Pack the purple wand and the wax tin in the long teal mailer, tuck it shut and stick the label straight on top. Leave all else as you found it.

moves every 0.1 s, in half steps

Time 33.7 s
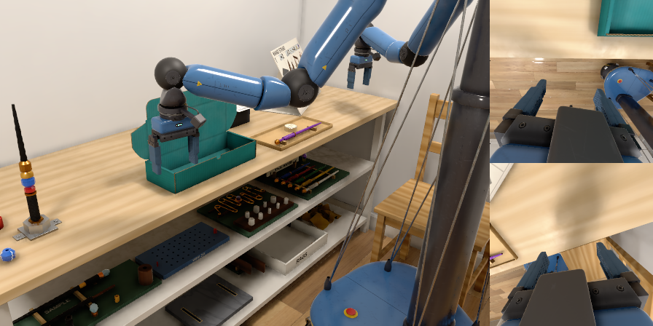C524 R624624729500600500578500562094e650574653 L458620506500600500578500562094e534573527

hold
B500503501
B501510503
B502520507
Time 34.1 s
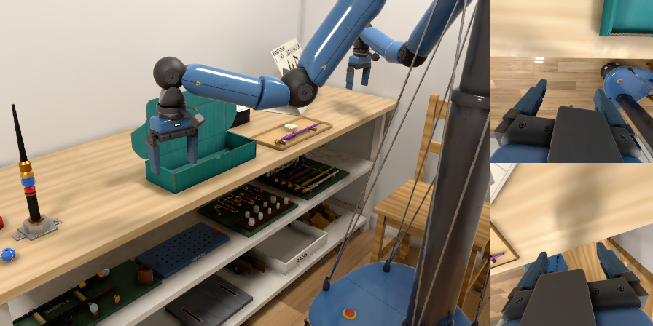C524 R621624727500600500578500563094e648574652 L457619504499600500578501563094e533573526

B503530510
B503539513
B503546515
B504551517
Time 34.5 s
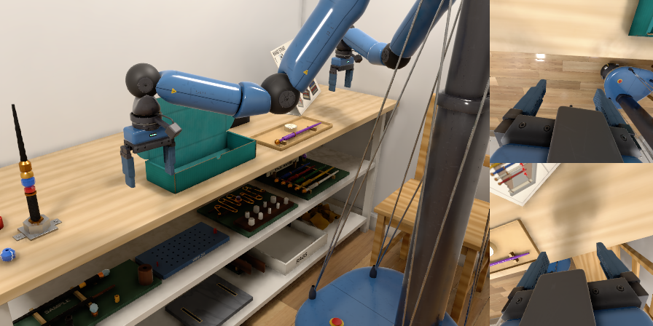C524 R602624718500600500576500565094e631574644 L445620489500600500575500566094e521573513

B504555518
B504557519
B504557519
B505556519
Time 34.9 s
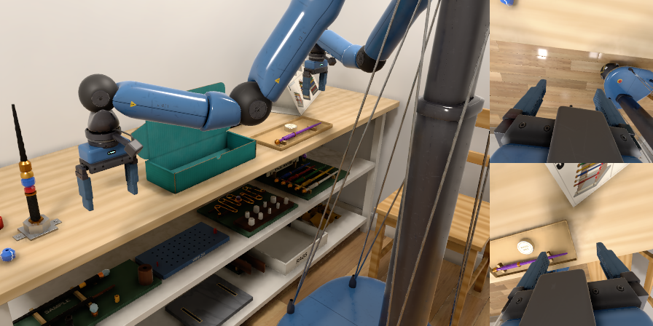C524 R568624699500600500571500570094e606574629 L427620460500600500571500570094e503573492

B504554518
B504550517
B503543515
B503535512
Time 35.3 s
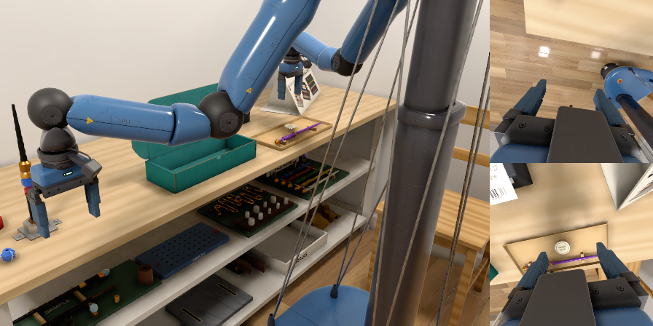C524 R544624683500600500568499574094e584574615 L414620437500600500567500574094e488573472

B502526509
B501517506
B501508503
hold
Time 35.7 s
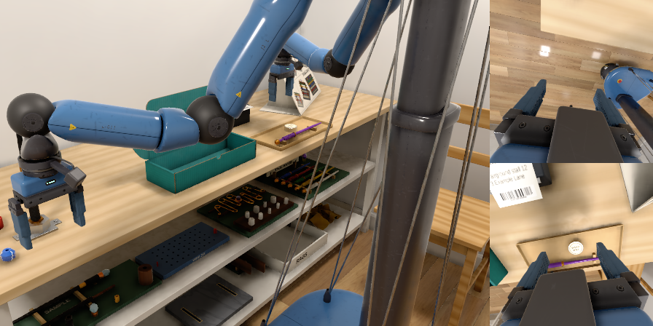C524 R536624678500600500566499575094e576574609 L411620430500600500566500575094e483573464

hold
hold
hold
hold
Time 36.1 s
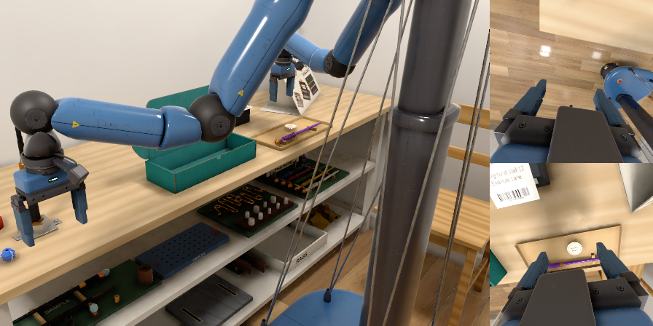C524 R537624679500600500566500575094e576574609 L412619431500600500566500575094e483573465

R509506490505500505496 B500500500
R520518485510500511490
R531530479513500516500
R534534476517500519485
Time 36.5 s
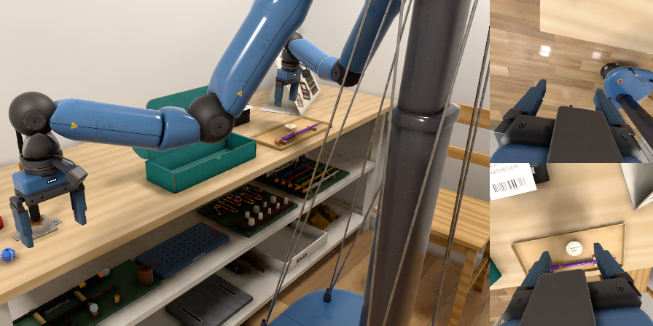C524 R542629675491599508567500575079e581579601 L411620431500600500566500575094e483573465

R536534474518500521500 L502498500
R534532472517500519496
R530528475515500516500
R525522482513500514500
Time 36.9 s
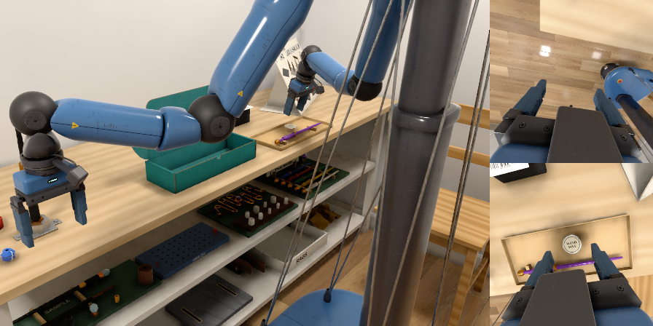C524 R549635669477595520566500575074e592586585 L412620431500600500566500575094e483573465

R514514489508500509500
R508508497505500503500
hold
hold
R500500498
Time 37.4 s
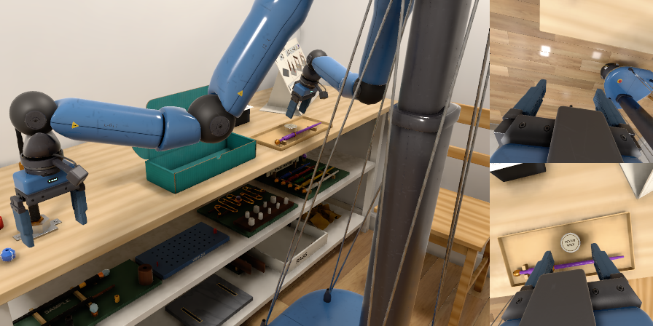C524 R550637669475594523566499575074e594587581 L412620431500600500566500575094e483573465

hold
hold
hold
R494520503
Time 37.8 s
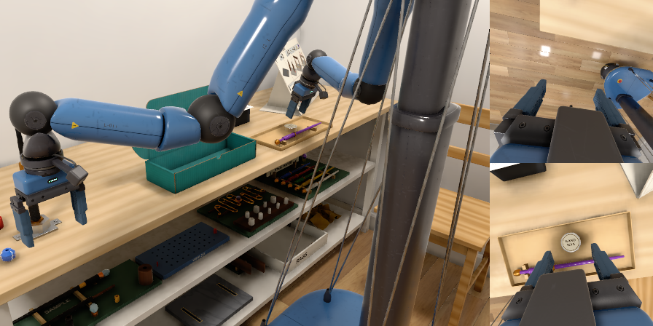C524 R550637669475594523566499575074e594587581 L412620431500600500566500575094e483573465

R489542504
R487556506
R485558509
R489546506
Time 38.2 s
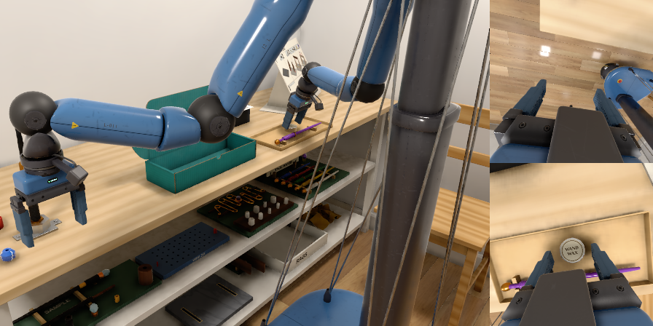C524 R547648670475594523566500575074e593586583 L412620431500600500566500575094e483573465

R494528503
R498512502
hold
hold
R500500500500500500471
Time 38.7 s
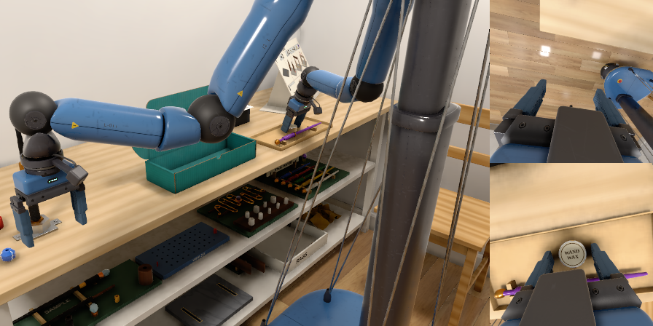C524 R547652670475594523566499575074e592586584 L412620431500600500566500575094e483573465

R500500500
hold
hold
hold
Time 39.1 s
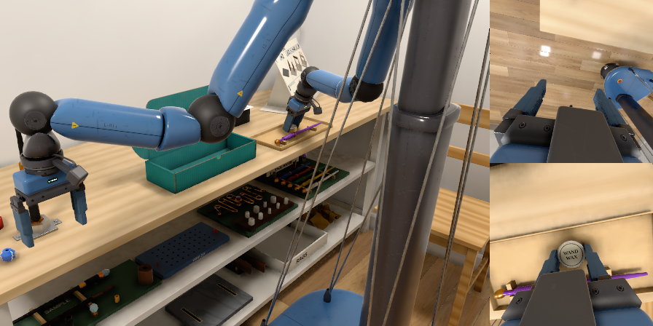C524 R547652670475594523566500575050e592586584 L412620431500600500566500575094e483573465

hold
hold
R500500500500500500495
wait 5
R493474493
R485448484
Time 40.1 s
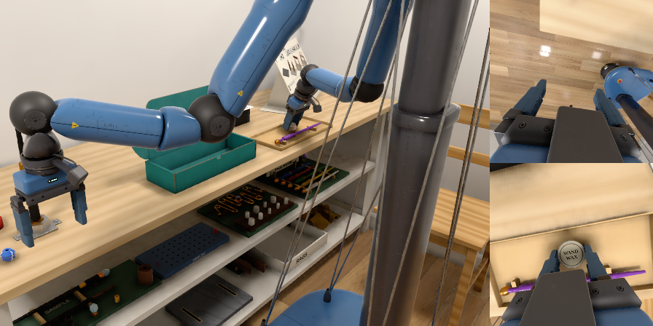C524 R546650670475594523566500575050e592586583 L412620431500600500566500575094e483573465

R477428473
R472418464
R459424452
R447442440
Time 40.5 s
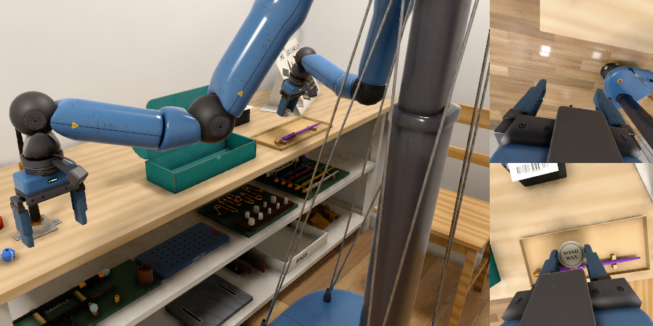C524 R539633662475594523566499575050e593587579 L412620431500600500566500575094e483573465

R439466429
R435484426
R434496422
R434498422
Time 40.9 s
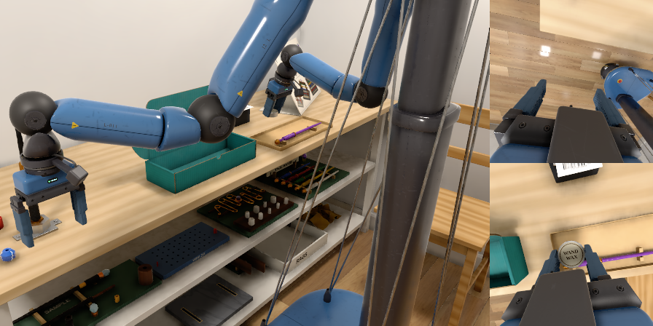C524 R525629646475594523567499575050e593587574 L412620431500600500566500575094e483573465

R434500422
R434500422
R434500422
R432500424
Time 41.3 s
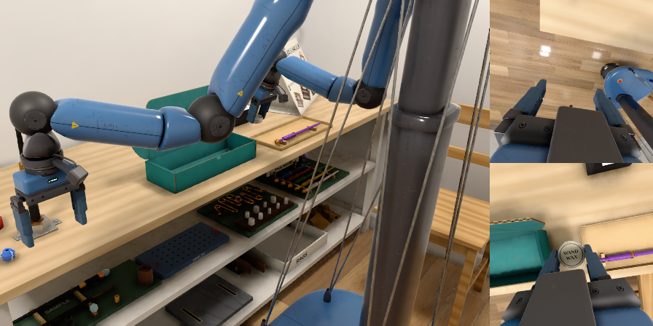C524 R509629626475594523567499575050e591588572 L412620431500600500566500575094e483573465

R430502425
R429504427
R427508429
R428510433
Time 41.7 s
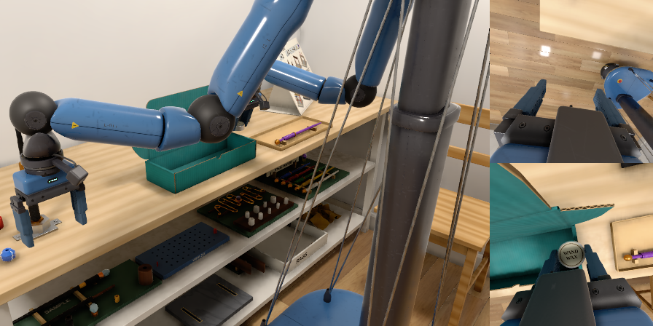C524 R493630610475594523567499575050e584587572 L412620431500600500566500575094e483573465

R437510442
R450508454
R469506471
R486502488
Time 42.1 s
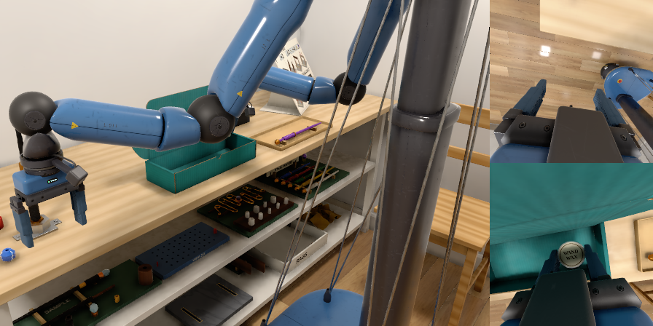C524 R484632602475594523566499575050e576585571 L411620431500600500566500575094e483573465

hold
R500498500
hold
hold
R496518503
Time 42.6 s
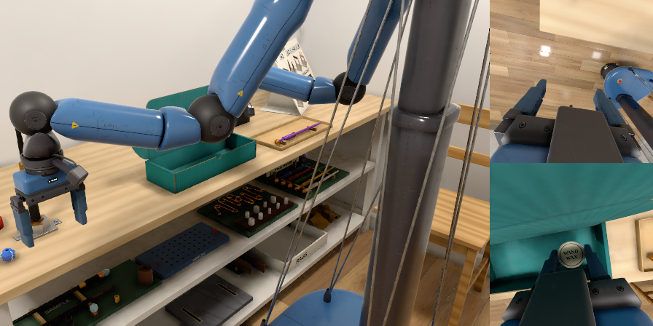C524 R483632601475594523566500575050e576585571 L412620431500600500566500575094e483573465

R493538507
R491552510
R489560510
R489562510
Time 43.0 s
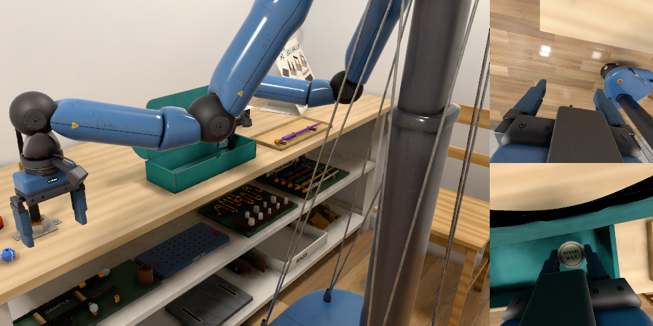C524 R481643603475594523566500575050e574584572 L412620431500600500566500575094e483573465

R491554508
R495536505
R498520502500500500514
R500510500
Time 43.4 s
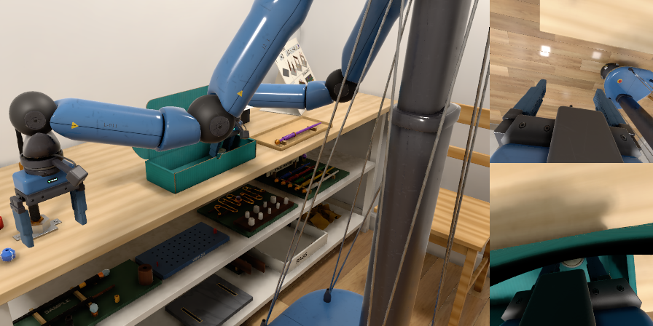C524 R480652605475594523566499575050e571583573 L411620431500600500566500575094e483573465

R500502500
hold
hold
hold
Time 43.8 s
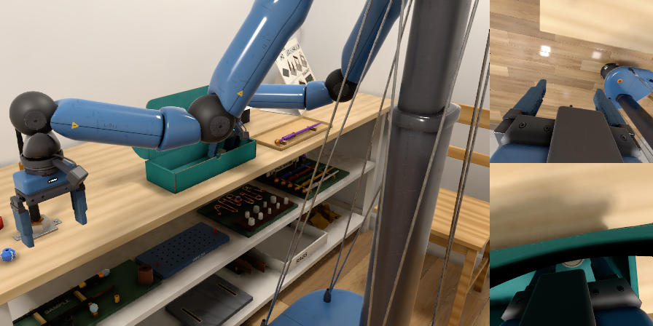C524 R479652605475594523566500575064e571583573 L412620431500600500566500575094e483573465

hold
hold
R507472493500498500500
R514446487500492500500
R519434483499480496500
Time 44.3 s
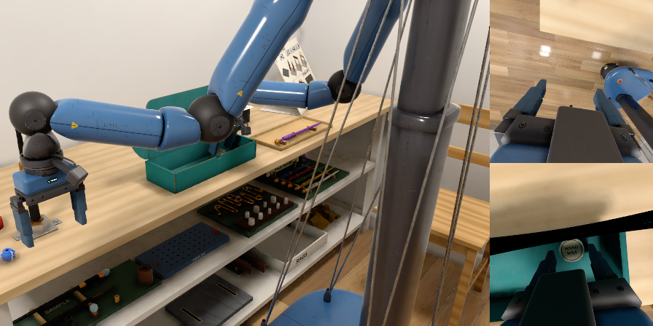C524 R481647603474594522564500577064e574584572 L411620431500600500566500575094e483573465

R523434482501470492500
R526440487500464490500
R530450497500462490497
R537464514500462490500
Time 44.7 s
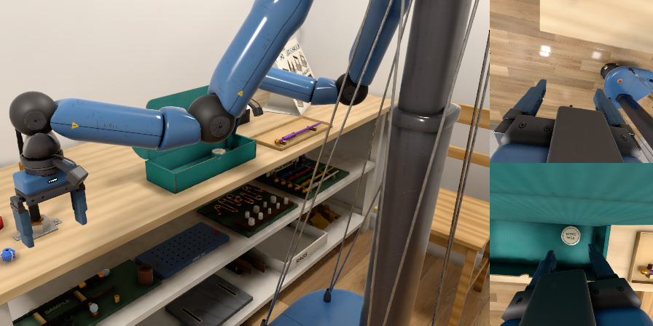C524 R486635600475595517546496589064e578585572 L412620431500600500566500575094e483573465

R541478530500464490500
R548488543501464492500
R551496550501462492492
R554500554500462490500
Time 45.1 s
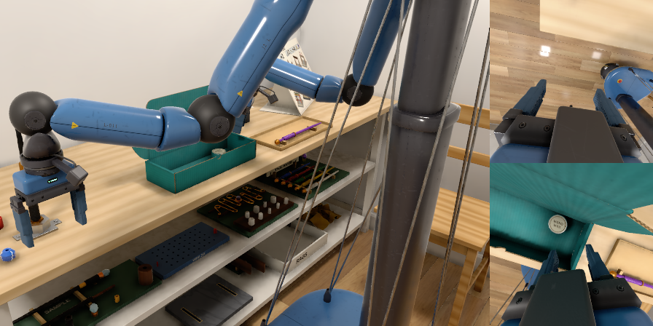C524 R497630609478597510515494599054e583586573 L412620431500600500566500575094e483573465

R554500554502464489497
R554502554502464489500
R558504555500462490497
R565506558501462492500
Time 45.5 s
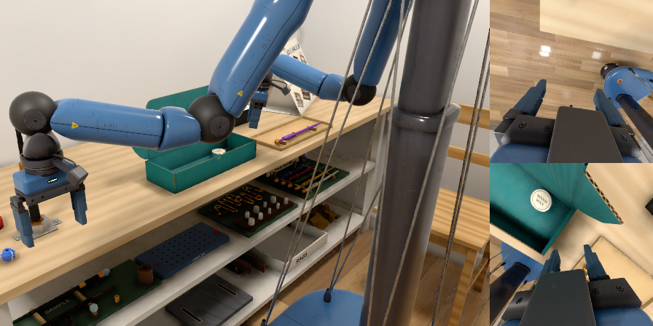C524 R509631621484599505486493599048e585586576 L412620431500600500566500575094e483573465

R571510559503464491497
R575514560502464489500
R582516563502462489497
R582516563500462490500
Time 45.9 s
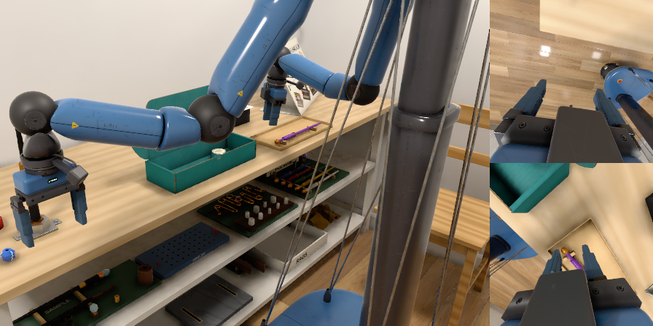C524 R526634635489599502458494591042e588587578 L412620431500600500566500575094e483573465

R582518563500464490497
R582516563502464489500
R581516561503464491500
R570514555503468491500
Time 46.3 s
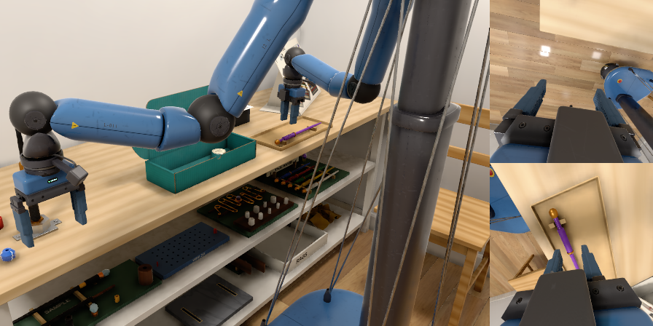C524 R544637649496600500435497576039e590586582 L412620431500600500566500575094e483573465

R556512543501474492500
R535506527501484496500
R516502511502492498497
R505500503
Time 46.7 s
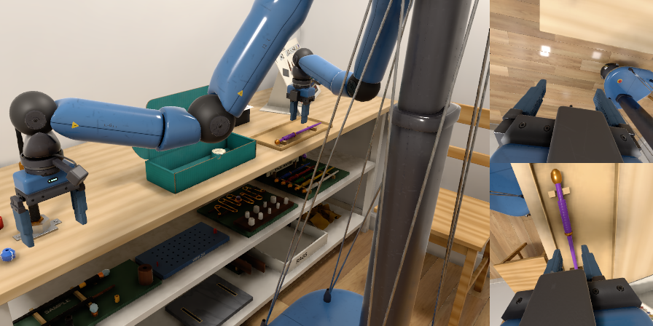C524 R552639655499600500425500566039e590586584 L412620431500600500566500575094e483573465

hold
R500500500
hold
hold
hold
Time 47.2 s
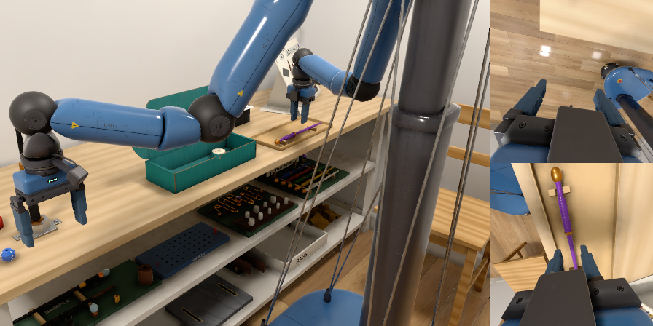C524 R553639655500600500425500566036e590586585 L412620431500600500566500575094e483573465

R495520493
R492542487
R494550489
R497548496
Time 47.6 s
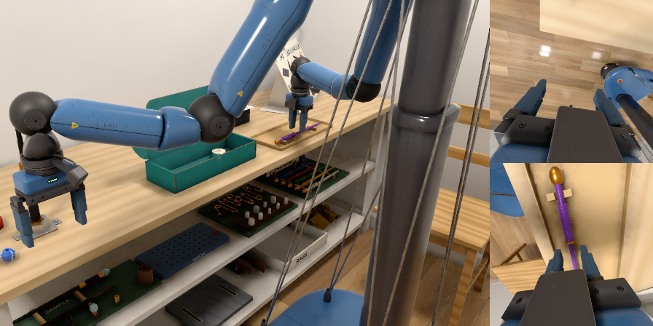C524 R551648653500600500425500566036e590586583 L412620431500600500566500575094e483573465

R500538500
R500526502
R500512500
hold
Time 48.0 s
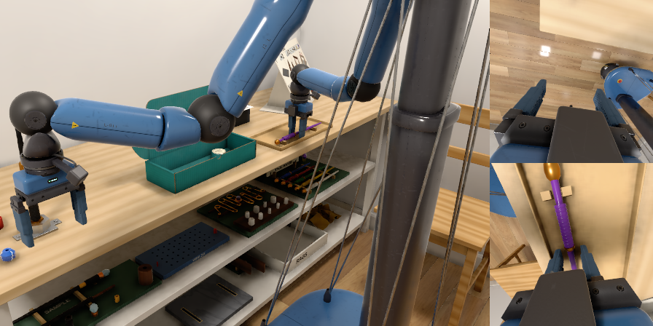C524 R551653653500600500425500566036e590586584 L412620431500600500566500575094e483573465

R500500500500500500472
hold
hold
hold
hold
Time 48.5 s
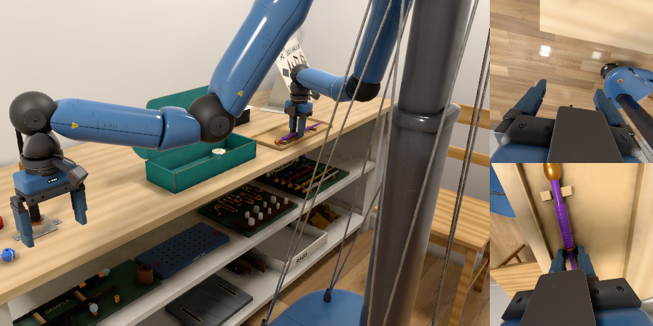C524 R551653653500600500425500566019e590586584 L412620431500600500566500575094e483573465

hold
hold
hold
R502498500500500500497
hold
R500500500
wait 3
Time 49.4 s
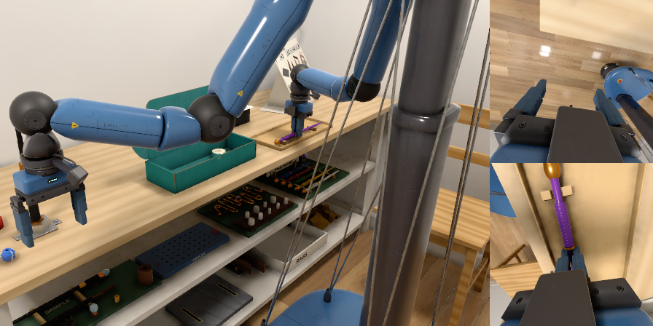C524 R551653653500600500425500566010e590586584 L412620431500600500566500575094e483573465

hold
R498476500 L500500500504508501500
R492454499 L500500500507518503500
R474440500 L500498500509526505500
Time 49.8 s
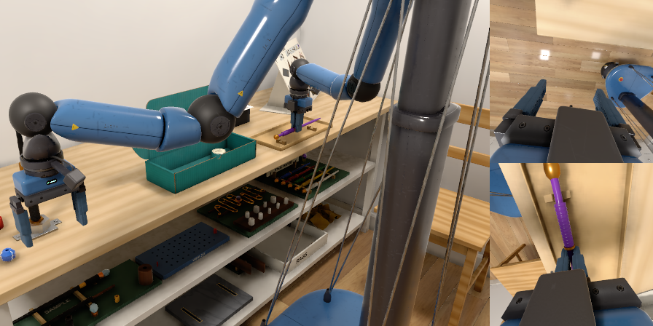C524 R550647653500600500425500566010e590586584 L411620431499600503573499568094e483573464

R453436500 L500500500513530506500
R442438496 L501500504513532508500
R439444486 L502498514513534508496
R438460468 L505496532513534508500
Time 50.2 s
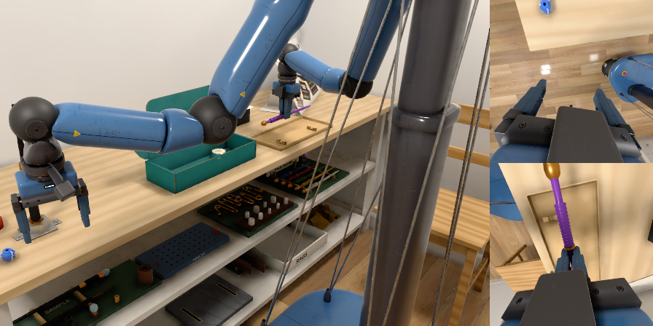C524 R537634651500600500425500566010e585584587 L412619434495599515588497548094e484573462

R437476452 L510496549513532508489
R439490441 L515494575513530508500
R443496437 L516492595512530508483
R445500436 L520492604512530508500
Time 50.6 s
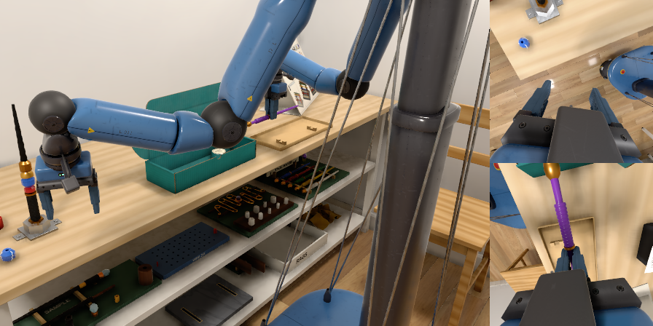C524 R524631638500600500425500566010e582584584 L415618451494597525597500525076e489577468

R445500436 L520492606513528508493
R442500435 L518492606513528508500
R442500435 L518490606514528510493
R442500435 L520490606514528510500
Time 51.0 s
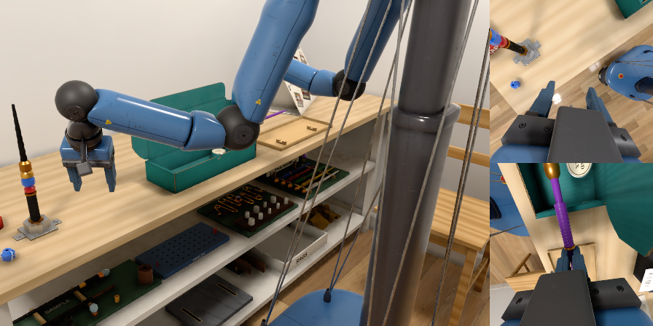C524 R511632624500600500425500566010e578584581 L419616475494593535600505504062e496582475

R442498435 L520492606513528508493
R445498436 L520492606513528508500
R445500436 L520490604512528508493
R443500437 L522490604512528508500
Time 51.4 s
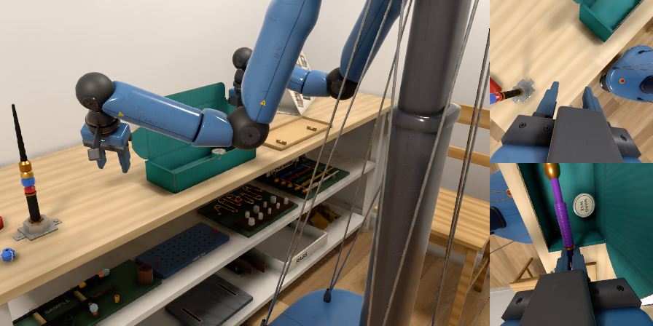C524 R498632609500600500425500566010e572583578 L424614498497590544598512483048e501584482

R442498435 L520490606514530510493
R444498434 L520492606514530510500
R444498434 L518492605513528508494
R443500437 L511490604513530506500
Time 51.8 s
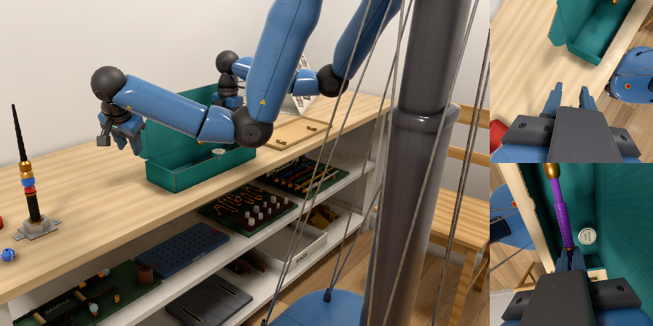C524 R486632595500600500425500566010e564580576 L428613522502585553591521463035e504585486

R443500437 L501490603511532506500
R443504437 L479492595509532503500
R445508436 L461494584506534499500
R452510445 L457494568504530497500
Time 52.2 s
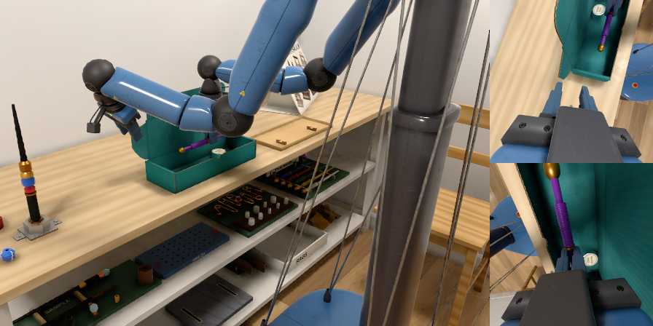C524 R475633582500600500425500566010e554576572 L424611540513582555580524445035e493581492

R462510458 L460496549502524498500
R477508473 L474496529502514500500
R490502488 L490496512500506500500
R499498496 L498498502500502500500
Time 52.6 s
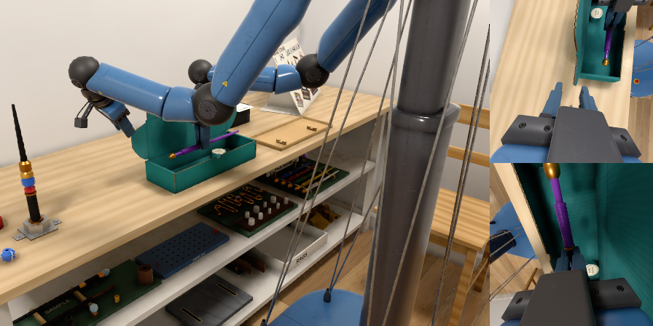C524 R469635576500600500425500566010e549572570 L418611547521582554573524436035e483575497

hold
hold
hold
R498516498
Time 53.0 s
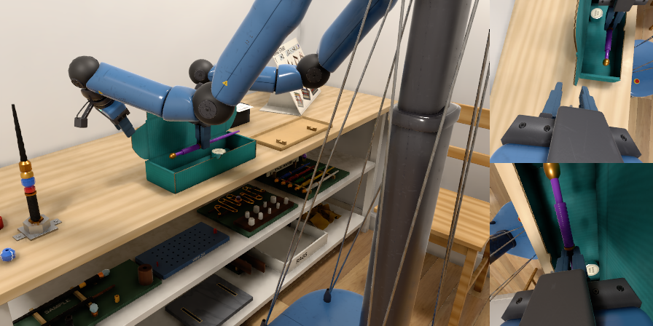C524 R469635576500600500425500566010e549572570 L418611547521581554573524436035e483575497

R499534496 L500498500
R501548494
R499558496
R500558500
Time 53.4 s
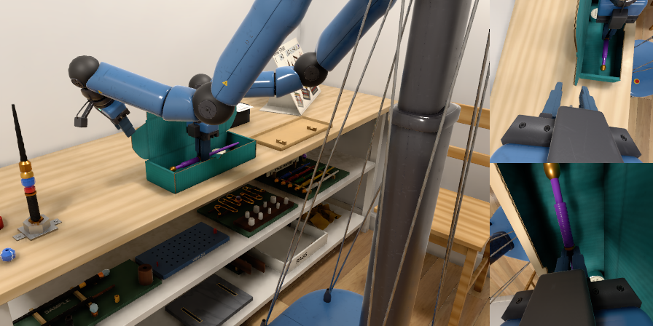C524 R469647575500600500425500566010e547571570 L418610547521581554573524436035e483575497

R500548500 L500500500
R500532500
R500520500500500500517
R500508500
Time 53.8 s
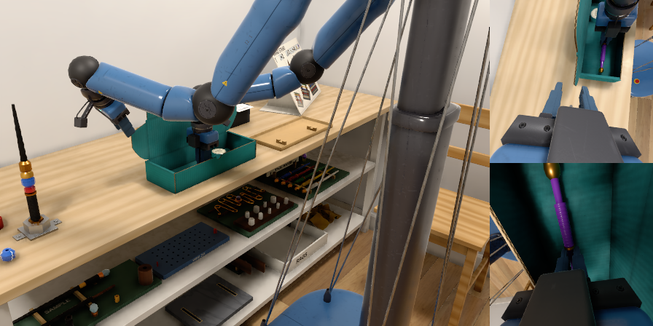C524 R469653575500600500425500566010e544569570 L418611547521581554573524436035e483575497

hold
hold
hold
hold
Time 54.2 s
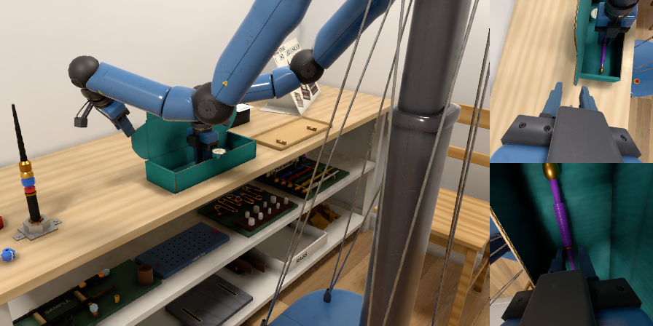C524 R469653575500600500425500566027e544569570 L418611547521581554573524436035e483575497

hold
hold
R502474502
R505446503500500502500
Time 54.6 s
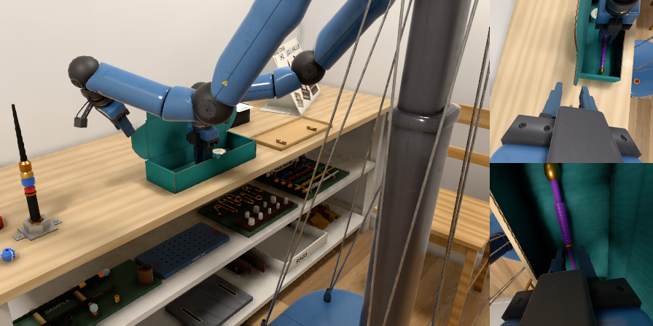C524 R469649575500600500425500566027e546570570 L418611547521581554573524436035e483575497

R512424512497500505500
R524412522495498507500
R534414533494498511500
R544426543492498515500
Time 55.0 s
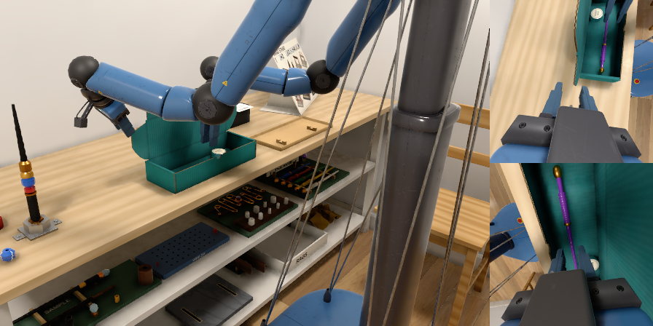C524 R474631581492600496424497565027e556577572 L418611547521581554573524436035e483575497

R552448558489496520500
R558466567490496524503
R563478573490496526500
R563482573490494526504
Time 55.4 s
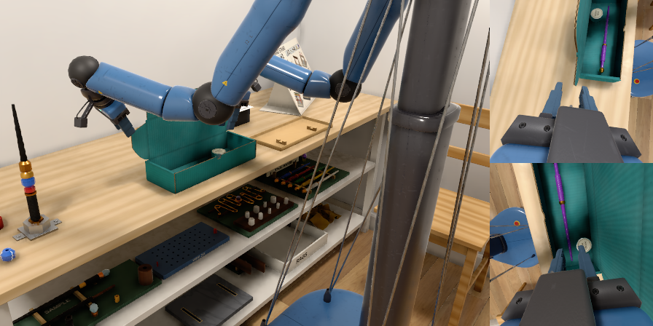C524 R485624594476597489424489564027e574584575 L418611547521581554573524436035e483575497

R563484573490496526500
R561482573488496526500
R561482573488496526500
R561482573490496526503
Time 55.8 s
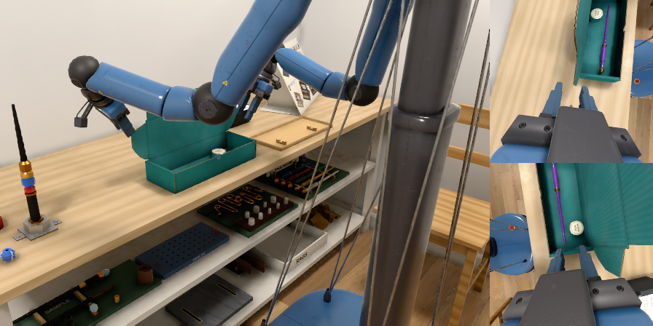C524 R501620612456587479425477563034e587587576 L418611547521581554573524436035e483575497

R557482574490496526500
R547482575488496526500
R509484578483496521500
R470486574480496514500
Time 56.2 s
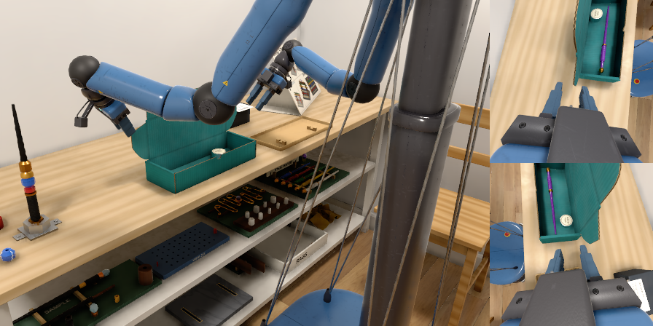C524 R507616628442575468428471563034e588586581 L418610547521581554573524436035e483575497

R449490559481496507500
R448496541484498503500
R465496522492498501500
R485496509498500500500
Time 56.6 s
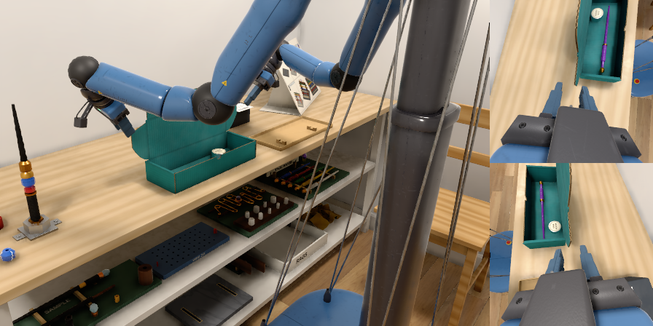C524 R498615637441570459427476564034e579581595 L418611547521581554573524436035e483575497

R496498501
R500498500500500500500
R500500500
hold
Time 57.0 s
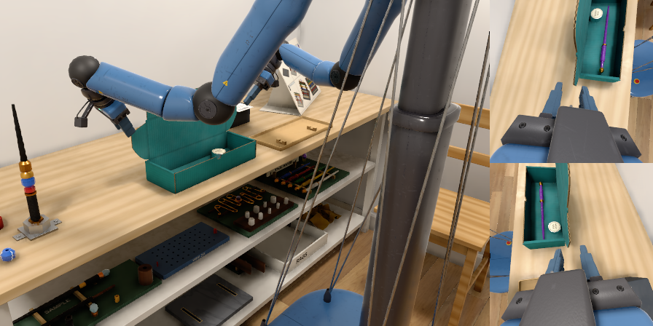C524 R497615637441570459427476564034e579581596 L418610547521581554573524436035e483575497

hold
hold
R496508490497500496500 L507508503495500497500
R489516484492500491500 L513520508492500491500
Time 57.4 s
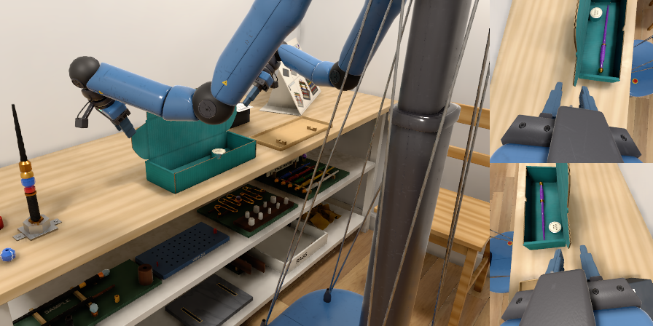C524 R497616636442570459427477564034e578581596 L419611547522582553573522435035e483575497

R483524481490500488500 L517530515490500488500
R478532477487500486500 L515536518487500486500
R478534475487500486500 L515538518487500486500
R480532475487500486500 L515536518487500486500
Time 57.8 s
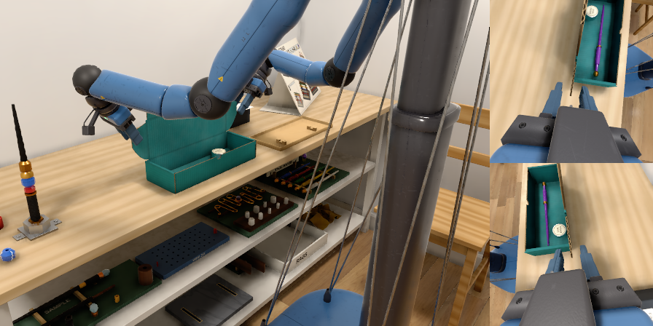C524 R492623630450572451425492566034e574579597 L423620552532584545575507434035e481573500

R482528479490500488500 L515532516490500489500
R487520484492500491500 L512522512493500493500
R494510491 L507512505495500495500
R498502498500502498500
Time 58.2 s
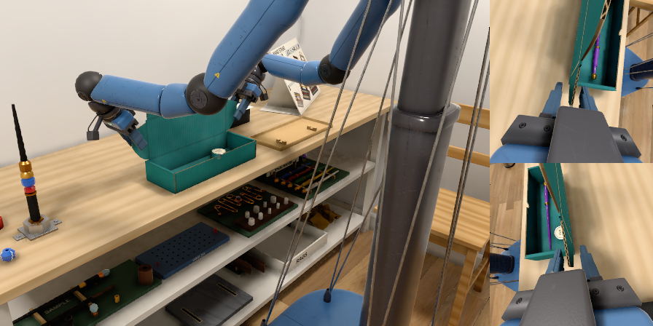C524 R489627627454572448425500566034e570577599 L425624554537584541575499434035e479571503

hold
R502498500500500500472 L500498500500500502471
hold
L502500500500500500500
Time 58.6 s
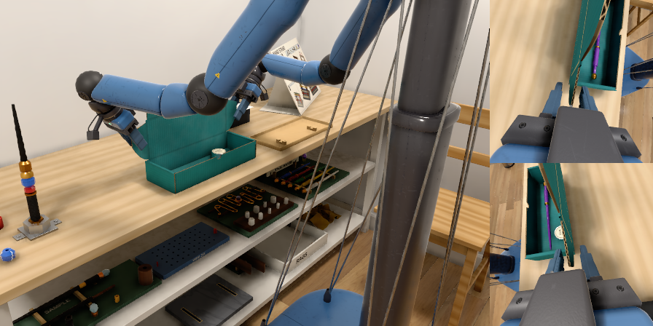C524 R489627627454572448425500566034e570577599 L424624554536584541575500434035e479572503

R500500500
hold
hold
hold
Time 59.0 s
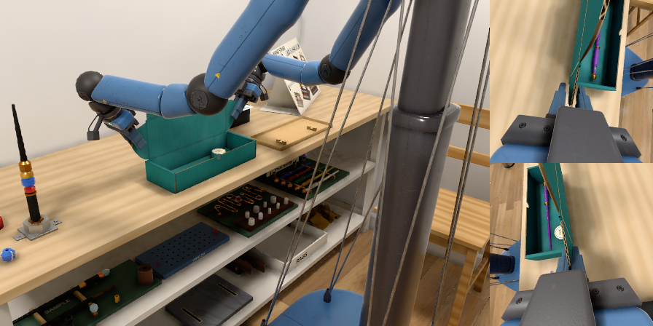C524 R489627627454572448425500566007e570577599 L425624554536584541575500434023e479572503

hold
R500500500500500500497
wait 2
L500498500500500500497
hold
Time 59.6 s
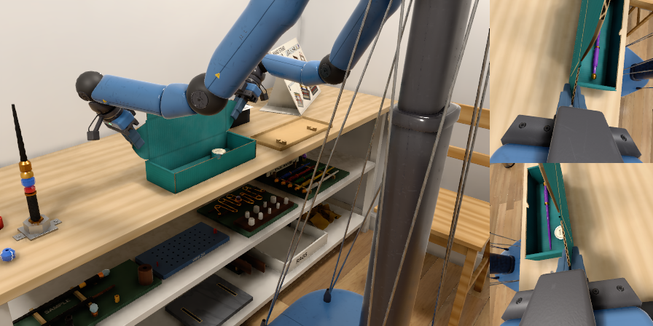C524 R489627627454572448425500566006e570577599 L425624554536584541575500434007e479572503

hold
hold
hold
hold
R502500498500510500500 L502500498500490500500
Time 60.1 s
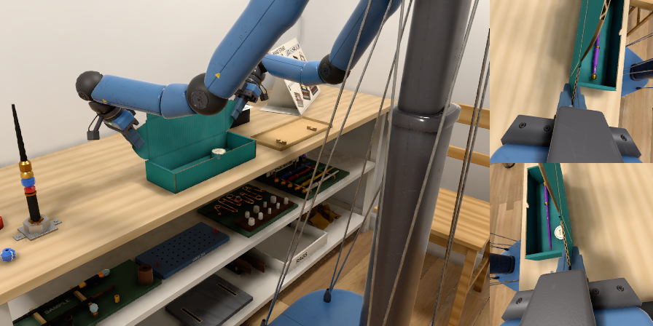C524 R489627627453572449426500567006e570577599 L425624554536584541575500434006e479572503

R503500495500520500500 L504500497500480500500
R507500493500528500500 L507500495500470500500
R507500493500536500500 L509498494500464500500
R507500493500538500500 L509498494500462500500
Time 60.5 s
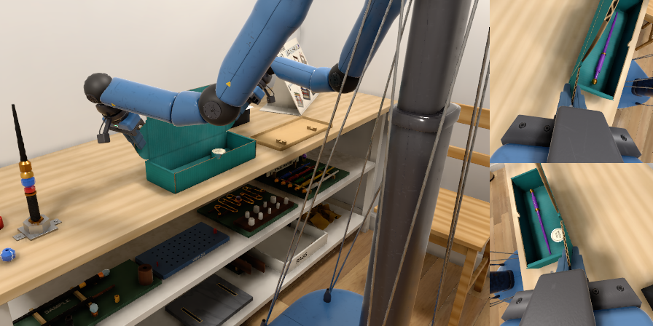C524 R490627626444572459440500580006e577581591 L426624553527584547587500451006e486577500

R505500491500538500500 L510500496500462500500
R505500491500538500500 L510500496500462500500
R503500491500538500500 L510500496500462500500
R503500491500538500500 L510500498500462500500
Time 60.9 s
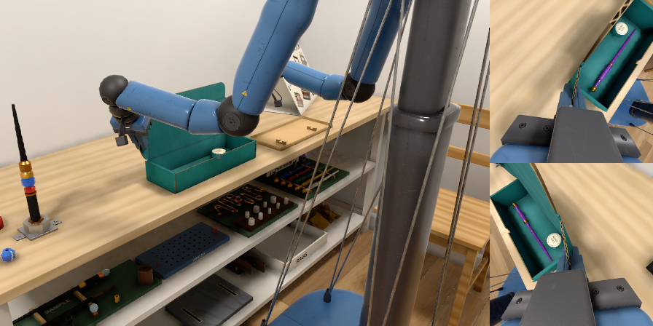C524 R491627625435572476466500594006e585586581 L428624552512584553597500478006e497582496

R503500491502538500500 L510500498500464500500
R502500489502536500500 L510500500500464500500
R500500490500536500500 L510498500500462500500
R500500490500538500500 L510500500500462500500
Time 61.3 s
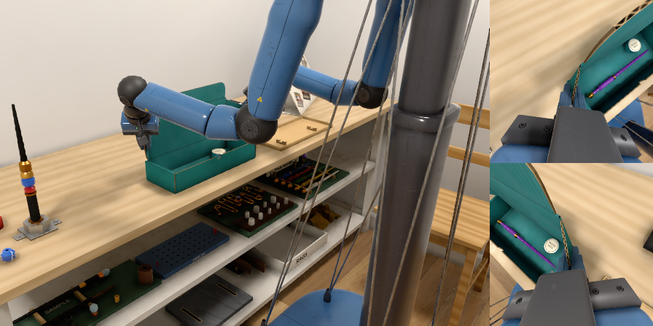C524 R492627622431572498498500600006e593588572 L430624552494584554599500510006e507585493

R500500490500538500500 L511500502500462500500
R498500490500536500500 L511500502500462500500
R499500492500536500500 L511500504500464500500
R496500490500538500500 L511500504500464500500
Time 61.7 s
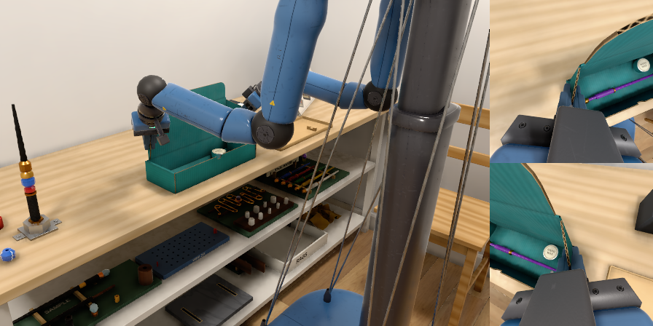C524 R492627620433572518526500596006e598588567 L432624552479584551593500538006e516587491

R496500490500538500500 L509500505500464500500
R498502490503536504500 L511500504502464502500
R498502490505536505500 L511502504505464505500
R498504490506534509500 L512502502509466507500
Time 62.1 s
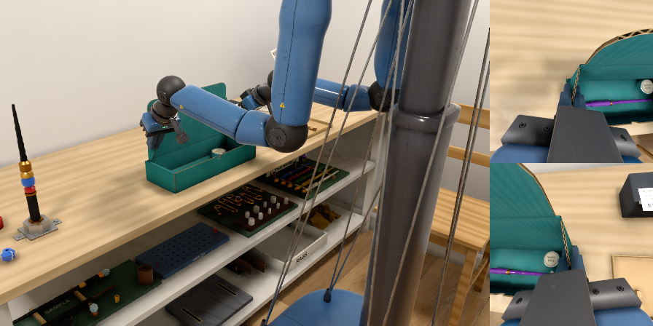C524 R491627618439569539552499585006e601588566 L434625553464582545578501562006e524588488

R500506490506532511500 L512504500512468510500
R504508489511530516500 L514506498514472514500
R506510489516524522500 L514508498519478517500
R507512491518514525500 L515512493524486520500
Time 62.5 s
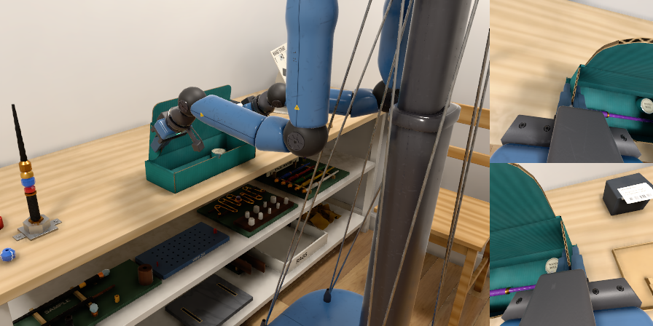C524 R492628616439555557568500573006e604588565 L437626553446571546565500576006e534588482

R509514492521508527500 L515514491524494524500
R509514494523500527500 L513514492525500526500
R509514494524494524500 L511516492523506527500
R508514497521494519500 L507516493516508524500
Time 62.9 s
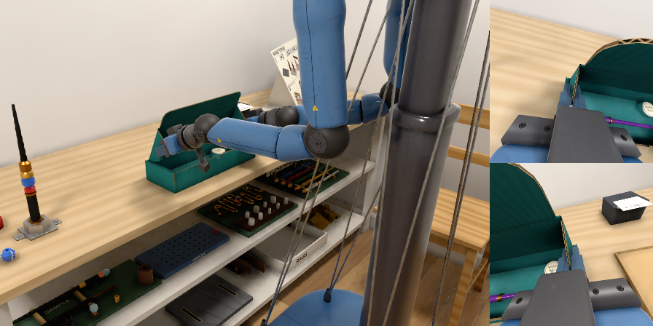C524 R494631615430532564567501574006e609587565 L440629551435550557565499576006e544586475

R506512497518494513500 L505512491512506520500
R504508497512494508500 L501508494508504513500
hold
hold
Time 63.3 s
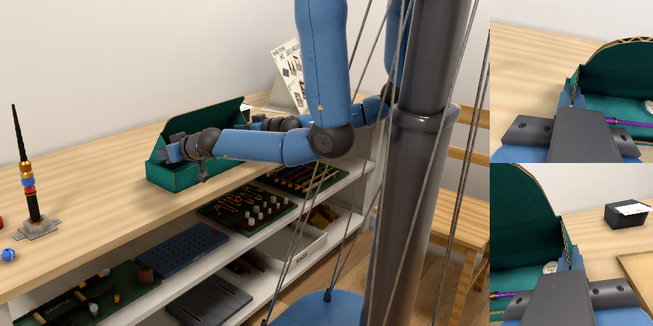C524 R494632614426524563565499576006e610587565 L440631550433542561567501574006e546586475

hold
L500500502500500500514
hold
hold
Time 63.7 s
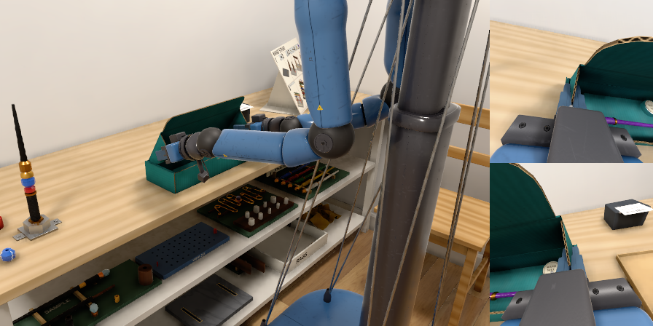C524 R494632614426524563565499576006e610587565 L440631550433542561567501574007e546586475

hold
hold
hold
L509494492
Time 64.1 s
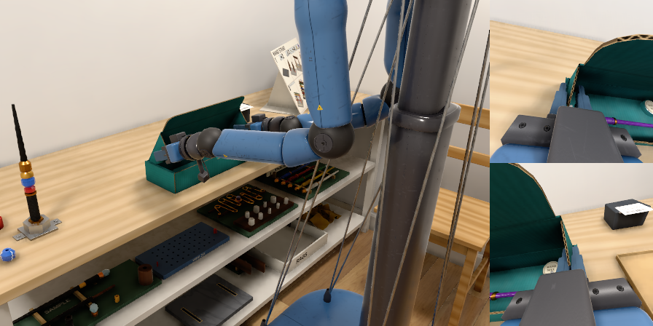C524 R494632614426524563565499576006e610587565 L440630550433542561567501574020e546586475

L526482475
L543470466496502501500
L555458468488506502500
L557450476478512504503
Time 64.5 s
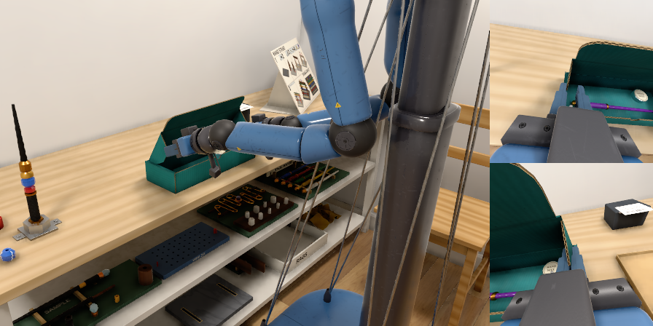C524 R494632614426524563565499576006e610587565 L451623543434545560570506571020e556582470

L551450489472516505500
L546452498470518505506
L545454503468518505500
L543454503468518505500
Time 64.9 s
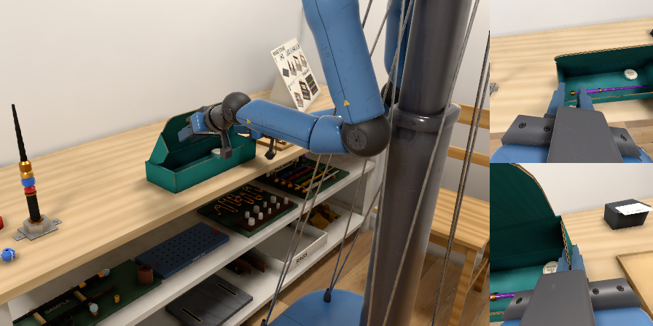C524 R494632614426524563565499576006e610587565 L461612543440557557578525558026e561579462

L541456505468518505500
L538458510470518505505
L532462519470520503500
L527466526470522503503
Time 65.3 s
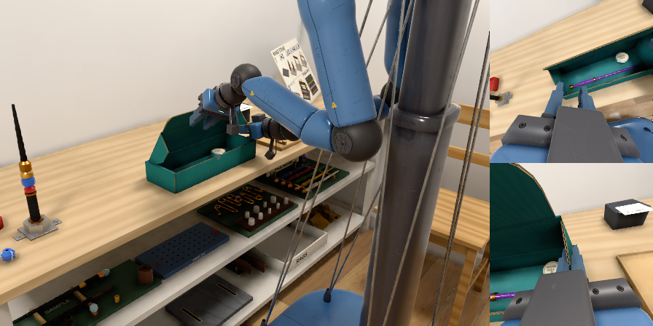C524 R494632614426524563565499576006e610587565 L469603545446567550584539538034e555579457

L524470533472524503500
L521472539474524502503
L516476546474524502500
L512478549474526502503
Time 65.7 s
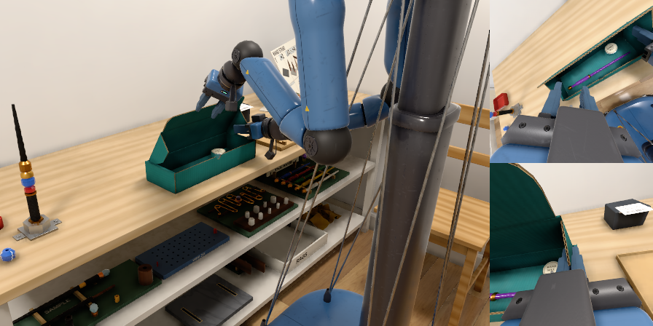C524 R494632614426524563565499576006e610587565 L473597554453576545588546514040e542584464

L510480549474526500500
L511480551474526500504
L511480553474526500500
L511484553476526500500
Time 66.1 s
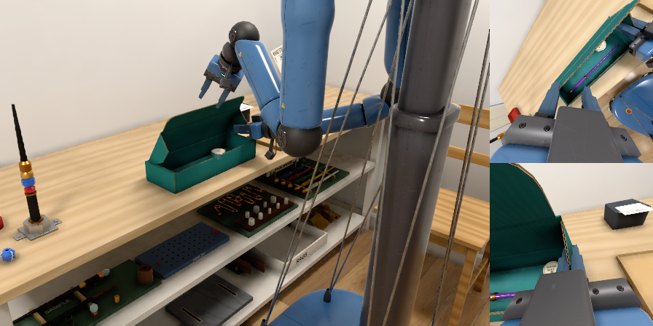C524 R494632614426524563565499576006e610587565 L476593565460584538587547487044e530588481

L510488557476528500500
L508492561476528500504
L508498570475528498500
L505508578477528498500
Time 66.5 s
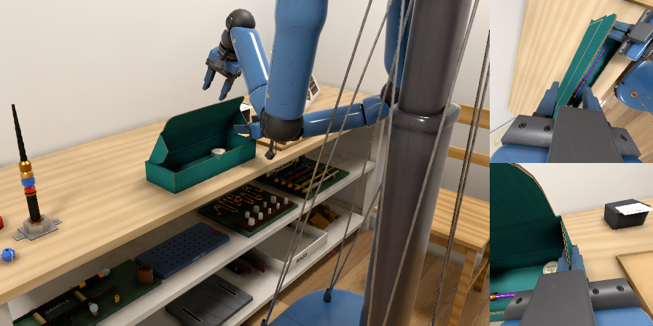C524 R494632614426524563565499576006e610587565 L478592580468590529582542460048e522587500

L502518587479528495500
L502522585481528495500
L502518573485524496500
L503514552489516498500
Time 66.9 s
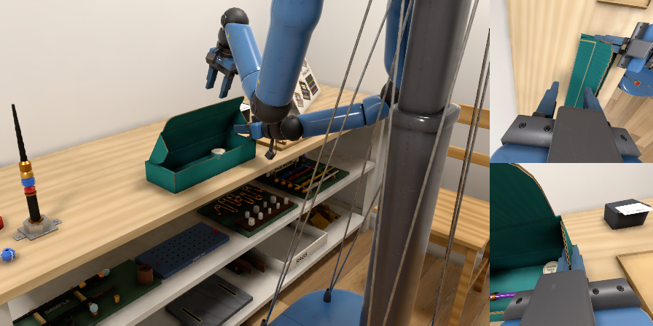C524 R494632614426524563565499576006e610587565 L478596597476595521573532440048e516581518

L501508530494508499500
L500502512498504498500
hold
L498500500
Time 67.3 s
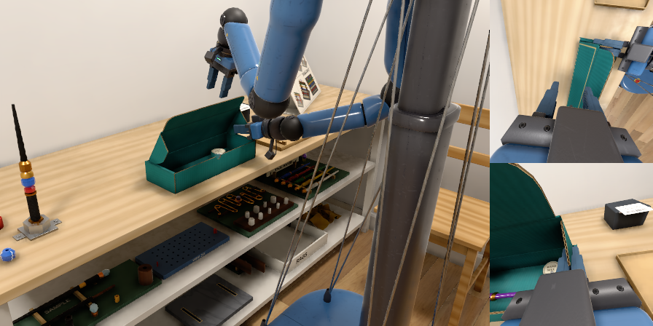C524 R494632614426524563565499576006e610587565 L478597599477595520571530437048e515580522

hold
hold
L507506493
L514512486
L519518483
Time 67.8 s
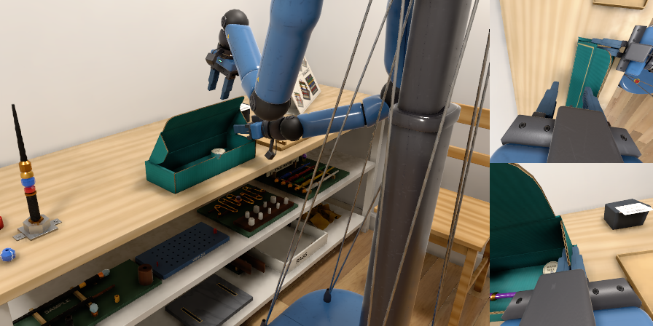C524 R494632614426524563565499576006e610587565 L480599598477595520572531437048e516581520

L521522480498500498500
L519524483497500496500
L517528483495500495500
L516534485493500493500
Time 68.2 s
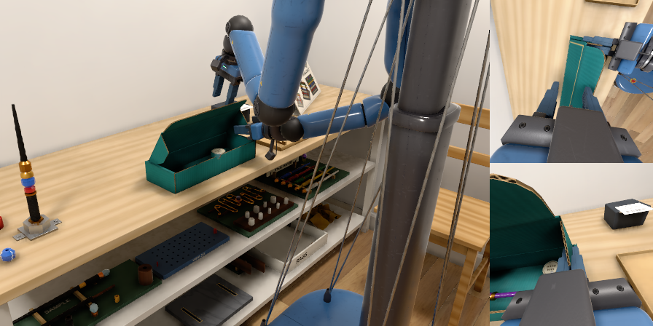C524 R494633614426524563565499576006e610587564 L483602595478596519572529437047e518582516

L514540487493500493500
L509542490493500493500
L505544495493500493500
R498496502 L500542498493500493500
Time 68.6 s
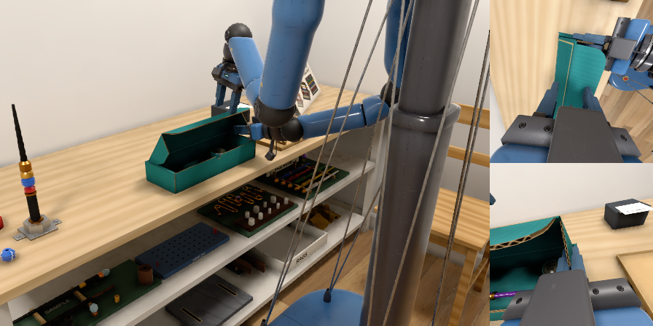C524 R494633614426524563565499576006e610587564 L486610593484598514574521436048e518583515

L496540501492500491500
L493538505492500491500
L489538508492500491496
L487534508493500493500
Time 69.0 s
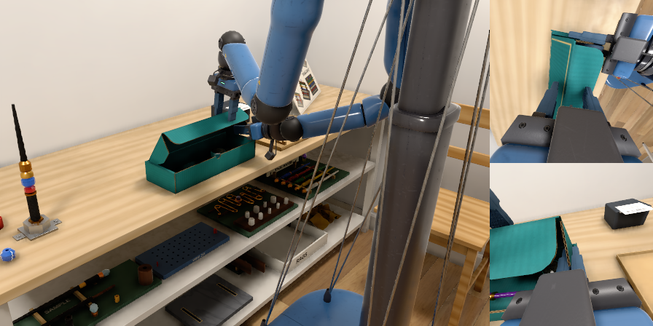C524 R494633614426524563565499576006e610587565 L485616594492599508575511435048e516581518

L489530508493500493492
R500496500500502500500 L491522506492500491500
L491516506493500493488
L492512503498500498500
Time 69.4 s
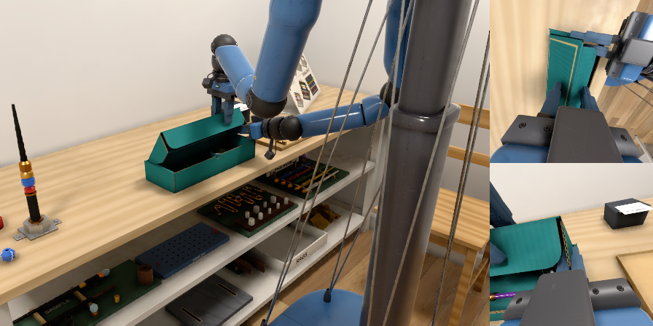C524 R494633614427525563565499576006e610587565 L483619595498600502575503434039e513579522

L496512501505500503492
L496512501507500507500
L498510500505500507494
L498510500503500506500
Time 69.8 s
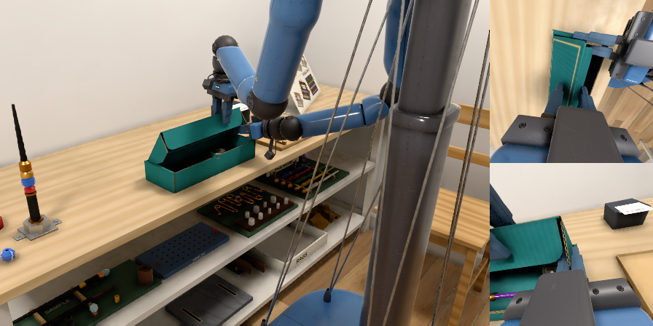C524 R494633614427524563565499576006e610587565 L482620596494600506575509434031e514580520

L498510498503500504500
hold
L500508498500500502500
L500508498500500500496
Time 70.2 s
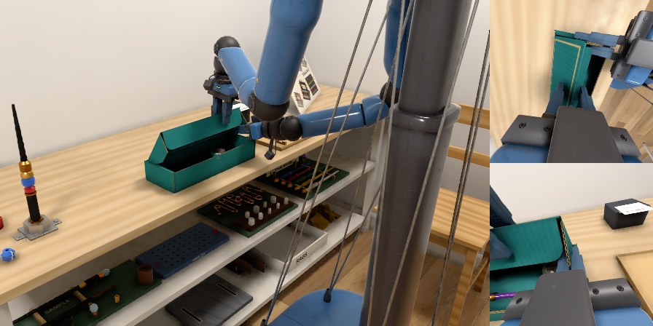C524 R494633614427524563565499576006e610587565 L482620596491599508575511435030e515581519

L500508498500500500509
L500508498498500498490
L500508498498500498490
hold
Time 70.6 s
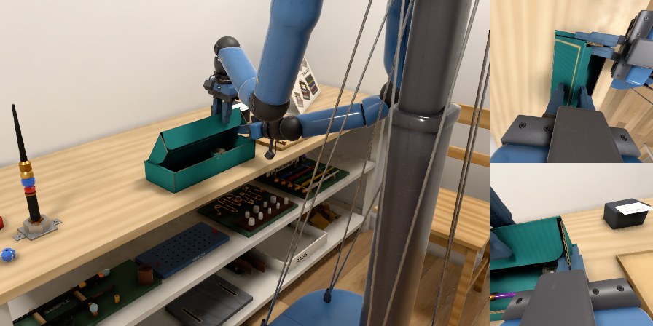C524 R494633614427525563565499576006e610587565 L482620596491599508575512435030e515581519

L500508498500500500497
hold
L501508496498500498505
hold
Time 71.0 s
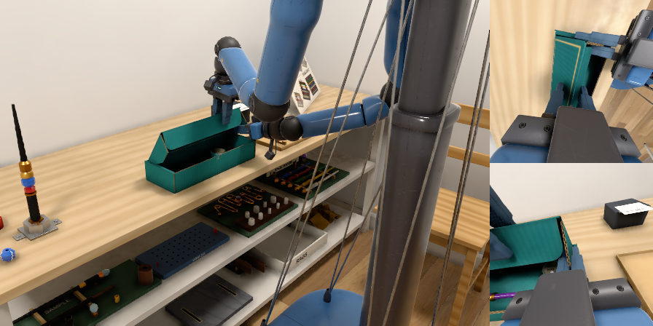C524 R494633614427524563565499576006e610587565 L482620596491599508575512435031e515581519

hold
hold
R500500500500500500500 L500500500500500500500
hold
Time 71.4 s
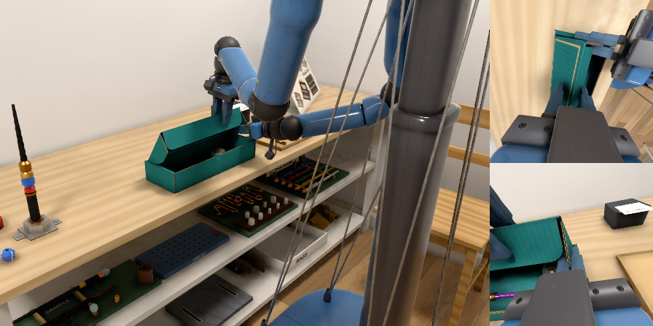C524 R494633614426525563565499576006e610587565 L482620596491599508575512435031e515581519

L498500500500500500497
hold
hold
L500504502
L500508502
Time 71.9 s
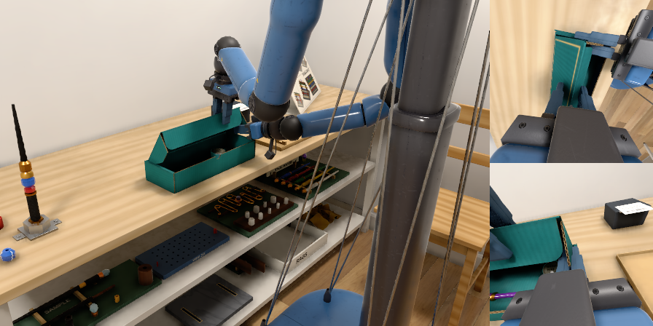C524 R494633614426525563565499576006e610587565 L482620596491599508575512435031e515581519

hold
hold
R500500500500500500514
hold
hold
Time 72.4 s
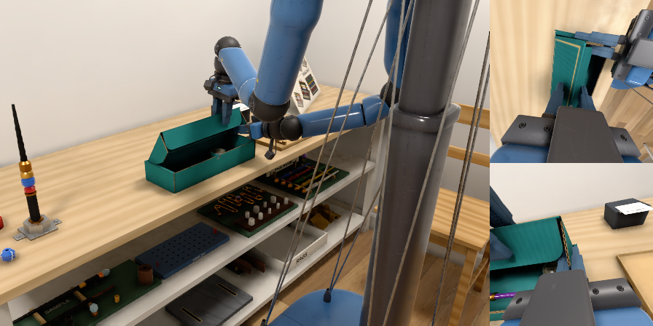C524 R494633614426525563565499576006e610587565 L482620596491599508575512435030e515581519

hold
hold
hold
R509498492
R529492477
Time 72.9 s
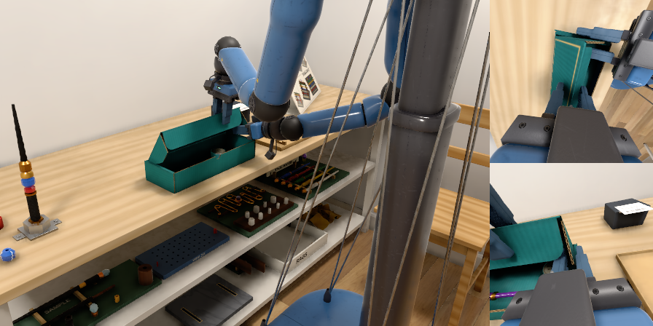C524 R495632613426525563565499576020e611587564 L482620596491599508575512435030e515581519

R549484467496502501500
R564476471490504500500
R565476491481506497503
R556478519473508496500
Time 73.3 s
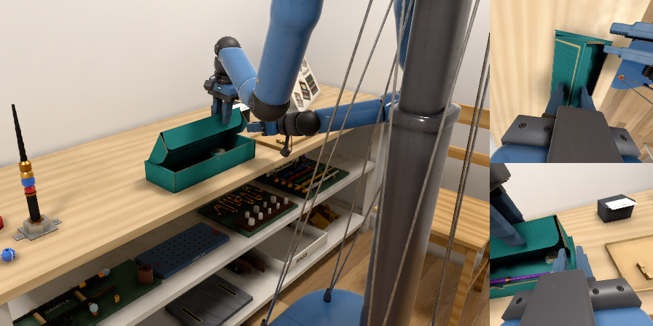C524 R508628608429531563567505574020e625584564 L482620596491599508575512435030e515581519

R543480539467510499500 L502508500503500504500
R530484546466512504500 L505510495510500509500
R516488548469514507500 L511516490515500516500
R504492550469516509500 L514524487520500523500
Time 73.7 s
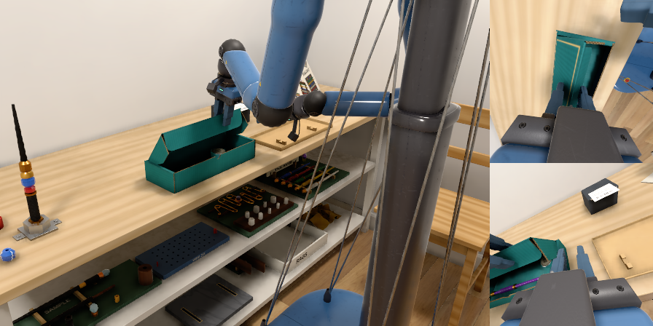C524 R515624617433544560573523564023e628583556 L483621595484598514574522436030e518583514

R493496552469518511500 L516528485523500527500
R487500555471520511500 L516532487523500527500
R485502557473520511500 L512532488523500527500
R483502556472518513500 L511534490523500527500
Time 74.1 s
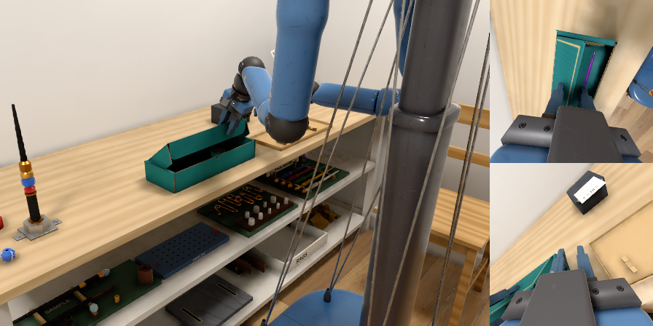C524 R513624629437552558578542546023e619585555 L486626592464588531567547442030e525587498

R483500556472520513500 L511534490520502525496
R483500556472520513500 L511532492518502521509
R485502555472518513500 L511526492507502507510
R485500555473518511500 L512518490490500488500
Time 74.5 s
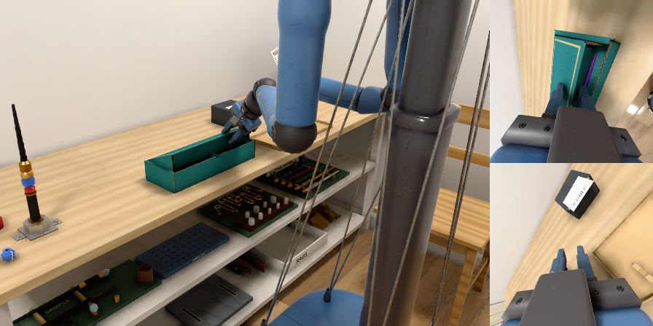C524 R510624640440557556578557527023e608587560 L488632591452577542558563449030e528588487

R485500555474520513500 L514516489478500475512
R487502553474520515500 L514516489475500472500
R488504551474520515500 L518520487473500470507
R488506549476520516500 L518522485473502470500
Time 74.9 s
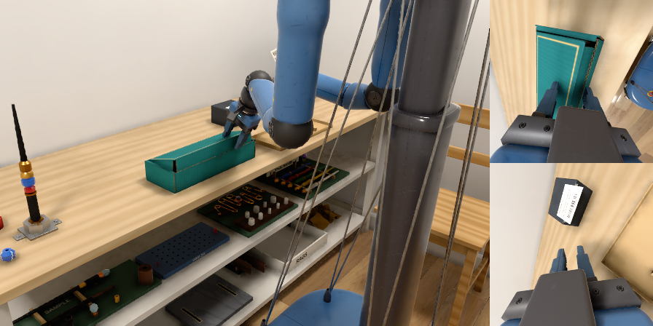C524 R506624653441562552573569500023e598588567 L491635588469591527569541440051e526588494

R490508546479520520503 L514522487477502471500
R493510544479522522500 L512524490480500475500
R495510541481522521500 L507522493483500481500
R494512539484522523500 L503520495488500488500
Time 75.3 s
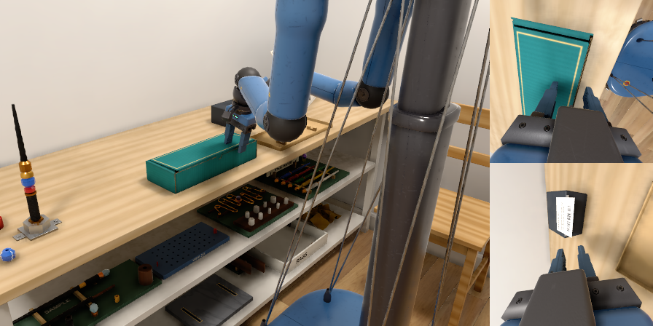C524 R504626663440561552559577477026e593588574 L493639587485598514574520435051e524587502

R496512535485520521500 L504516497493500493500
R497508531487516518500
R497506521492512513500 L504500497
R498504512497508507500 L501488496
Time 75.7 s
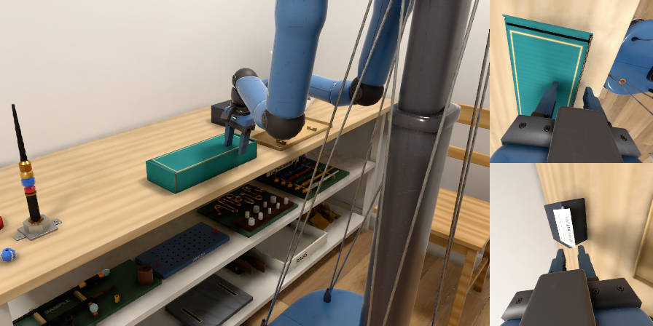C524 R503629670438557554544582463026e591587577 L494640586488599511574517435050e523586503

R499502504498502502500 L502476498
L500470500
L500478500
L500490500
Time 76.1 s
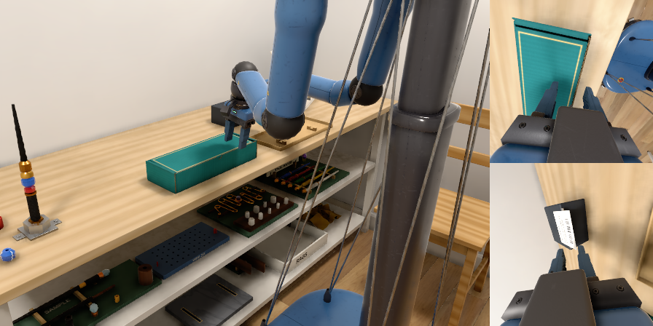C524 R503629671438557554543582462026e590587578 L494635586488599511574516435050e523586504

hold
hold
R492514503505500505500
R483526509510500512500
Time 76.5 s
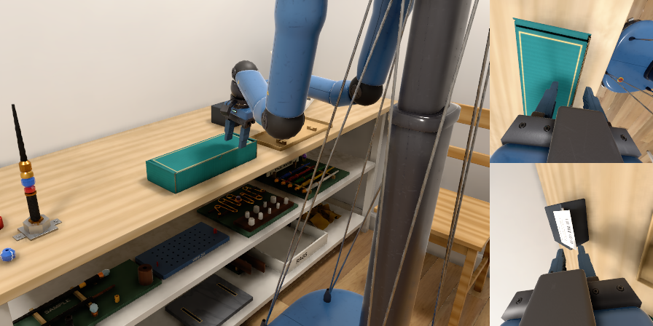C524 R502630671437555555541583463026e590587578 L494635586488599511574516435050e523586504

R476526516510500512500
R473520521510500509500
R475510520505500505500
R482502515
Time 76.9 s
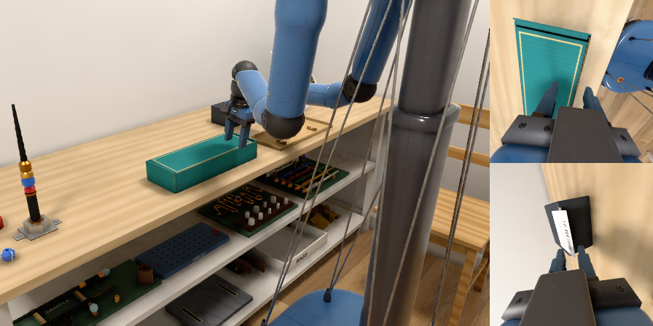C524 R497635675434547558535588469026e586586582 L494635586488599511574516435050e523586504

R491498508
hold
hold
R500500500500500500474
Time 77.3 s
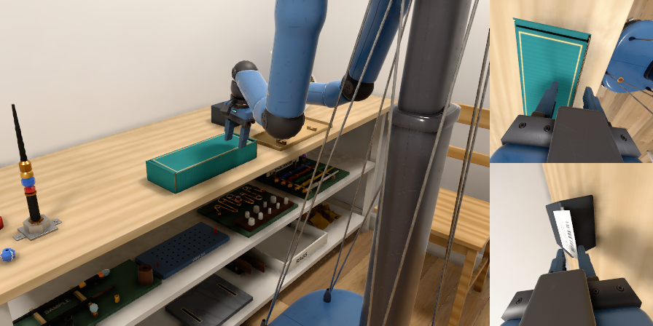C524 R496635676433547558535588469026e585585583 L494635586488599511574516435050e523586504

R500500500
hold
hold
hold
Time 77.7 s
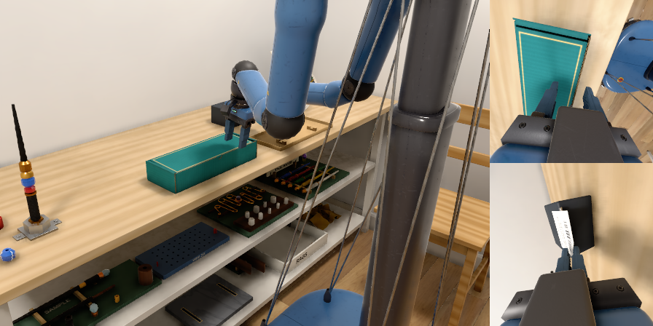C524 R496635675434548558536588468008e585585583 L494635586488599511574516435050e523586504

hold
hold
hold
hold
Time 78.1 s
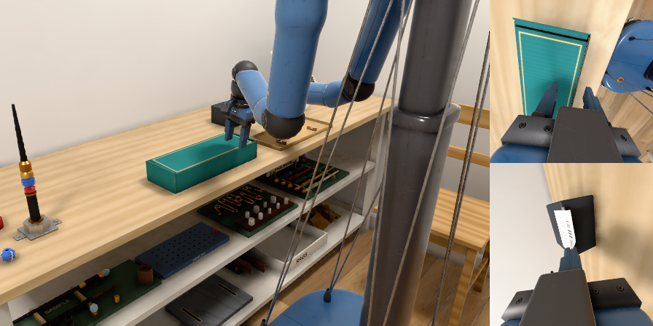C524 R496634676433547558535588469000e585585583 L494635586488599511574516435050e523586504

R496502503493500493500 L487484486
R496502503486500486500 L472468468
R494500503480500479500 L459466450
R494498503477500473500 L453474439500500502500
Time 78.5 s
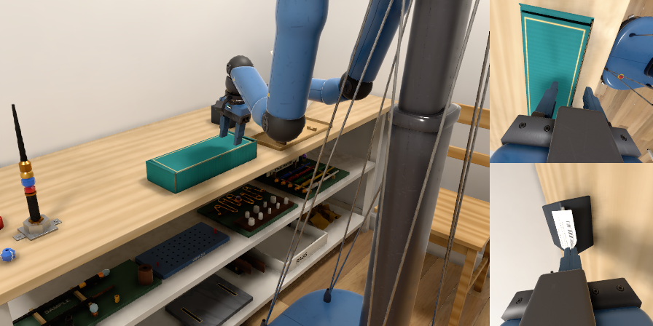C524 R496634676438558553543581461000e583585585 L488630580488599511574516435050e523587500

R494498503475500472500 L452482433
R494500503475500472500 L454488433500500502500
R494500503475500472500 L454490433502500502500
R496500503475500472500 L456492432503500504500
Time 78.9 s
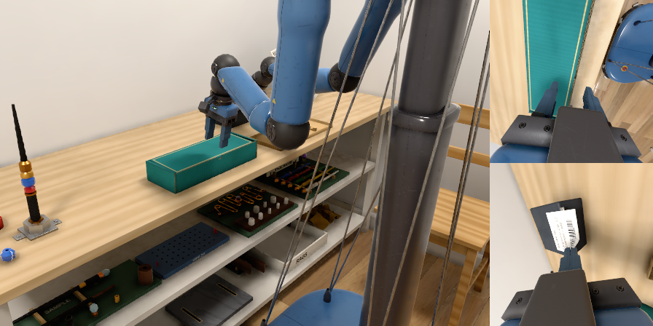C524 R496633676454579540559561448000e575581593 L478626565487598512574518435050e525588491

R496498503475500474500 L454492433
R496496501478500475500 L454492431500500502500
R498488500483500481500 L454490433500500502500
R500476498490500488500 L456490432501500504500
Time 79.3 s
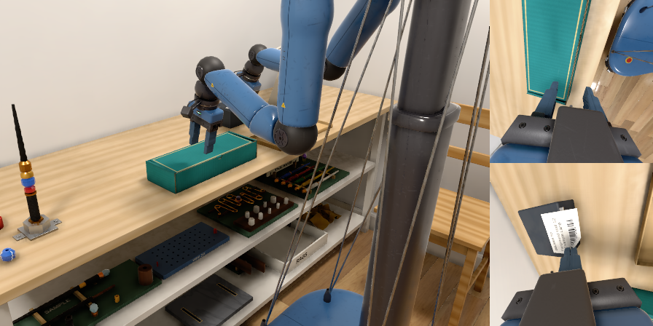C524 R495632677470592525569539439000e566574603 L468625550486598514574520435050e529588485

R505456493500500498500 L456490430
R512434486508500509500 L457490428503500504500
R517424467513500514500 L459488426
R514440449514500514500 L459488426
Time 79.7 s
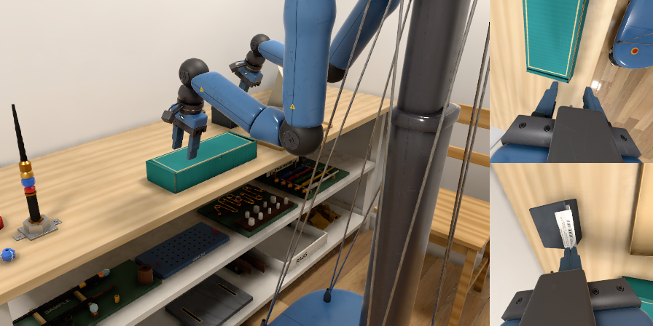C524 R497621674468590528568543440000e570577599 L458622534484597515573522435050e532588483

R496466430513500514500 L456492432500502502500
R481490412510500512500 L453494437
R475502401510500511500 L460494446500500502500
R474502395510500511500 L470494456
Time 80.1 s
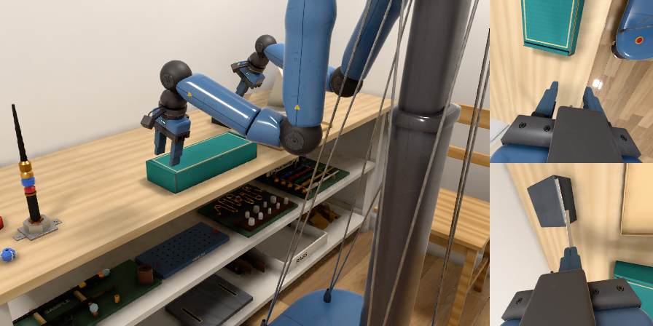C524 R494617655460584535563554444000e578584584 L449621520483597516572524435050e531588485

R476500395508500511500 L486494476
R478500394508500511500
R476502396510500511500 L502500500
R475504399510500511500 L500500500
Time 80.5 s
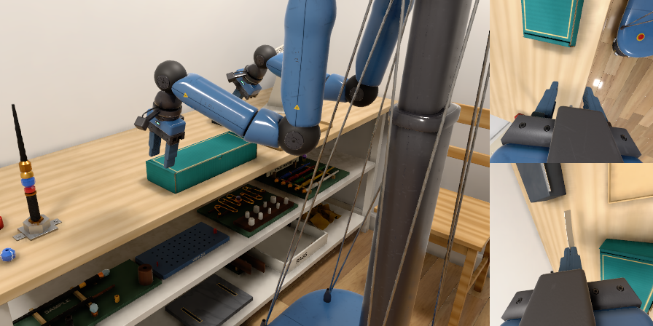C524 R490617635454579541559561447000e587587573 L447620517482597516572524435050e530588485

R475504399508500509500
R474502397508500509500 L500500500500500502500
R474502395508500511500 L500500500
R476502395508500511500
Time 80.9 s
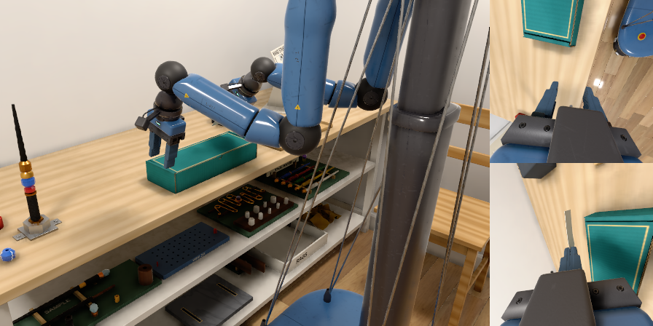C524 R483618609448571547553570452000e592588568 L447620517482597516572525435050e530588485

R475502399508500509500
R469504400508500509500
R457508404505498507500
R450512409503498504500
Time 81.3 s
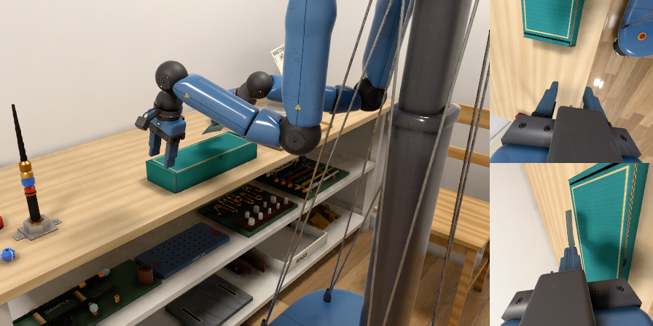C524 R476619587443565551548576457000e589587565 L447620517482597516572525435050e530588485

R449512425500500502500
R454510445
R470506467
R487502484
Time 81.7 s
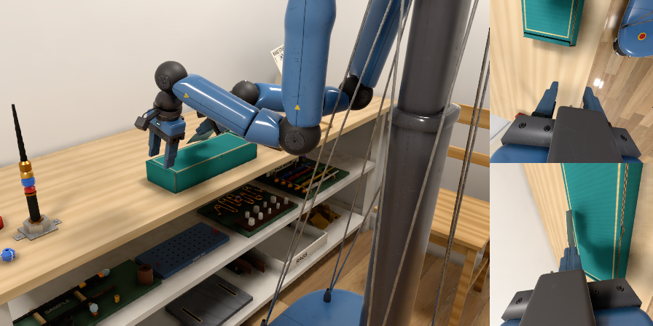C524 R467621574443564551548577457000e578585561 L447620517482597516572525435050e530588485

hold
hold
hold
hold
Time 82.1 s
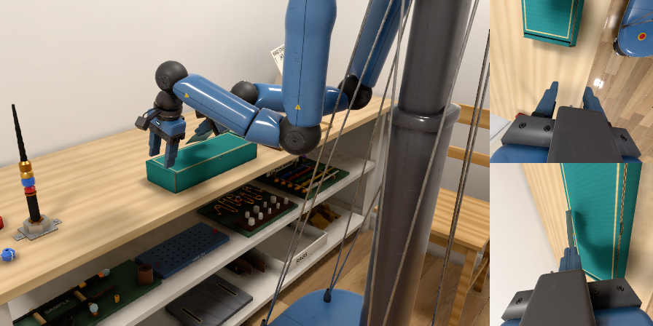C524 R466621573443564551548576457000e578585561 L447620517482597516572525435050e530588485

R500516500502500502500
R502532500500498502500
R505536495493498493500
R509536494487500484500
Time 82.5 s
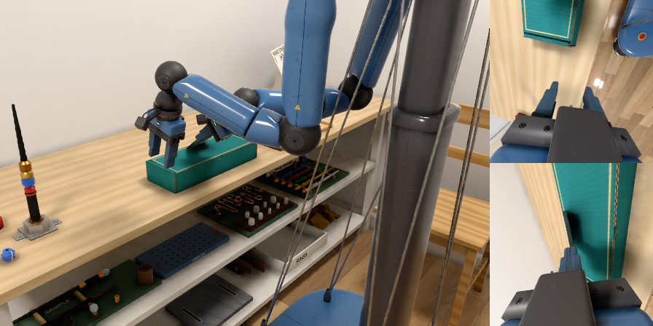C524 R467627573444566549549575456000e578585561 L447620517482597516572525435050e530588485

R507528495482500479500
R507520495478500475500
R503512495478500475500
R502510498477500473500
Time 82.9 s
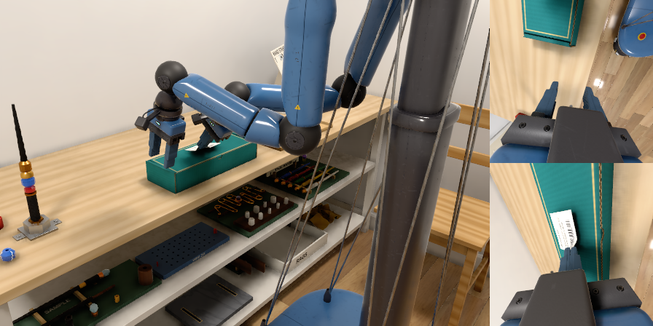C524 R468632572456581538561558446000e573584562 L447620517482597516572525435050e530588485

R500510500477500473500
R500508500477500473500
R500508500475500474500
R498506500476500476500
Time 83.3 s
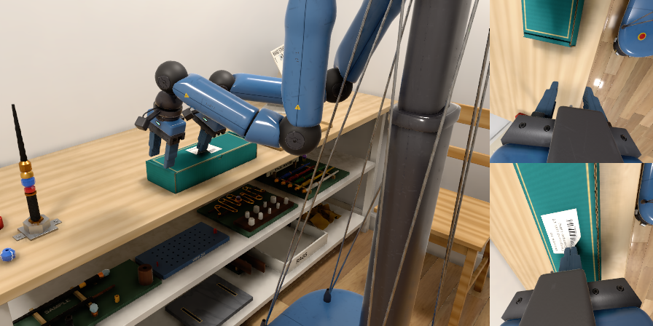C524 R468634572472593525569537438000e563580564 L447620517482597516572525435050e530588485

R498508502478500475500
R498510502477500473500
R500512502482502477500
R502512502487502482540
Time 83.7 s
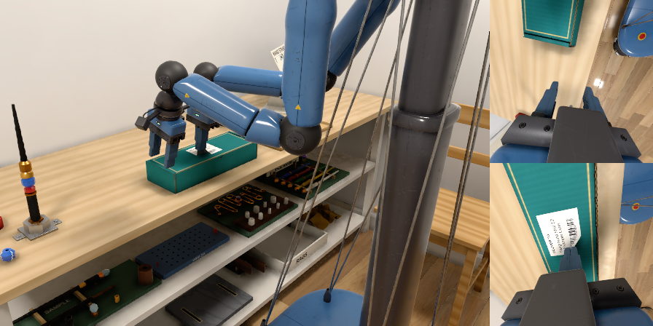C524 R467634572490599508575513435000e552574567 L447620517481597516572525435050e530588485

R504512501492502491540
R504510501497502496540
R504510501500502498540
R502508502500502500540
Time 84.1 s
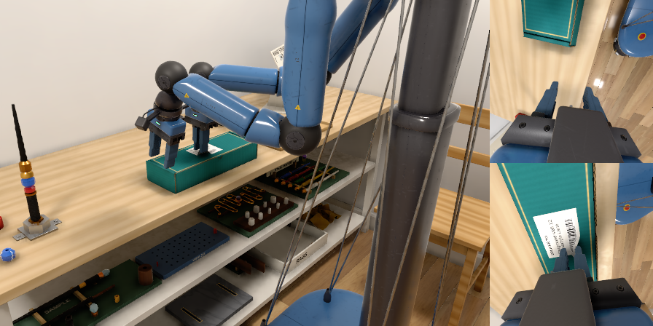C524 R467636572496600503575505434023e549573568 L447620517482597516572525435050e530588485

R500502500500502500537
hold
hold
hold
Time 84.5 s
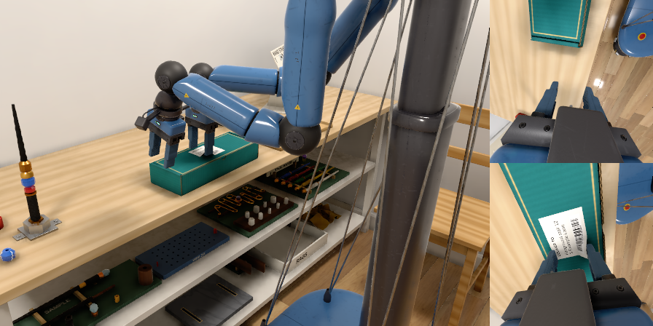C524 R467636572496600502575504433060e549573568 L447620517482597516572525435050e530588485

hold
hold
hold
R502502500498500498500
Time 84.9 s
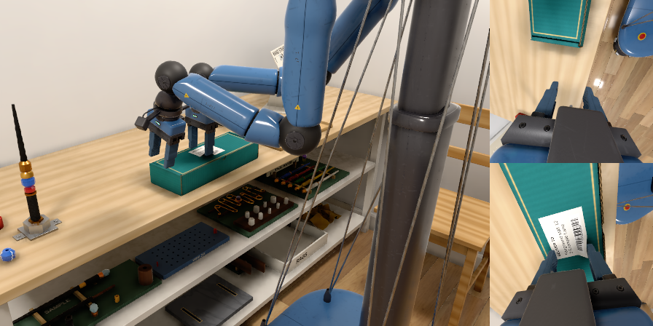C524 R467636572496600503575505433060e549573568 L447620517482597516572525435050e530588485

R504506499495500495500
R504510497492500491500
R503510495492500489500
R504510497492500489500
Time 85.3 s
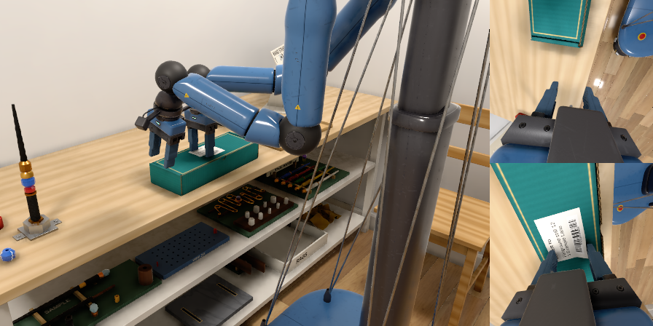C524 R468638572502600498575497434060e546571569 L447620517482597516572525435050e530588485

R504506497492500491506
R506506497
R507508495500500498512
R509508492500500498500
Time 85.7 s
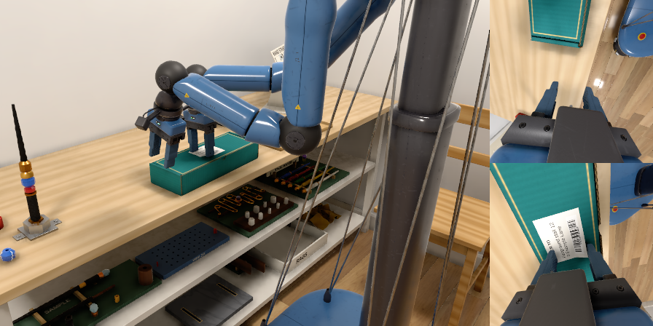C524 R468638571505600496574493434060e545569569 L447620517482597516572525435050e530588485

R511508492497500496518
R509508494
R508508497
R508508497
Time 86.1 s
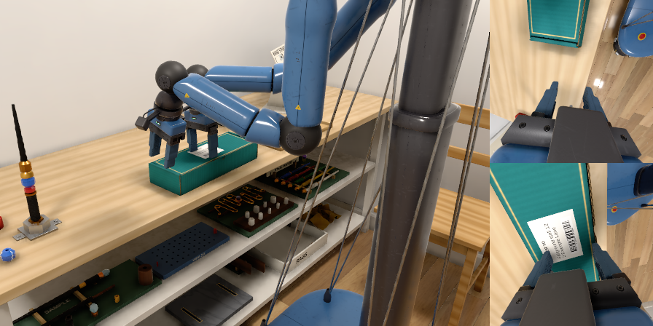C524 R469638570505600495574493433078e545570569 L447620517482597516572525435050e530588485

R508508497498500498500
R508502497500500500500
R508498497502500502500
R504492497503500504500
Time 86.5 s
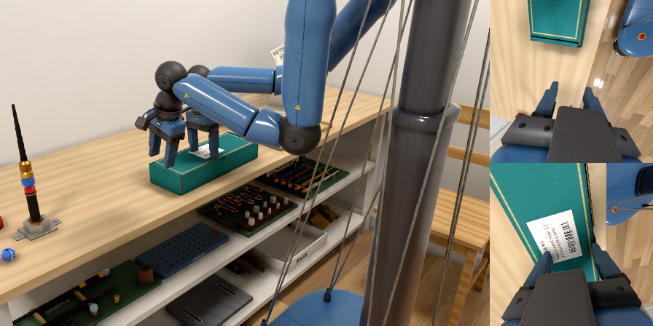C524 R470638570505600496574494433078e547572568 L447620517482597516572525435050e530588485

R500488500503500504500
R500492500
hold
hold
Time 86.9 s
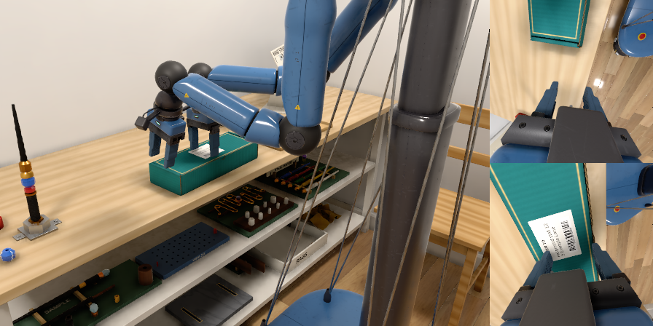C524 R470636570502600498574497433078e549572568 L447620517482597516572525435050e530588485

hold
R496500503500498502460
R493500505503498504460
R491500508503498504460
R491502506503498504500
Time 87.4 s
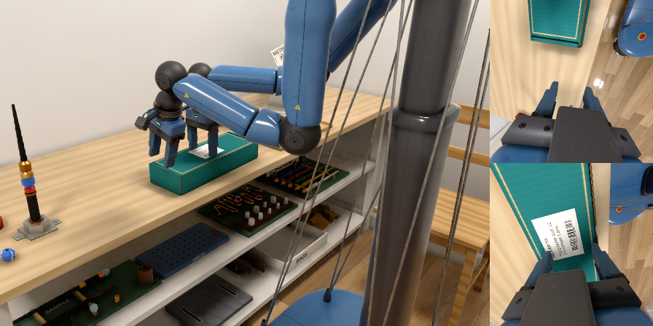C524 R469636571501600499575499434068e548572568 L447620517482597516572525435050e530588485

R491502506503498504460
R491502506503496504465
R491508508503496504500
R493514505503498504500
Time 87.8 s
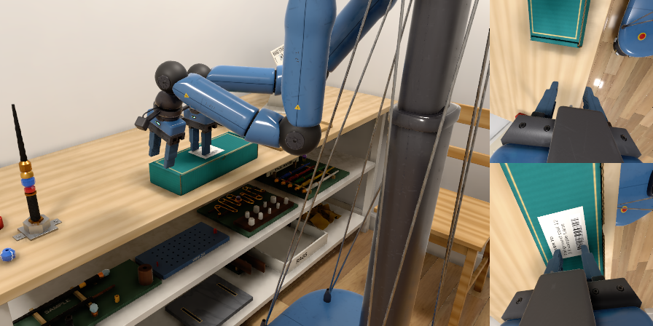C524 R467637572498600501577502436031e548572568 L447620517482597516572525435050e530588485

R496514503
R498512500
R500510500
R500508500
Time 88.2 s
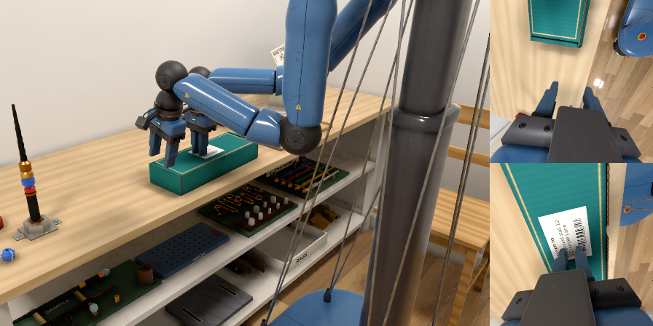C524 R466639573497600502577504436019e547571568 L447620517481597516572525435050e530588485

R500498500
R503488504
R518488521
R532494535
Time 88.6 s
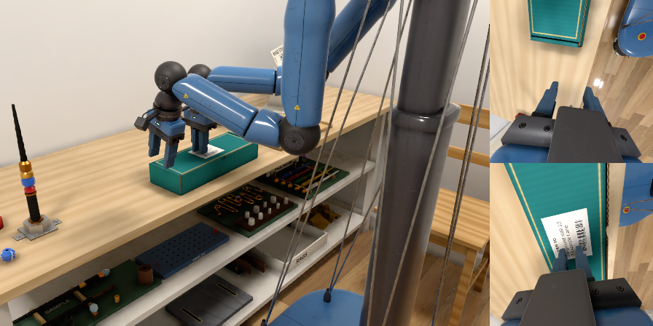C524 R467637574497600502577503436019e549573569 L447620517482597516572525435050e530588485

R525504526
R508510511
R500512502
R498512500
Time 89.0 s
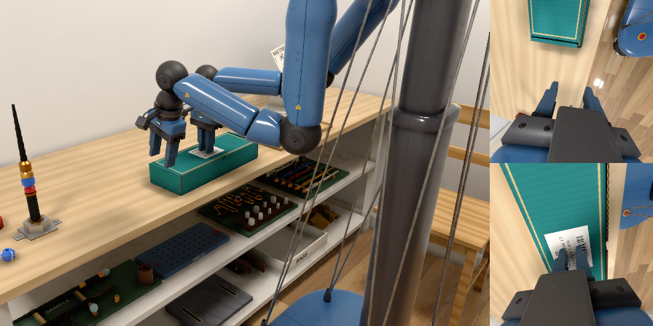C524 R471639578497600502577503436019e552574570 L447620517481597516572525435050e530588485

hold
hold
R500498498
R502488502
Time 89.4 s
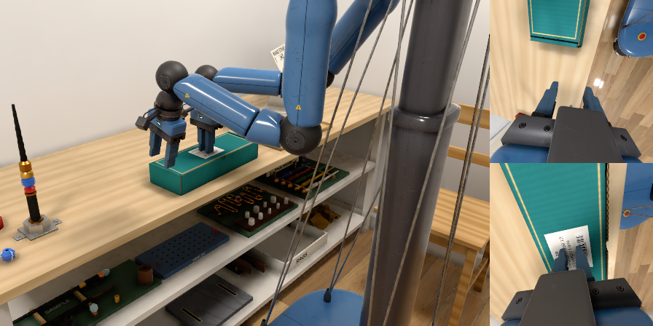C524 R471639578497600502577504436019e552574570 L447620517481597516572525435050e530588485

R516488522
R530494535
R525504526
R508510511
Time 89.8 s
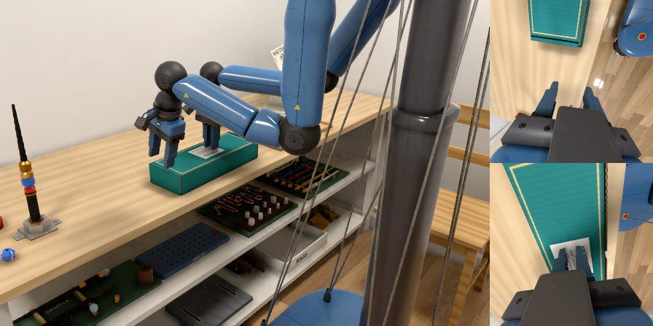C524 R475637583497600502577503436019e556577572 L447620517482597516572525435050e530588485

R500514502
R498512498
hold
hold
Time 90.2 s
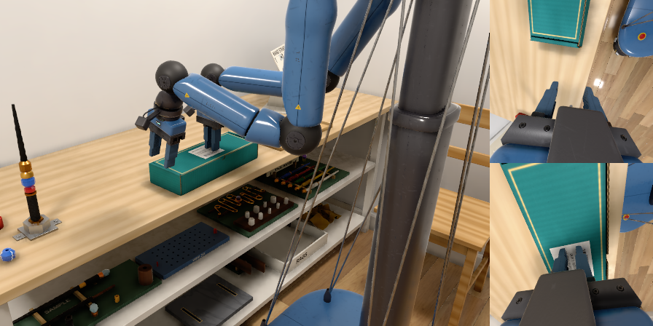C524 R475639584497600502577504436019e556577572 L447620517481597516572525435050e530588485

hold
R500486498
R506462499500498500506
R531450505503494504500
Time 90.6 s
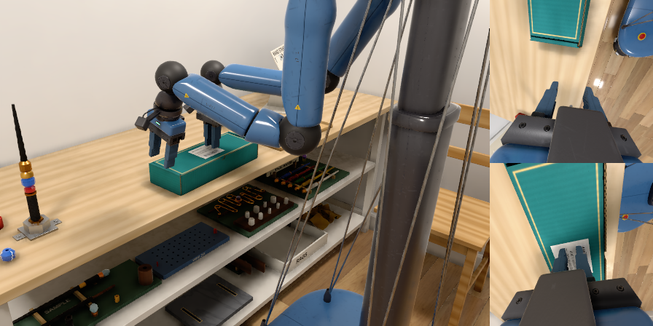C524 R476635584497600502577504437019e557577572 L447620517482597516572525435050e530588485

R560452508507490507513
R579460511510488509500
R586468514510486509520
R586474514512486508500
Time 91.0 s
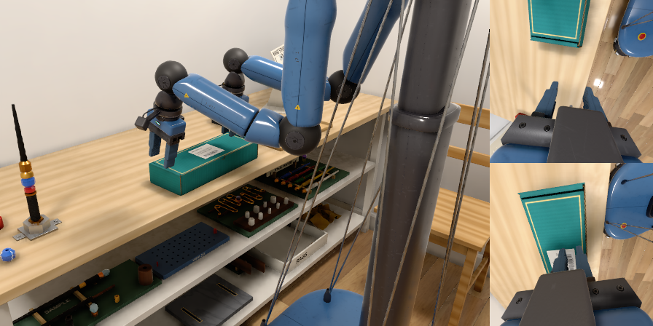C524 R491626586490599508582512444019e574584570 L447620517482597516572525435050e530588485

R584474514512486508527
R586474514512486510500
R583474512512486508508
R571478510509488507500
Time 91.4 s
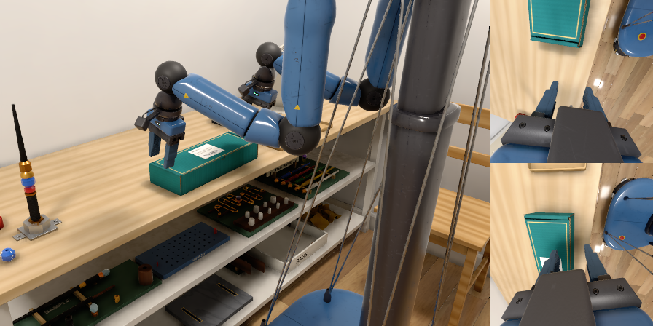C524 R509620589482597515586523455050e595588567 L447620517482597516572525435050e530588485

R554484509507490505500
R529492505
R509498503
R500500500500500500500
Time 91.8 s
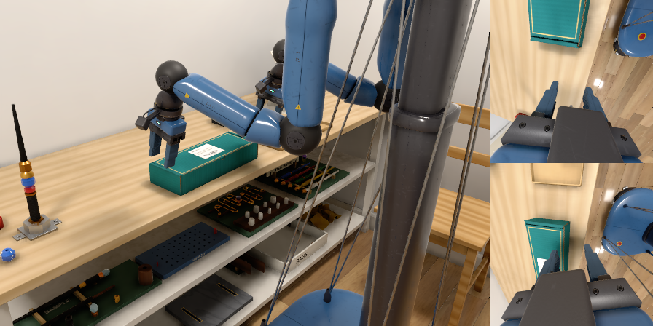C524 R517618590479596517588527460050e603588566 L447620517481597516572525435050e530588485

hold
hold
hold
hold
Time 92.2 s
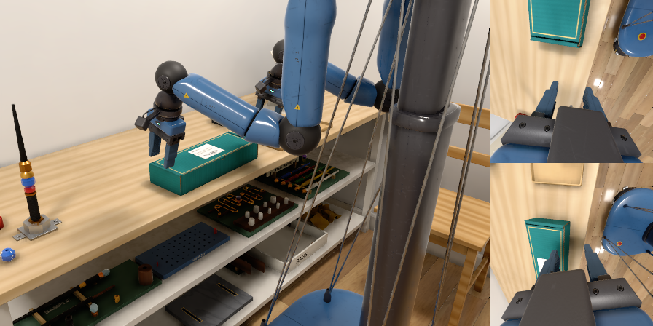C524 R517618590479596517588527460050e603588566 L447620517482597516572525435050e530588485

hold
hold
hold
hold
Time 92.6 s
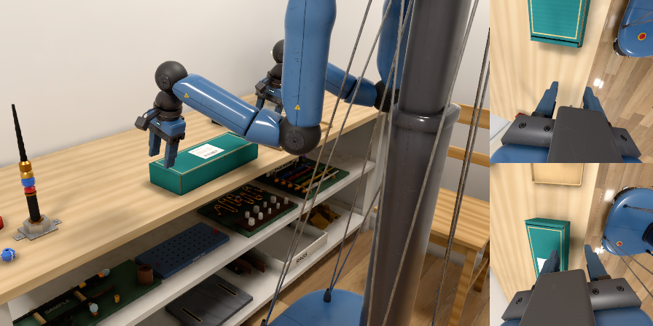C524 R517618590479596517588527460050e603588566 L447620517482597516572525435050e530588485

hold
hold
hold
hold
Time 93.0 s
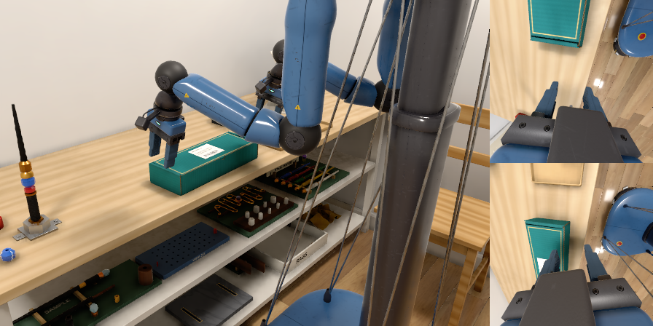C524 R517618590479596517588527460050e603588566 L447620517482597516572525435050e530588485

done
